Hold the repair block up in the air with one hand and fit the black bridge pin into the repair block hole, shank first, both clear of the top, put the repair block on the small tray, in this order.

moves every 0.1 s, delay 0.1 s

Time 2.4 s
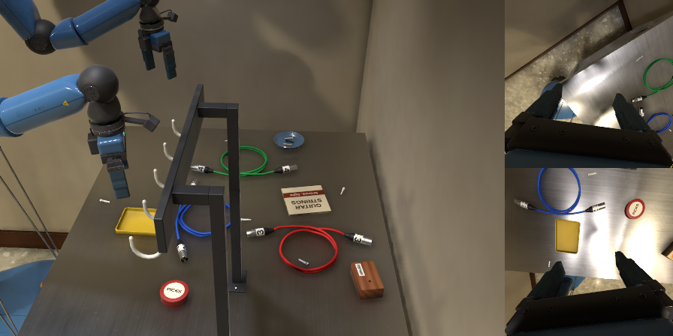C535 R425676478505600501521500402094e346641488 L427676614508600500571495430094e348644606

hold
B500499502
B500496509
B499493518
B499490526
B499486534
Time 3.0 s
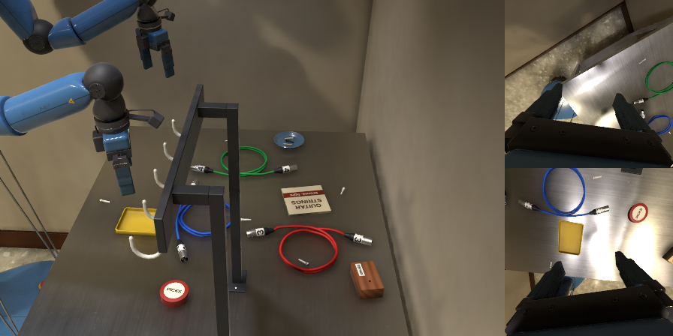C535 R427677482505600501525500403094e348641488 L424676618508600500574495433094e346644606

B499482542
B498479550
R500500499 B498477556
B499475562
B499473568
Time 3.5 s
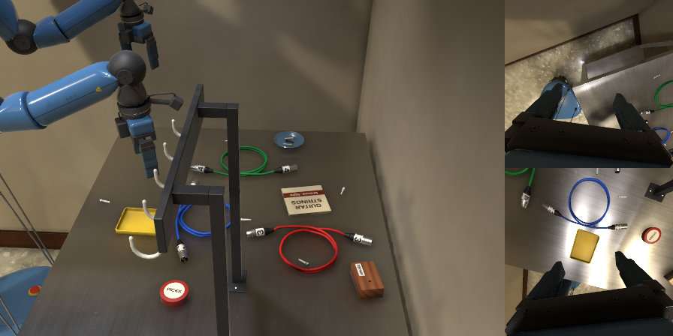C535 R436677498505600502542500409094e356641490 L408676632507600502585495447094e334644606

B499471573
B499469576
B499468578
L500499499 B498467580
B498467581
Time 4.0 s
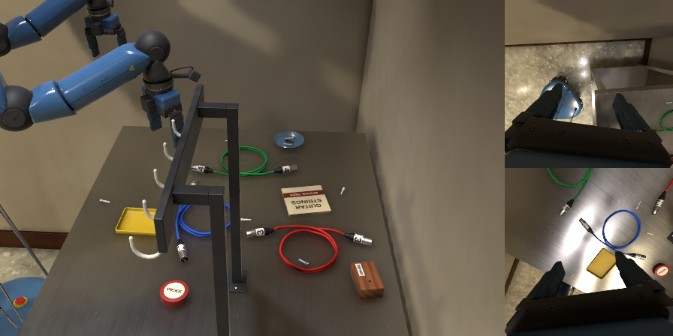C535 R444676527504600503566500425094e369641496 L379676647507600504596495474094e316644602

B499467581
B499468580
B499468578
B499470574
B499471570
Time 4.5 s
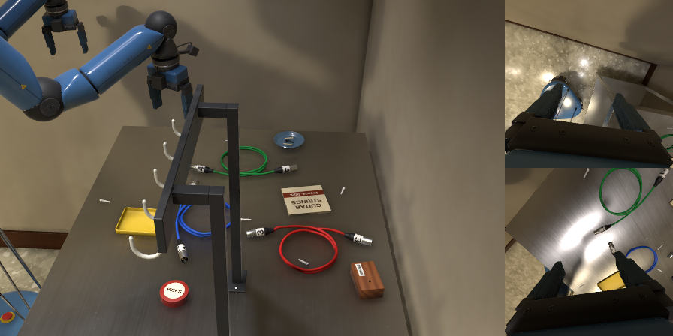C535 R443676559503600504586500449094e381641507 L345676654505600506600495504094e298644591

B498473566
B498475561
B499479553
B499481547
B499484539
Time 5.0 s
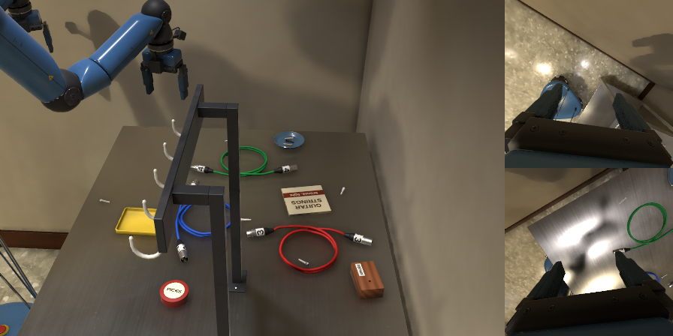C535 R435676581502600505595500470094e387641517 L318676651504600507596495527094e287644579

B499488531
B499491523
B499494514
B500498506
hold
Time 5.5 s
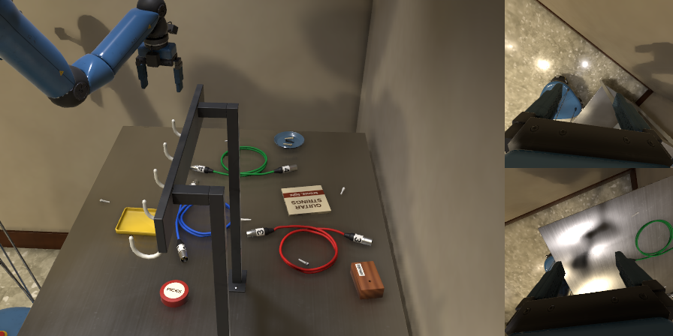C535 R431677590501600505598500479094e389641522 L308676649503600507593495536094e283644573

hold
hold
hold
hold
R506498498500496499500 L500499499500495499500
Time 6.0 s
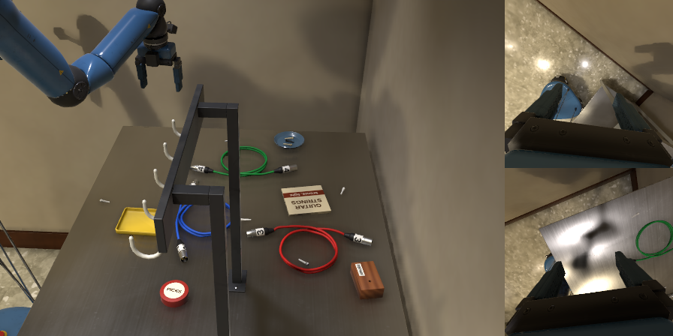C535 R431677591501600505598500479094e389641523 L308676649503600507593495536094e282644573

R514496497500491498500 L500500500500489498500
R524493495499485496500 L500501500499480498500
R534490493499479495500 L500501500498472497500
R543487490498474494500 L500500500498465495500
R548486486497470493500 L500501500497460495500
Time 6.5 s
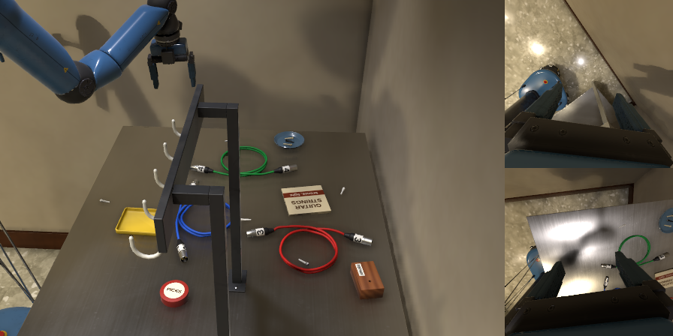C535 R443673588506600505600494506094e393639523 L308676649505600507574492566094e282644573

R549484483496469492500 L501501500496458495500
R549484480495469492500 L500500500496457494500
R547484478493469493500 L500500500496457494500
R546483477492470494500 L500501500496458495500
R545483475492470494500 L500501500495458495500
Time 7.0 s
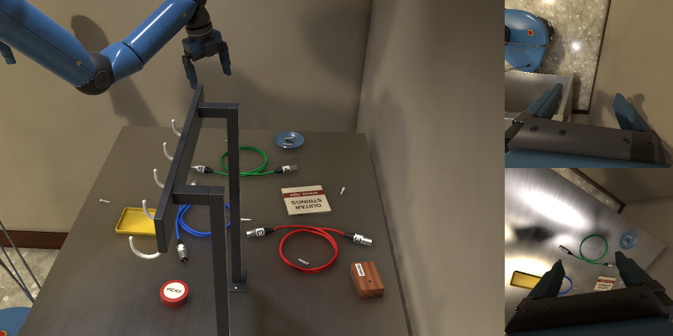C535 R470665577517599502578485561094e405633524 L308677649511599506503494600094e281645573

R544483473491471494500 L500500500494458495500
R542482471490471495500 L500500500494458495500
R541482469489471495500 L500500501494457495500
R540482467488472496500 L500501500493457494500
R538481465488473497500 L500501500492458494500
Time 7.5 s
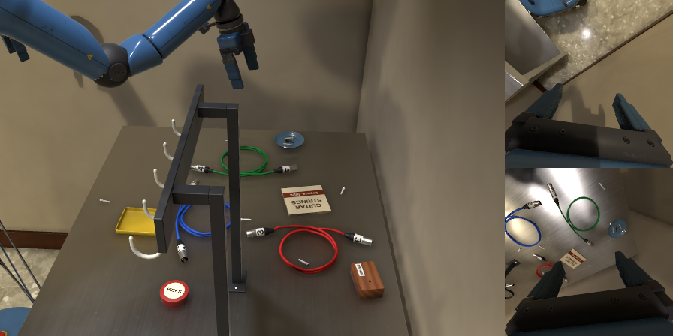C535 R494655562527596496532495595094e416627521 L308677650516599506429507570094e280645573

R536481463487473497500 L500500500492458495500
R535481463486473498500 L500499501492458495500
R533481462486473499500 L500500500491459495500
R531481460485474500500 L500500500491459495500
R529480458484475500500 L500500500491458495500
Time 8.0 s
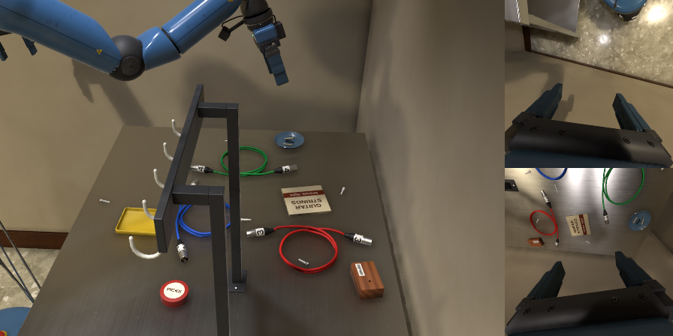C535 R513645541534593488481520596094e426621516 L308678650521598505402522497094e279645573

R528480458484475501500 L500500500490458495500
R526480457484475502500 L500500501490459495500
R524479456484475503500 L500499501489459495500
R522480455483476504500 L500499500489459495500
R520479455483477505500 L500499500489460495500
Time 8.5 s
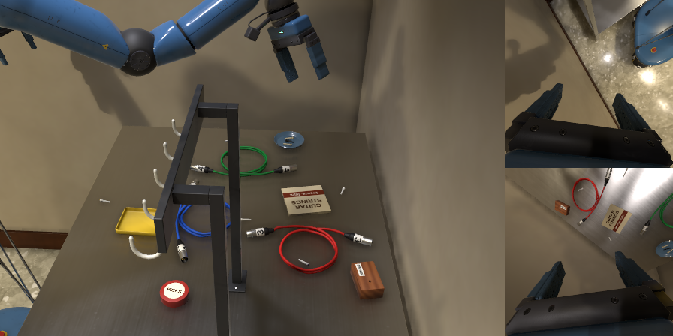C535 R528634517538589477440543567094e435614508 L308678650527596505438521425094e277645573

R517482458485480505500 L500500500489464495500
R514484465487483504500 L500500500491469496500
R509488475491488503500 L500499501493478497500
R505492484494492502500 L500499501496486498500
R502497492 L500500500498493499500
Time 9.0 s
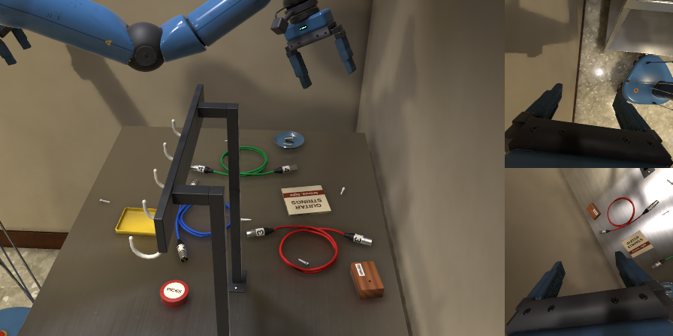C535 R535626498540586469420549534094e441608501 L309677650531595505490509401094e277645572

hold
L500500500
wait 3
L499500500
R500503500e500503500 L499503500e500504500
R500508500e500508500 L500508500e500508500
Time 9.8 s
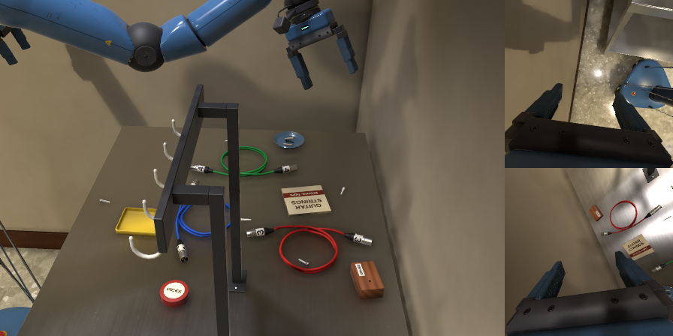C535 R536625497540586468419550531094e441608500 L308678650531595505493508401094e276645572

R500512500e500512500 L500512500e500513500
R500515500e500516500 L500515500e500516500
R500519500e500519500 L500519500e500519500
R500522500e499521500 L500522500e500520499
R500524500e499522500 L500524500e500520499
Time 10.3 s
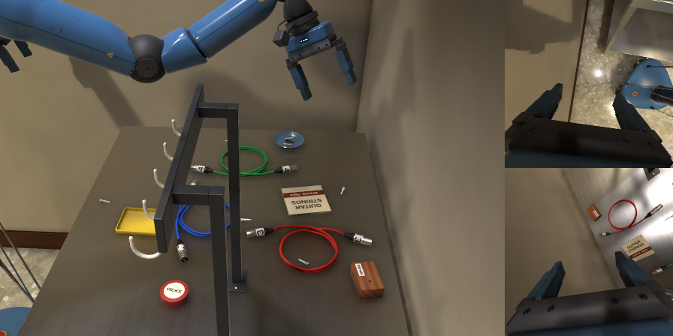C535 R536633497540586468419550531094e441616500 L308685650531595505493508401094e276653572

R499523500e499521500 L500523500e500520499
R499520500e500520500 L500520499e500520499
R500518500e500519500 L500519499e500520500
R500519500e500520500 L500519500e500520500
R500519499e500520500 L500518500e500520501
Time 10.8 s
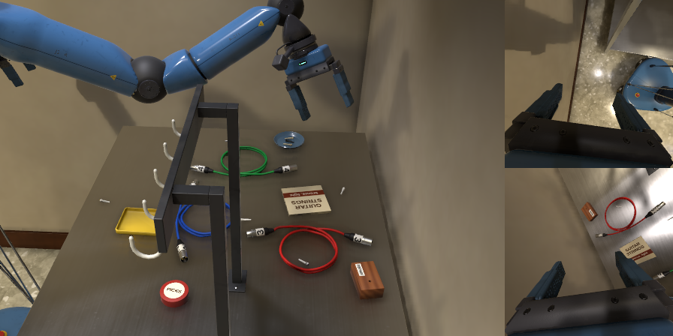C535 R536645498540586468419550531094e441627500 L309698650531595505493508401094e276664572

R500519499e500520500 L500519500e500520500
R500518500e500519500 L500519500e500520500
R500520500e500520500 L499520500e500520500
R500520500e500520500 L499520500e500520500
R499519500e500520500 L500519500e500520500
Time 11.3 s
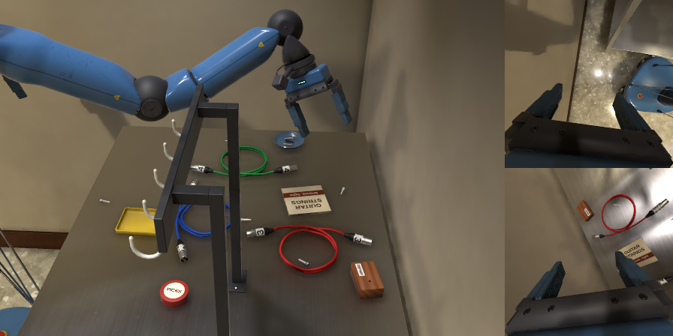C535 R536656497540586468419550531094e441638500 L309708650531595505493508401094e276675572

R499520500e500520500 L500520500e500520500
R500520500e500520500 L500520500e500520500
R500519500e500520500 L500519499e500520500
R500520500e500520500 L500520499e500520500
R500520500e500520500 L500520500e500520500
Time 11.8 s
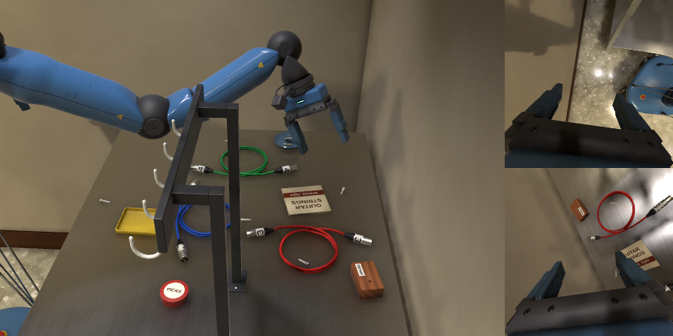C535 R536667497540586468419550531094e441649500 L309720650531595505493508401094e276686572

R500520499e500520500 L500520500e500520500
R500519499e500520500 L500519500e500520500
R500519500e500520500 L499519500e500520500
R499519500e500520501 L499519500e500520500
R499519500e500520500 L500519500e500520500
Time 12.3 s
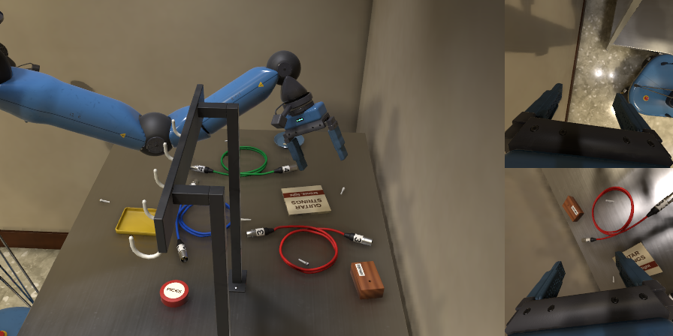C535 R536679497540586468419550531094e441660500 L308731650531595505493508401094e276697572

R500519500e500520500 L500519500e500520500
R500519500e500519500 L500519500e500520500
R500519500e500519500 L500519500e500520500
R500520500e500520500 L500520500e500520500
R500519500e500520500 L500520500e500520500
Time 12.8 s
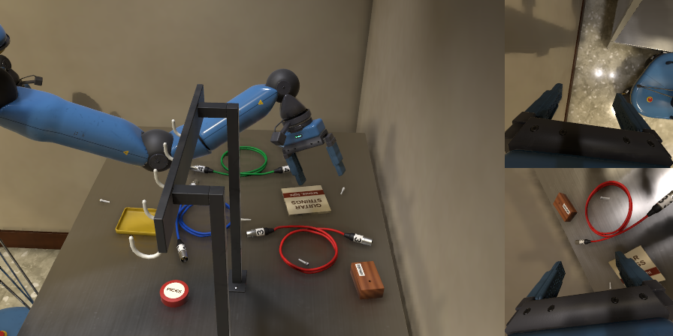C535 R536689497540586468419550531094e441671500 L308742650531595505493508401094e276708572

R500519500e500520500 L500519500e500520500
R500517500e501519500 L500516500e500520501
R500513500e501517500 L500513500e500519502
R500508499e501511500 L500509500e500513501
R499504499 L500505500e500506500
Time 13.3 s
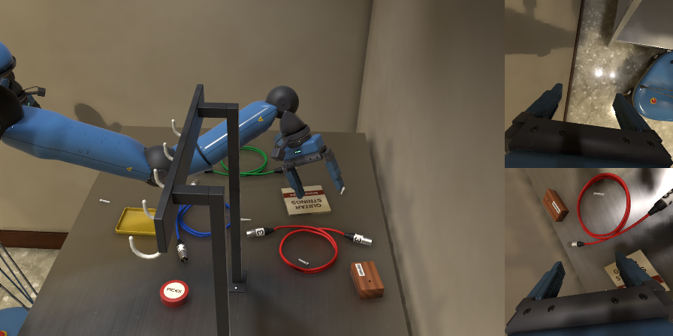C535 R536699498540586468419550531094e441682500 L309751650531595505493508401094e276719572

hold
hold
R500501500
hold
hold
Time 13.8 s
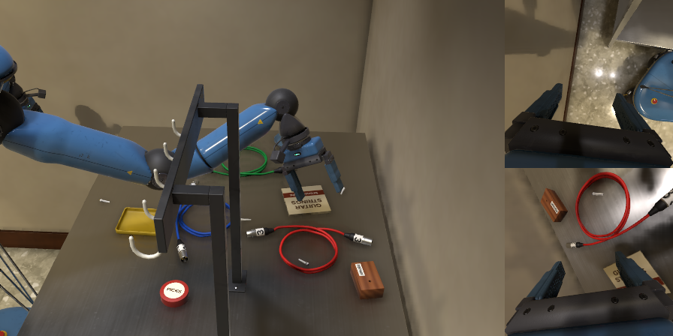C535 R536700497540586468419550531094e441683500 L309752650531595505493508401094e276721572

R503501494497496501500 L499500499499497501500
R506503487493491502500 L499500499498494502500
R510505477489486504500 L500500499497489504500
R514508468484480506500 L500500498496484506500
R517510460480475508500 L499500498496480507500
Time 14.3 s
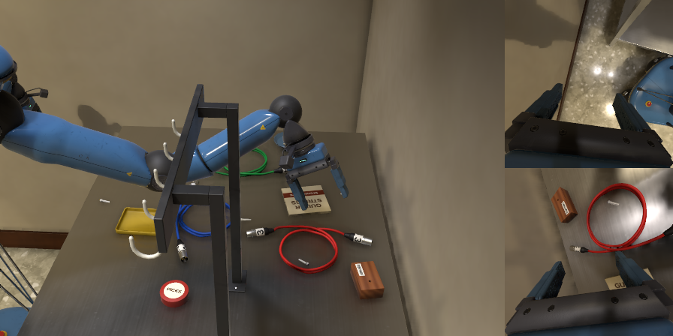C535 R539702490542583464413548511094e442683498 L308753650526596505506504400094e277721572

R517511456477472510500 L499499498496478508500
R516511454476471512500 L499498498496476508500
R515511454476472513500 L499498498497476507500
R512509459478475512500 L499498498498478507500
R509507466481479510500 L499498498499482506500
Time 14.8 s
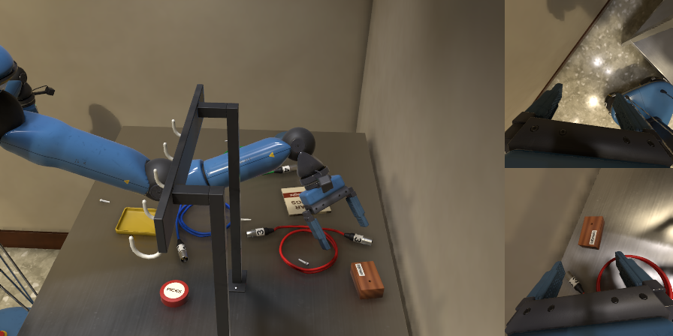C535 R548708466546575453416519449094e443683489 L308752649510599506547501412094e280720573

R506505477486485507500 L499499499500487504500
R503503485491491504500 L500499500500492502500
R501501493496495502500 L500499500500496501500
hold
hold
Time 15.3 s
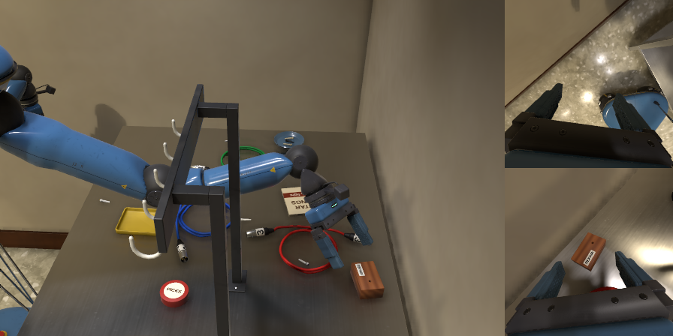C535 R550710456549571449428500430094e443683485 L308751649503600507563504422094e282720573

hold
R503504497
R506509494
R510513490500501500500
R513516488
R509515488
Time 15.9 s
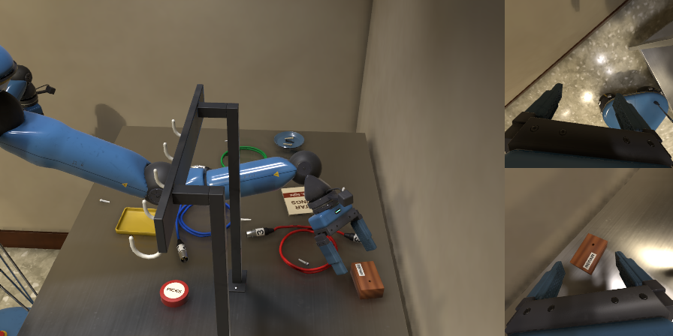C535 R553714454549571449428500431094e445680483 L308751649503600507562504422094e282720573

R502511491500500499480
R494506494
R487502496
R484500496
R485500497
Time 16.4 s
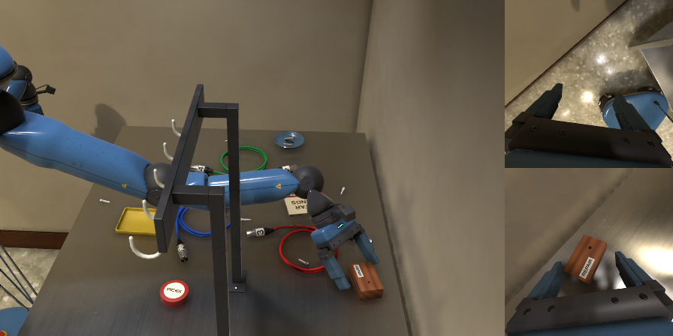C535 R553719450549570449428500431087e444682481 L308751649503600507562504422094e282720573

R488501498
R492500499
hold
R499500500
hold
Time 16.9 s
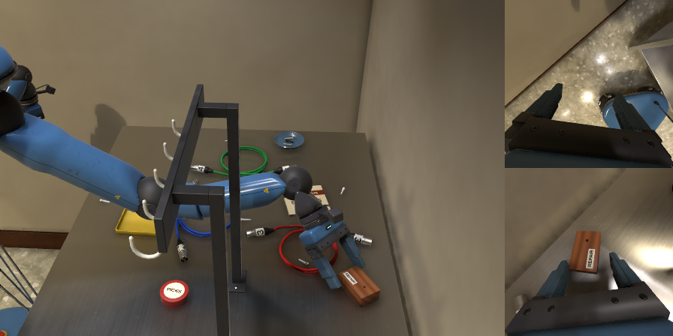C535 R547719449549570449428500431074e439689481 L308751649503600507562504422094e282720573

hold
hold
R497499499
R494499498
R490500497500499501500
R487500497
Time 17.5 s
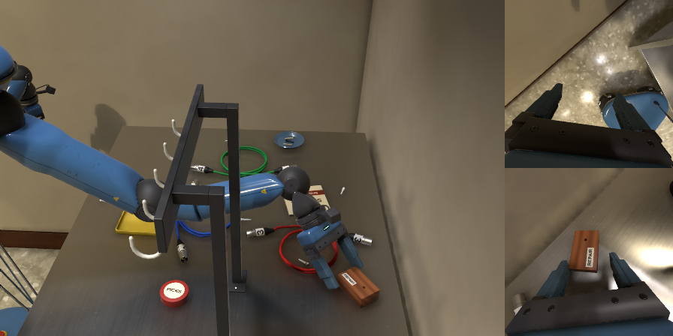C535 R545719448549570449428500431074e438691481 L308751649503600507562504422094e282720573

R488500497
R492500498
R496500499
hold
hold
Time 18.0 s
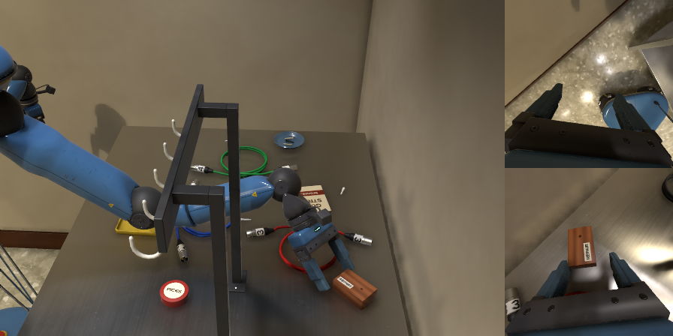C535 R541719447549571449428500430074e434696480 L308751649503600507562504422094e282720573

hold
R503499499
R506499499501500500500
R511500496502501501500
R515501492503502503500
R516501488503503503500
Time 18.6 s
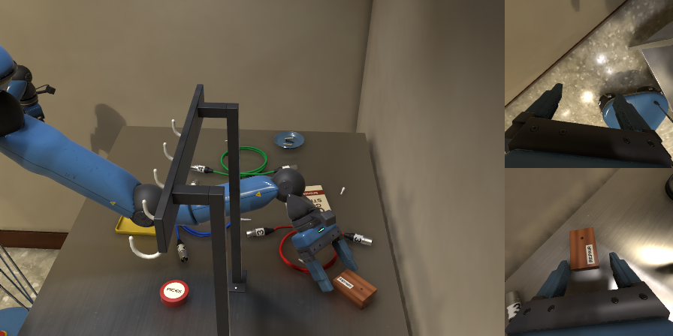C535 R544719447548572450428500431074e437692479 L308751649503600507562504422094e282720573

R514500487503502502460
R509499491502501501460
R505499495501500501460
R502500498500500500500
hold
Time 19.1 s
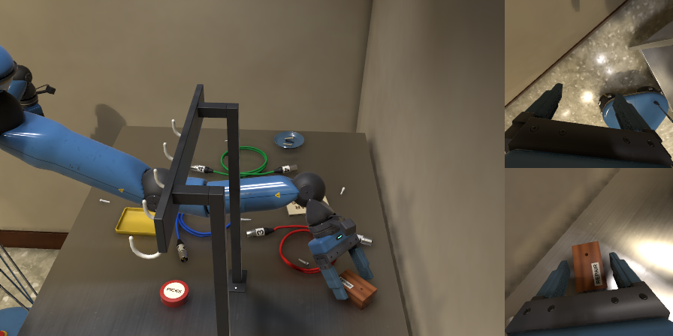C535 R550720441543576451426500433074e445680476 L308751649503600507562504422094e282720573

R499500500500500500460
R499500500500500500460
R500500500500500500490
R500499500500500500490
R500499500500500500490
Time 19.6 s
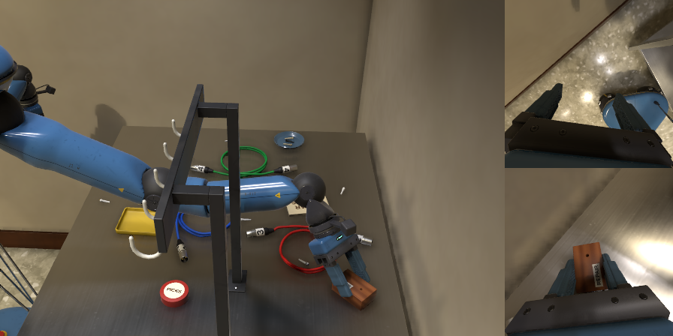C535 R550720441544575451425500433049e445680476 L308751649503600507562504422094e282720573

hold
hold
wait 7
R500497500 L503495502501500500460
R500493501 L507489506503501499460
R499487503502501499500 L512480510505502498460
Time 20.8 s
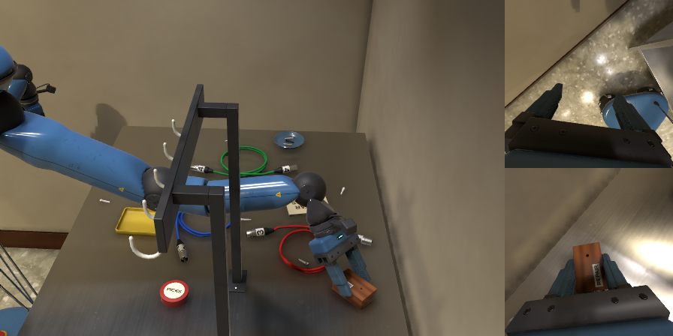C535 R550719441544576451425500433049e445679476 L309750649503600508562505422094e283719573

R499481507504504498500 L517473513507503498500
R497477516508509495500 L523466515509504497460
R496475528514514492500 L526460516510504496460
R493478543521521490500 L527457515511504496460
R490479554526527488500 L527456514511504496474
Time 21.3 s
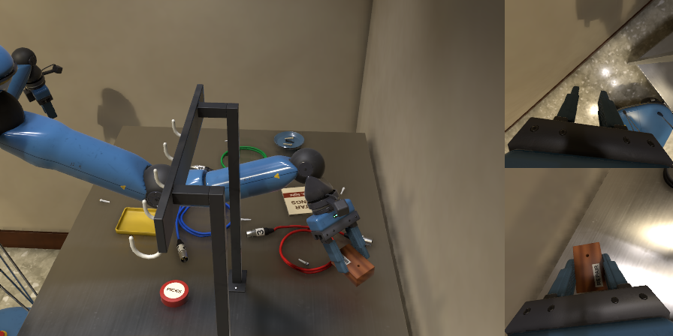C535 R549708451544579457416518448049e445679479 L320732657510597524558514419029e287716578

R486482560529530488500 L527456512510505495500
R484483562530531490500 L526456509510504495500
R483484557527528493500 L523460506510504495500
R484486548523524495500 L519466504508503496500
R487491534517517497500 L514475503506502497500
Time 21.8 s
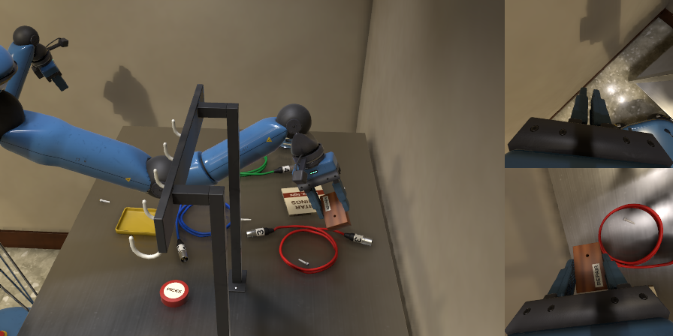C535 R541699482542588477412545514049e445681489 L334709662520589540553525419011e295710584

R492494522511511499500 L509484502504502498500
R496497511506505500500 L504492500
hold
hold
hold
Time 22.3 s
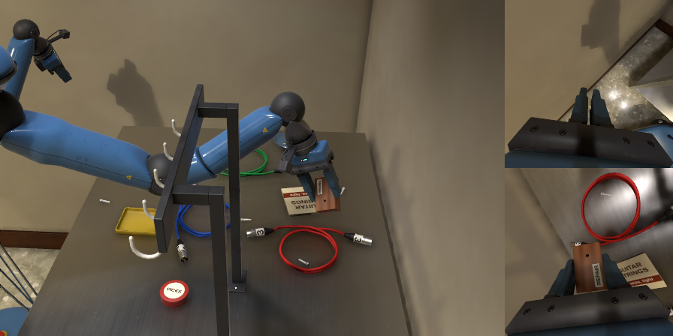C535 R538696490541590485416544533049e444681492 L338703663523587544552527419011e297708586

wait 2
R499497500 L500497500
R499490500e499492501 L500491500e500491500
R500482500e499483501 L500483500e500482500
R500479500e500479500 L499480500e500479499
R499482499500501500500e499482500 L499482500e500481499
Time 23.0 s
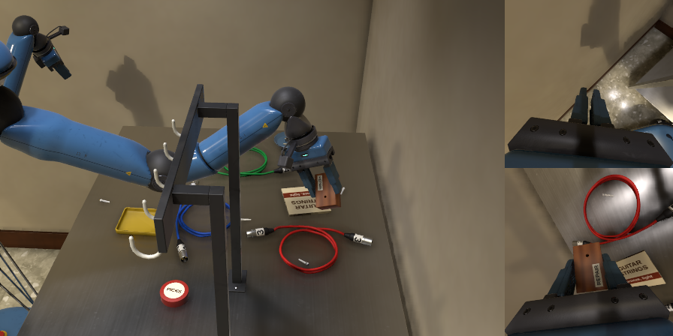C535 R538692491541590484416544533049e444677492 L338699663523587544552527419011e297704586

R499488500e499488500 L499488500e500487499
hold
L500500500
hold
hold
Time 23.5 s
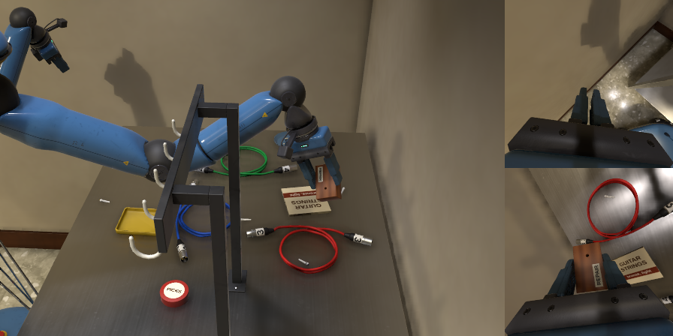C535 R538687491541590484416544533049e444672492 L338694663523587544552527419011e297698586

hold
R498499507503502499500
R496500517506506498500
R493502530511511498500
R489503542516515498500
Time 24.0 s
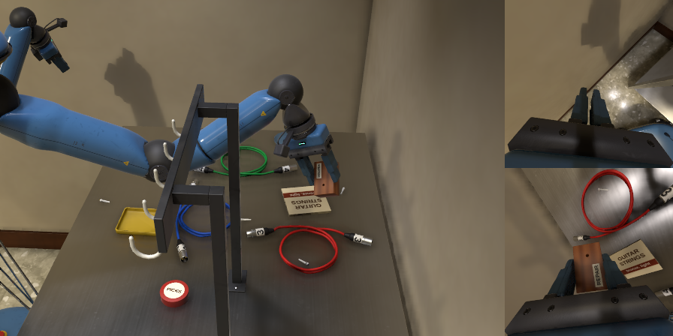C535 R537688496541590487420543542049e443673493 L338694663523587544552527419011e297698586

R484503552520519498500
R480503559523521499500
R477503561524522501500
R474502560524523503500
R471502558524523505500
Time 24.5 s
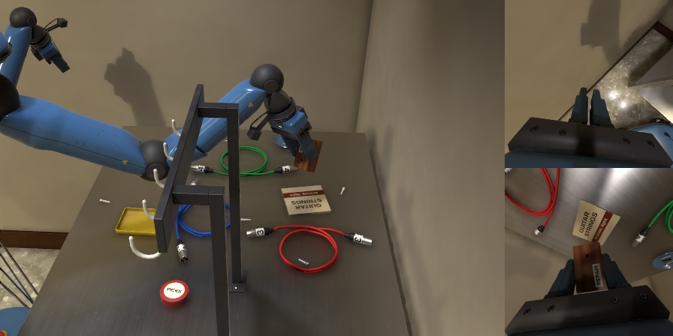C535 R527690526542590508445519581049e438678502 L338694663523587544552527419011e297698586

R468502557523522507500
R465501555523522509500
R462500553523522511500
R459499551522522513500
R457499549520522514500
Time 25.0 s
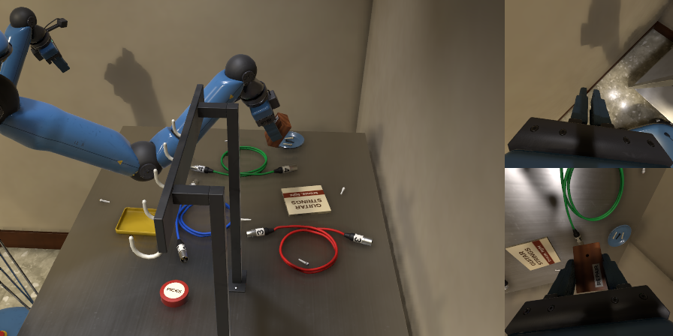C535 R508690556536588530485474595049e429685511 L338694663523587544552527419011e297698586

R454499546519521516500
R452499544519520518500
R449498541517520520500
R447498538516520522500
R445497535514520523500
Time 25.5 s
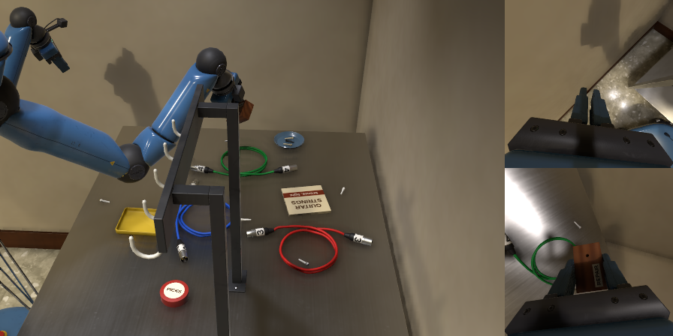C535 R481690581523585548535447577049e419692518 L338694663523587544552527419011e297698586

R444497531512519524500
R449497526510516523500
R456497521508513520500
R468498514506510515500
R480499508504506509500
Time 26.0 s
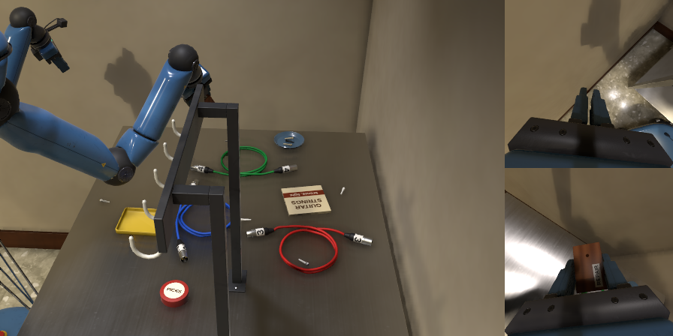C535 R454689596506580559575457550049e409697522 L337694663523587544552527419011e297698586

R490498503502503505500
hold
hold
hold
R500500500 B500501499
B501502495
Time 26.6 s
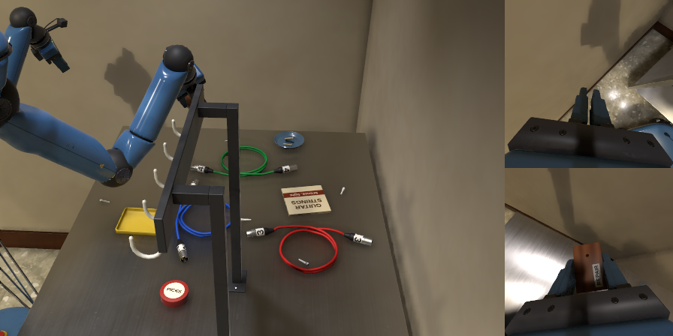C535 R451688597503579561580461546049e407698523 L338694663523587544552527419011e297698586

B502505488
B502507481
B503510475
B504512469
B505514463
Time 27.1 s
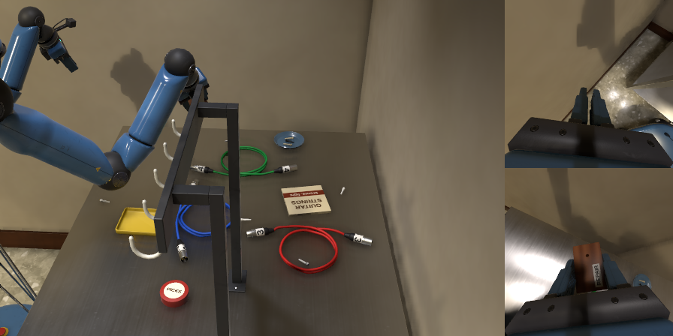C535 R455689590508579561583461540049e406698519 L346694663526587542546527416011e300698589

B506516458
B507519452
B507521446
B508522442
B509523438
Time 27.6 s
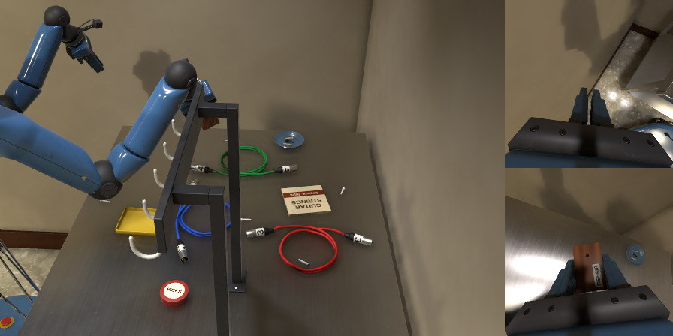C535 R464689570518579559589461524049e403698510 L370694662533587537530527409011e310698596

B510525433
B510527430
B510528426
B511529423
B512530421
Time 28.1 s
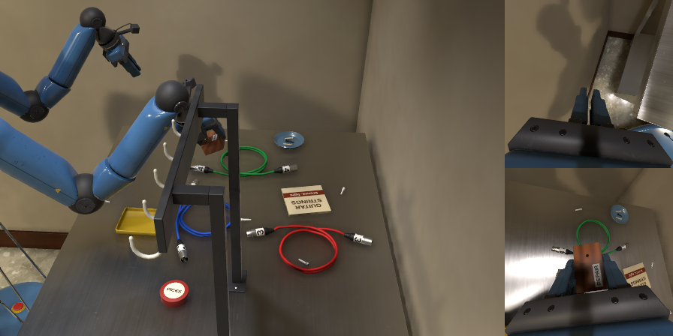C535 R470689538533579552592461500049e396698496 L404694651542587527505527404011e328698604

B512531420
B512531418
B512532417
B513532416
B513532416
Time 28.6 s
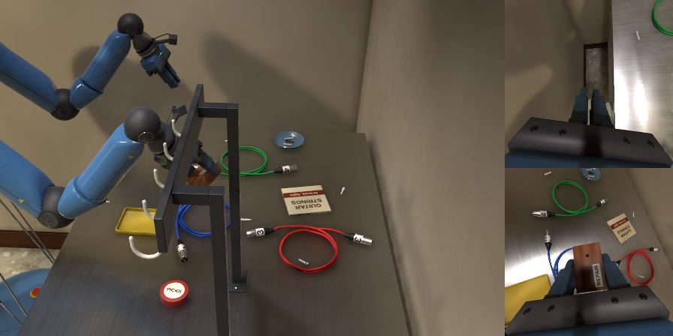C535 R466689501548579539588461471049e383698484 L438694629548587513475527407011e352698607

B512531417
B512531418
B512530419
B512530421
B511529424
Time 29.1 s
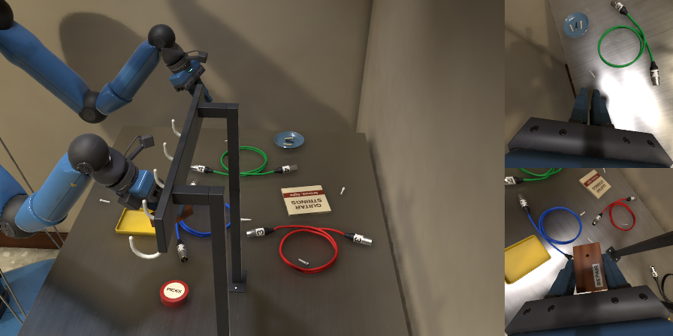C535 R450688466557579522574461446049e366698476 L464694596549587497447527420011e375698602

B511528427
B510526430
B509525434
B508524438
B508522442
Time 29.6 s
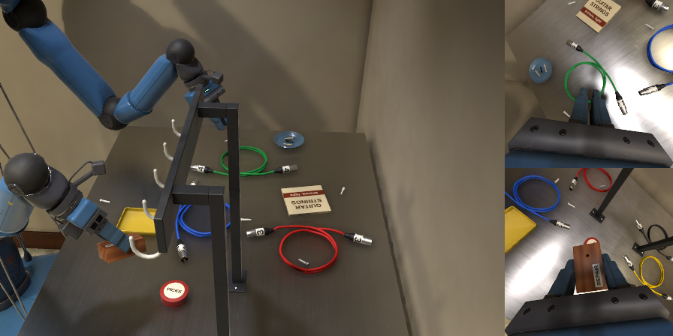C535 R429689441561579506557461428049e350698473 L477694563547587484427527437011e393698593

B508520447
B507518453
B506516458
B504514464
B503512470
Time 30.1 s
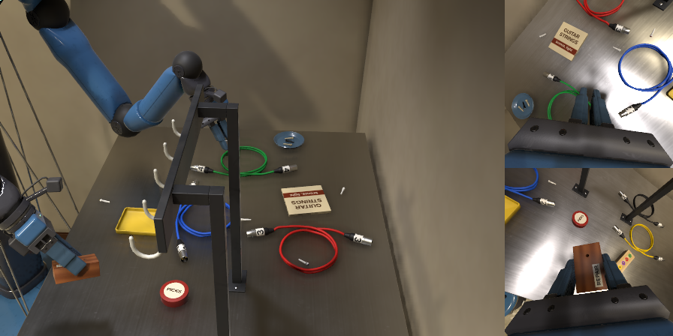C535 R411689428561579494543461418049e338698474 L480694538543587475417527451011e404698583

B503509475
B503507482
B502505489
B500502495
hold
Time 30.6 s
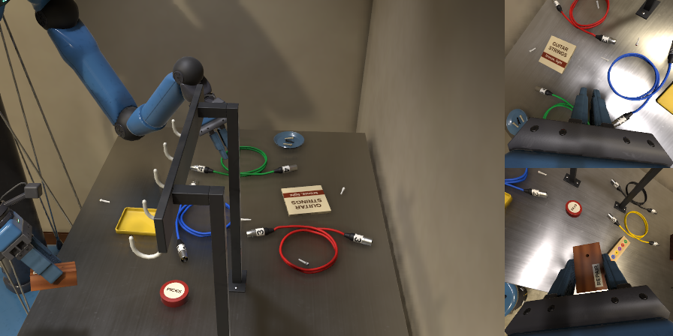C535 R403689424561579490537461415049e334698475 L481694529541587472414527458011e409698578

hold
hold
hold
hold
L506502504501499501500
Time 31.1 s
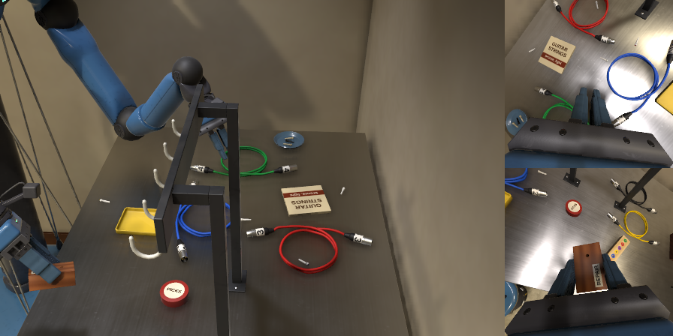C535 R403689424561579490536461415049e333698475 L480694529541587472414527458011e408698578

L512504510502497502500
L521507518503494504500
L530511526505492505500
L537514534506490506500
L539515541507489507500
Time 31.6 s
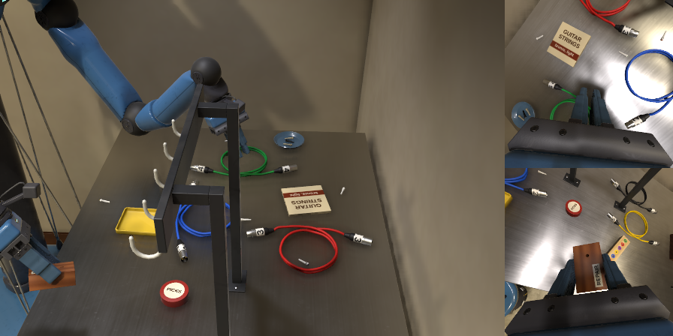C535 R402688424561579490536461415049e333698475 L491698538537591482416524451011e414695579

L537515545507489508500
L535514548507488508500
L531513552506488508500
L527513554506489509500
L522513556506489509500
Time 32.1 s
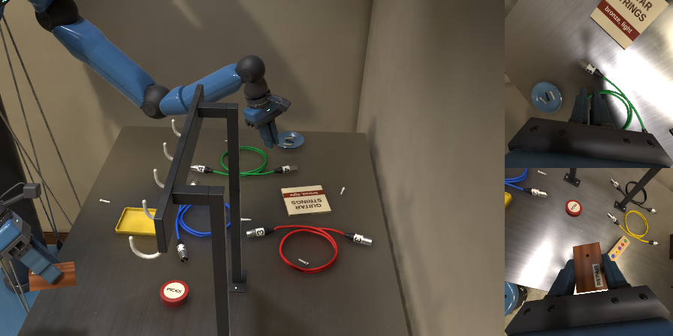C535 R403689424561579490536461415049e333698475 L511707564524597501426519436011e427685586

L518511556506489509500
L513509551505491508500
L509507544504492507500
L505505532503494505500
L503502520502497502500
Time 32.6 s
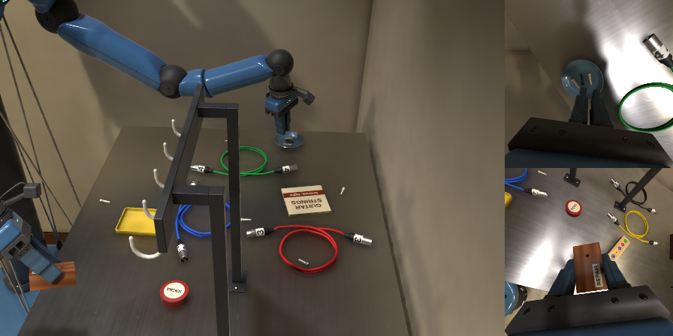C535 R403689424561579490537461415049e333698475 L519713592506599512435513425011e438674597

L501501509502499501500
L500499503501499500500
L500499500
hold
hold
L500502500500498501500
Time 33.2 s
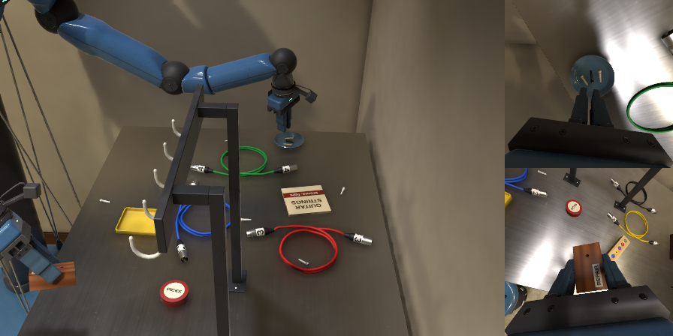C535 R403689424561579490537461415049e333698475 L519713595505599514437514424011e439672599

L500506499500496501500
L500510499501492502500
L500513498502490503500
L501513498502489503500
L501513499501490503500
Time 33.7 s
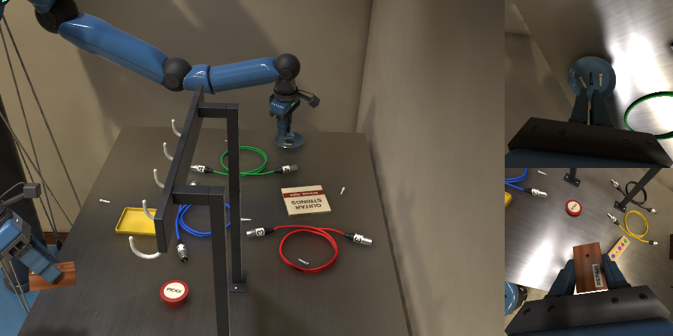C535 R403689424561579490537461415049e333698475 L519717595500599516445513417011e441669598

L500510500500493502500
L499507500
L499505500500499500500
L499503501
L499503501
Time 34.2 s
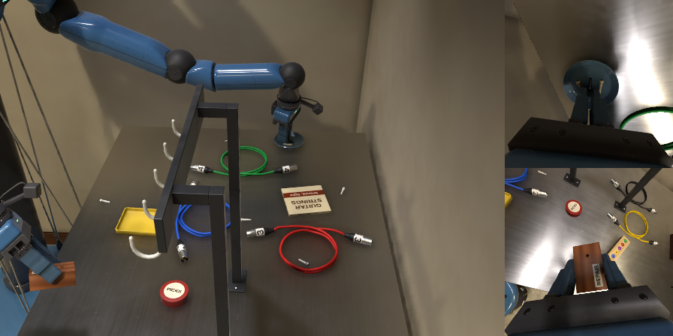C535 R403689424561579490537461415049e333698475 L519723594495598517454512412011e444663597

hold
hold
L499501501500500500489
hold
hold
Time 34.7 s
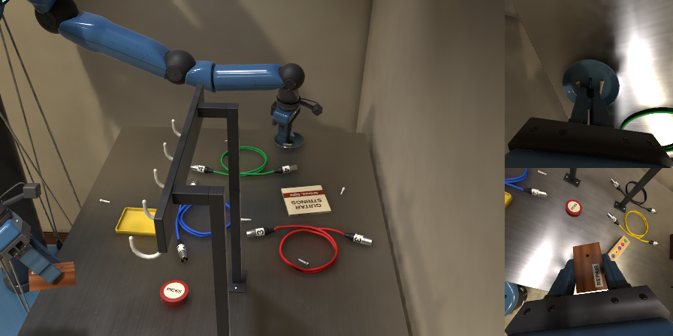C535 R403689424561579490536461415049e333698475 L519723595495598517454513412011e443664597

hold
hold
hold
R503500503501500500500 L500499500
R506500508503500499500 L500496500
R510500514506499498500 L500489498499502500500
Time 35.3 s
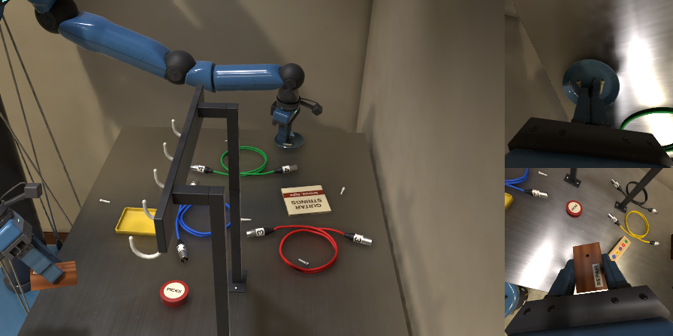C535 R403689425561579491536462415049e333698475 L519723595495598517454513412006e443664597

R514501518508499498500 L499482494498505500500
R517502523510498497500 L499479485496511500500
R519502527512498497500 L499479474493519500500
R520501529513498498500 L497483462489529499500
R519501529514498498500 L495487454487536498500
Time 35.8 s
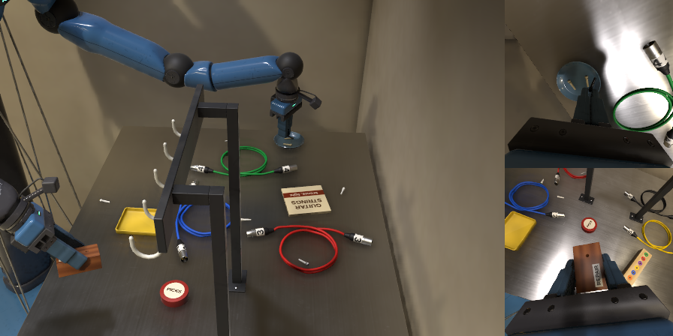C535 R412690437564576507537477410049e336698478 L519713586498600509435506424006e442665596

R518500530514498498500 L493488450486540497500
R517500530514498499500 L491487449485542495500
R516499531514498500500 L488487449486543493500
R514499532514498500500 L486486450486543492500
R513498533514498500500 L483484451486542491500
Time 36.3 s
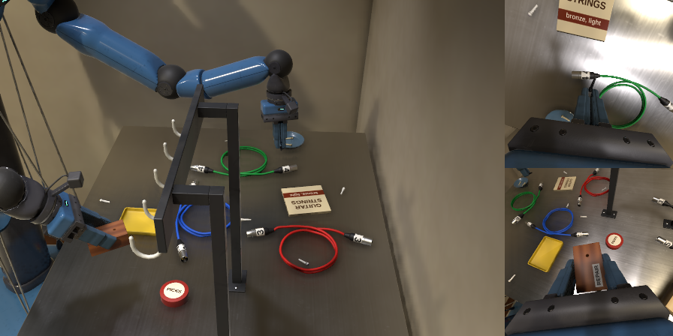C535 R422690454565571529540501409049e340698480 L514706558504598482400503492006e438671590

R513498533515498501500 L480482453487542489500
R512497533515498502500 L477481455487542487500
R510497533515497502500 L475480457487541486500
R509497533515497503500 L473480459487541485500
R508496534515497504500 L471479461486540483500
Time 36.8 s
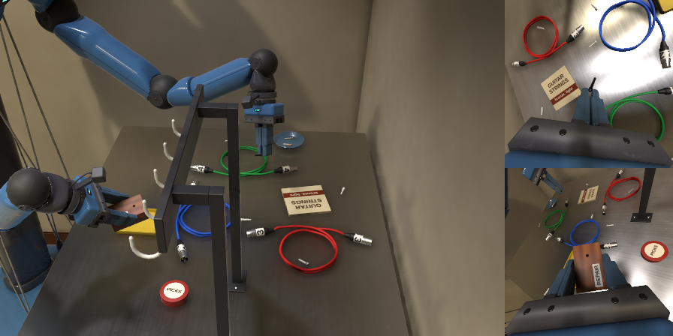C535 R429689472561561551544527414049e343698484 L502696533502590456428532562006e433676585

R507495533515497505500 L468478464486539482500
R506495531514497505500 L466477467486539481500
R504495525512498504500 L463477469486539480500
R503496518509498503500 L462477472485538479500
R501498511505499501500 L460477474484537478500
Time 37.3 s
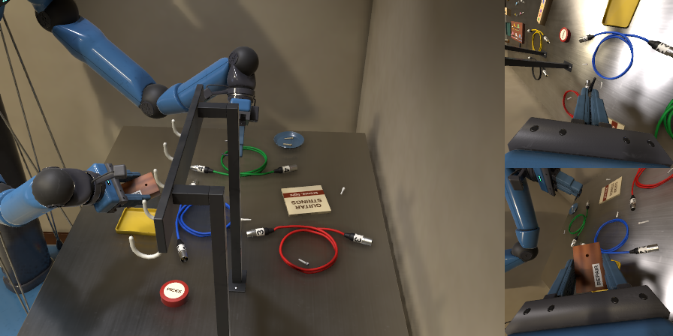C535 R433687488553551568544551426049e346698488 L483684514491576436503565576006e428681580

R500499505502500500500 L459477477484536478500
R500499502 L457478480483535477500
L456478481482533477500
L456481478479531478500
L456485475476529479500
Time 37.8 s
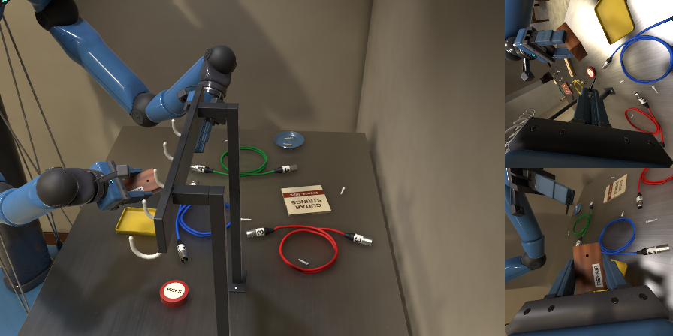C535 R433687490552549569544554428049e346698489 L460672502474561425570565528006e422687577

L461491474477524483500
L467497475479519487500
L477503481484512492500
L485506488490506496500
L492506494495503498500
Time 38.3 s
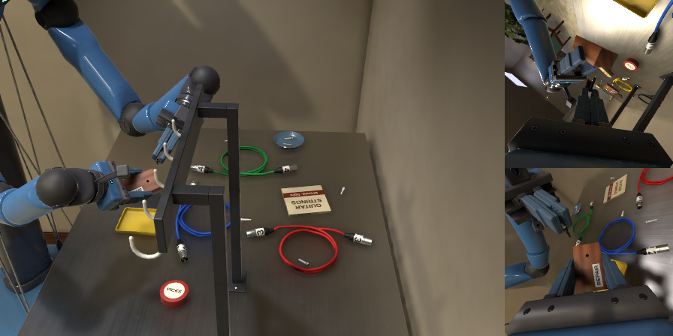C535 R433687490552549569544554428049e346698489 L442670489459540418586545479006e413693574

L496505498
hold
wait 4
R499499500
hold
R499500500
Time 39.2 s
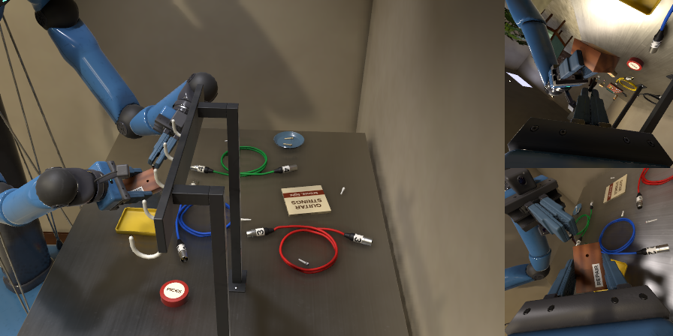C535 R433687490552549569544554428049e346698489 L440672488458538417587544476006e411695575

hold
hold
L498501498501500500500
L496503495503501499500
L494506492505501498500
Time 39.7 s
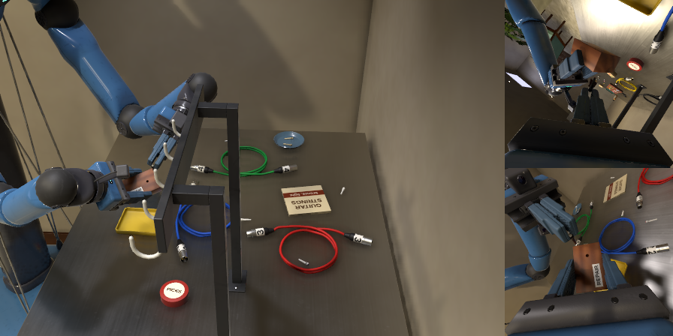C535 R433687490552549569544554428049e346699489 L440672488458539418587544476006e411695574

L492508490505502498500
L493508491504502499500
L495506495503501499500
L497504498
L498503500
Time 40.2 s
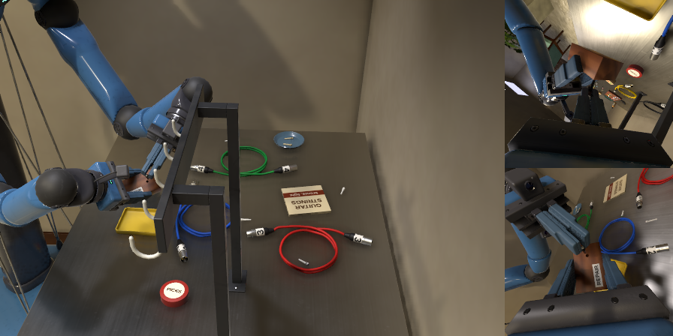C535 R433687490552549569544554428049e346699489 L437676484457546422587543477006e410693571

hold
hold
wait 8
L500501501
L499502502
L499503503
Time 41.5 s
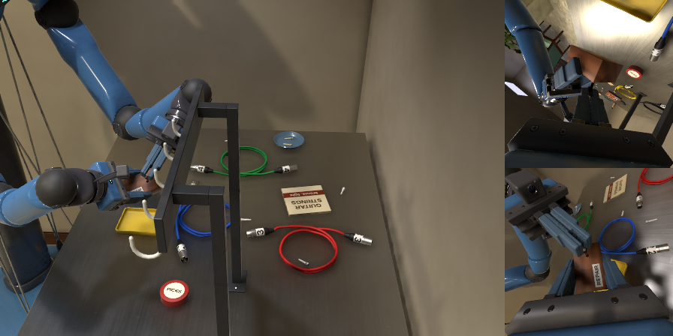C535 R433687490552549569544554428049e346699489 L437677484457546422587543477006e410694571

L499503503
L499504503
L499504503501500499500
L499505503504501499500
L499505504506502498500
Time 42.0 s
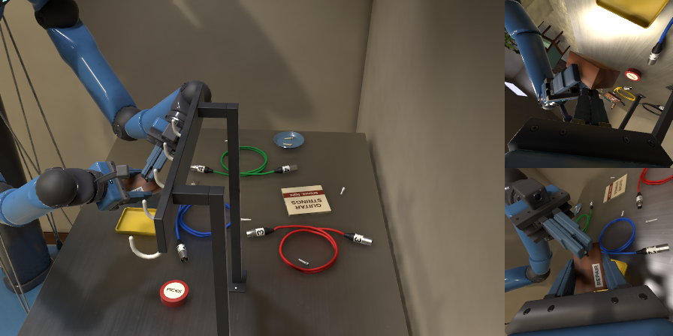C535 R433687490552549569544554428049e346699489 L436679485457547422588543478006e409695572

L499505504506503498500
L499504503504502499500
L500503503502500499500
L500502503
hold
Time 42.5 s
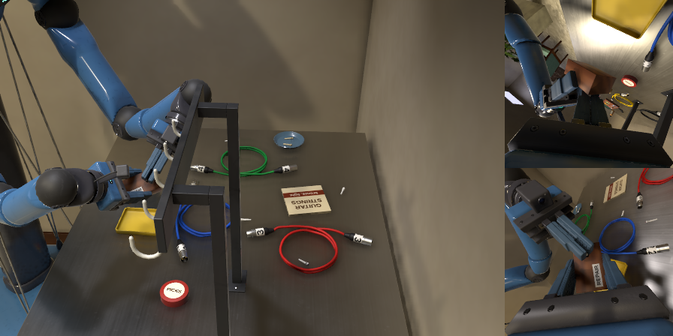C535 R433687490552549570544554428049e346699489 L436681487457554428588542479006e410694571

R499499500500500500500
hold
L500501501
R500498499
R500498499 L500500501500500500510
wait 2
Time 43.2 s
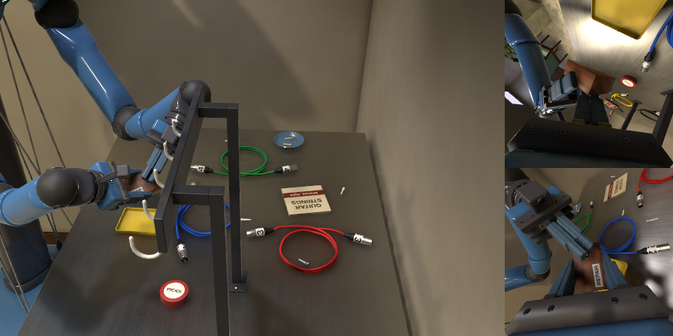C535 R433687490552550570544554429049e346698489 L436682487457553427588542479006e409694571

hold
hold
hold
L501500501
L502498503501500500500
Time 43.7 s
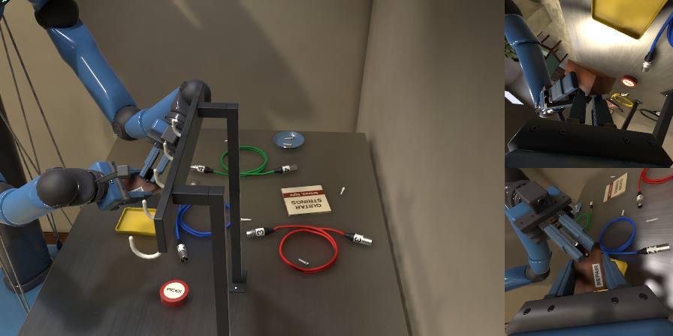C535 R433687490552550570544554428049e346698489 L436682487457553427588542479016e409694571

L504495506
L506491509
L507488510
L506489508
L504492506
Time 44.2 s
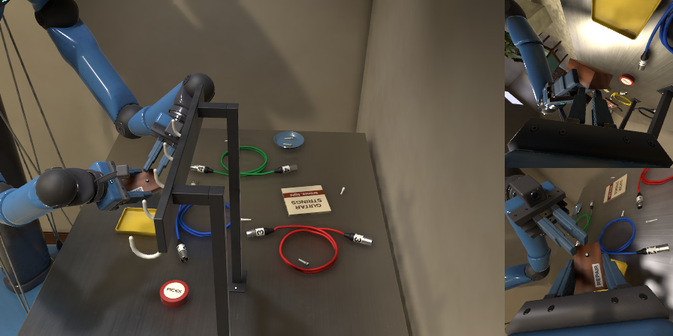C535 R433687490552549570544554428049e346698488 L438678490457554428588543479016e412693572

hold
hold
hold
hold
L506501503501498500524
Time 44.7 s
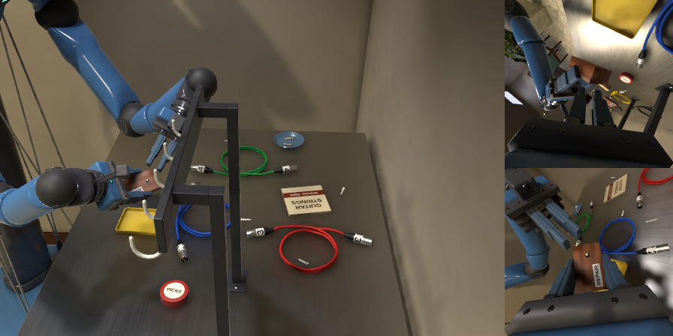C535 R433687490552549570544554428049e346698489 L439676492457554428588543479016e413692572

R499500501 L513502506501496499500
R499504503498501501500 L523503511501493498500
R499509506495503501500 L532505516502490497500
R496517510489506502500 L539506522503487497500
R492524514483509502500 L544507527504485496500
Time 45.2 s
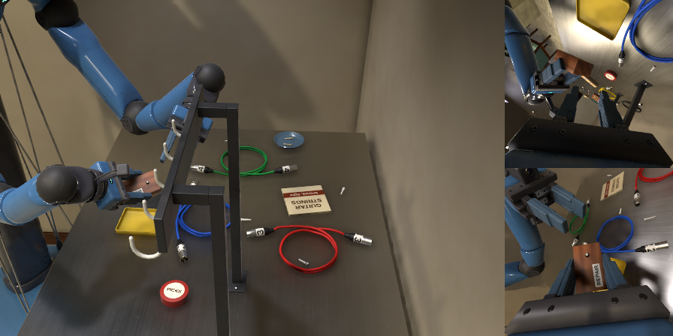C535 R432690491554554565541550424049e345700490 L451678497468557425591540492040e415692575

R486527516477512502500 L545507530504484496500
R480526514474515502500 L544507531504485496500
R476519510475515500500 L538506529504487497500
R476511505479513499500 L531504525503488497500
R481505501485510499500 L522503518502491498500
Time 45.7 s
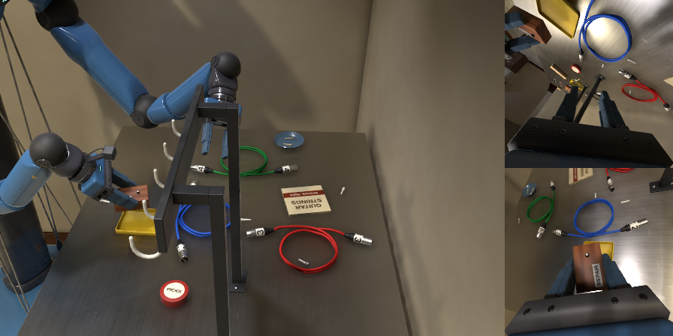C535 R423702498563574521518512402049e333712507 L475682513492564423592534519040e420692583

R487501499491506499500 L514502511502495498500
R493500499495503500500 L507501505
L502500501500499500500
hold
hold
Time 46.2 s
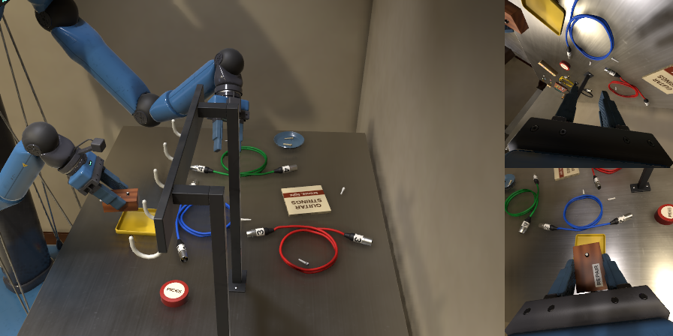C535 R418703498565576506510500400049e326715513 L480683517499565424591532527040e421692586

hold
hold
hold
L499500499
hold
L499499500
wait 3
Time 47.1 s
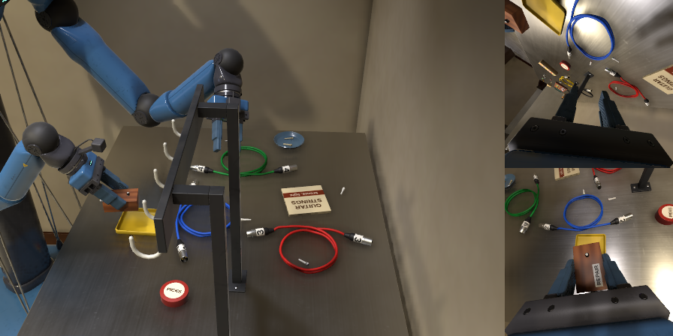C535 R418703498565576506510500400049e326715513 L480683517499565424591532526040e421692586

R504503501
R509508502
R516513503
R521517503500501499500
R521520503
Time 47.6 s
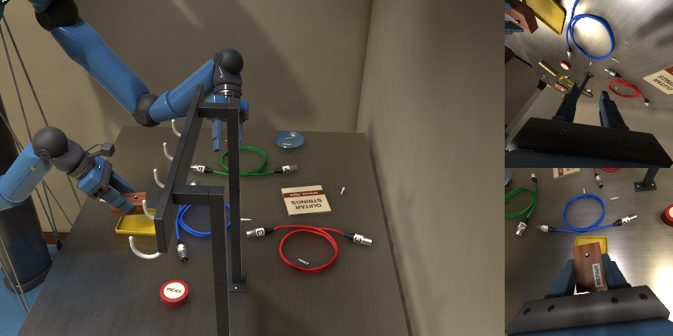C535 R423708499565576506510500400049e326715513 L480683517499565424591532527040e421692586

R517520503
R510518502
R504514501
R501510500
R499507500
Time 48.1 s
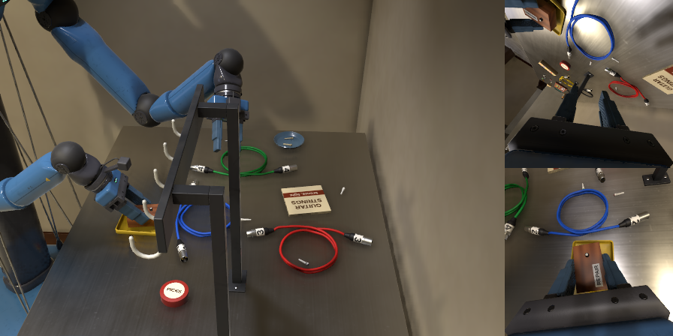C535 R430717500566575506509500400049e326715515 L480683517499565424591532526040e421692586

R499504500
R500502500
hold
hold
R500500500
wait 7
R500500500500500500510
hold
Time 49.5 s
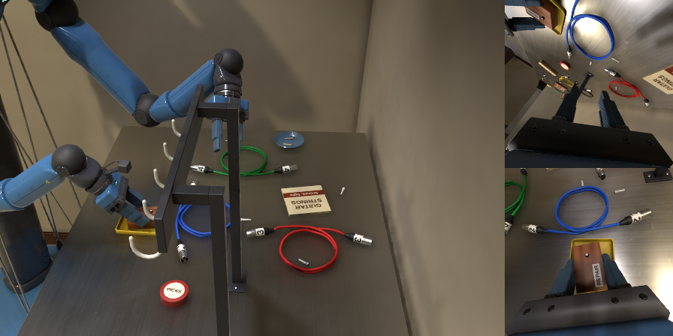C535 R430719500566575506509500400049e325715515 L480683517499565424591532526040e421692586

hold
hold
hold
hold
R499498500
R498497500
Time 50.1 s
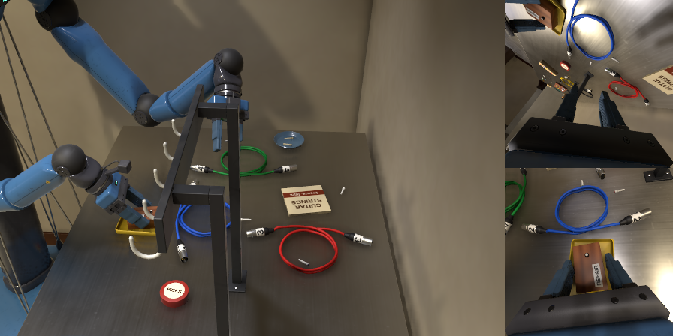C535 R430719500566575506509500400059e325715515 L480683517499565424591532526040e421692586

R495494499500500500535
R489485499
R482475499
R476469498
R474469497
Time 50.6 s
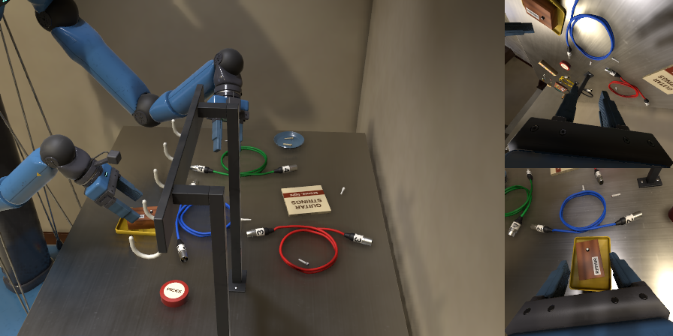C535 R423711500566575506509500400082e325715515 L480683517499565424591532526040e421692586

R479476498
R486484499
R493492500
hold
R500500500
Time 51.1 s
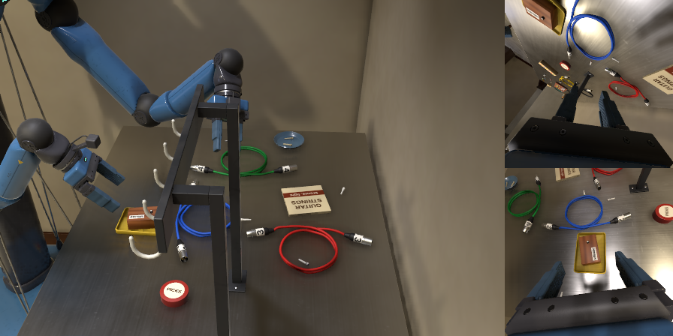C535 R415701499566575506509500400094e325715513 L480683517499565424591532526040e421692586

hold
hold
hold
hold
hold
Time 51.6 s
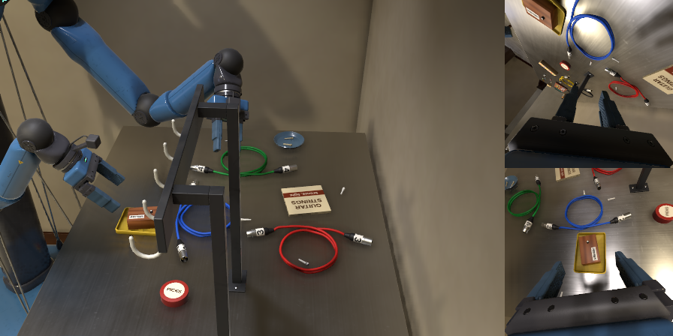C535 R415701499566575506509500400094e325715513 L480683517499565424591532526040e421692586

hold
hold
hold
hold
hold
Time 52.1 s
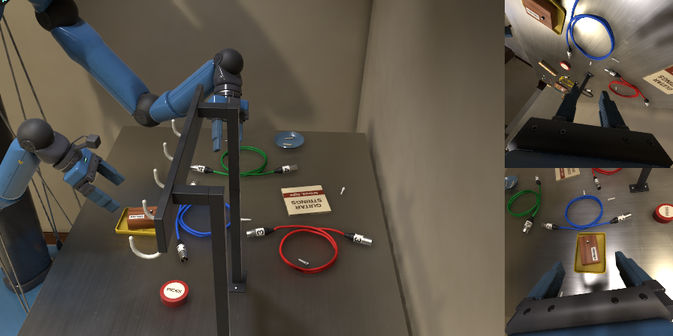C535 R415701499566575506509500400094e325715513 L480683517499565424591532526040e421692586

done
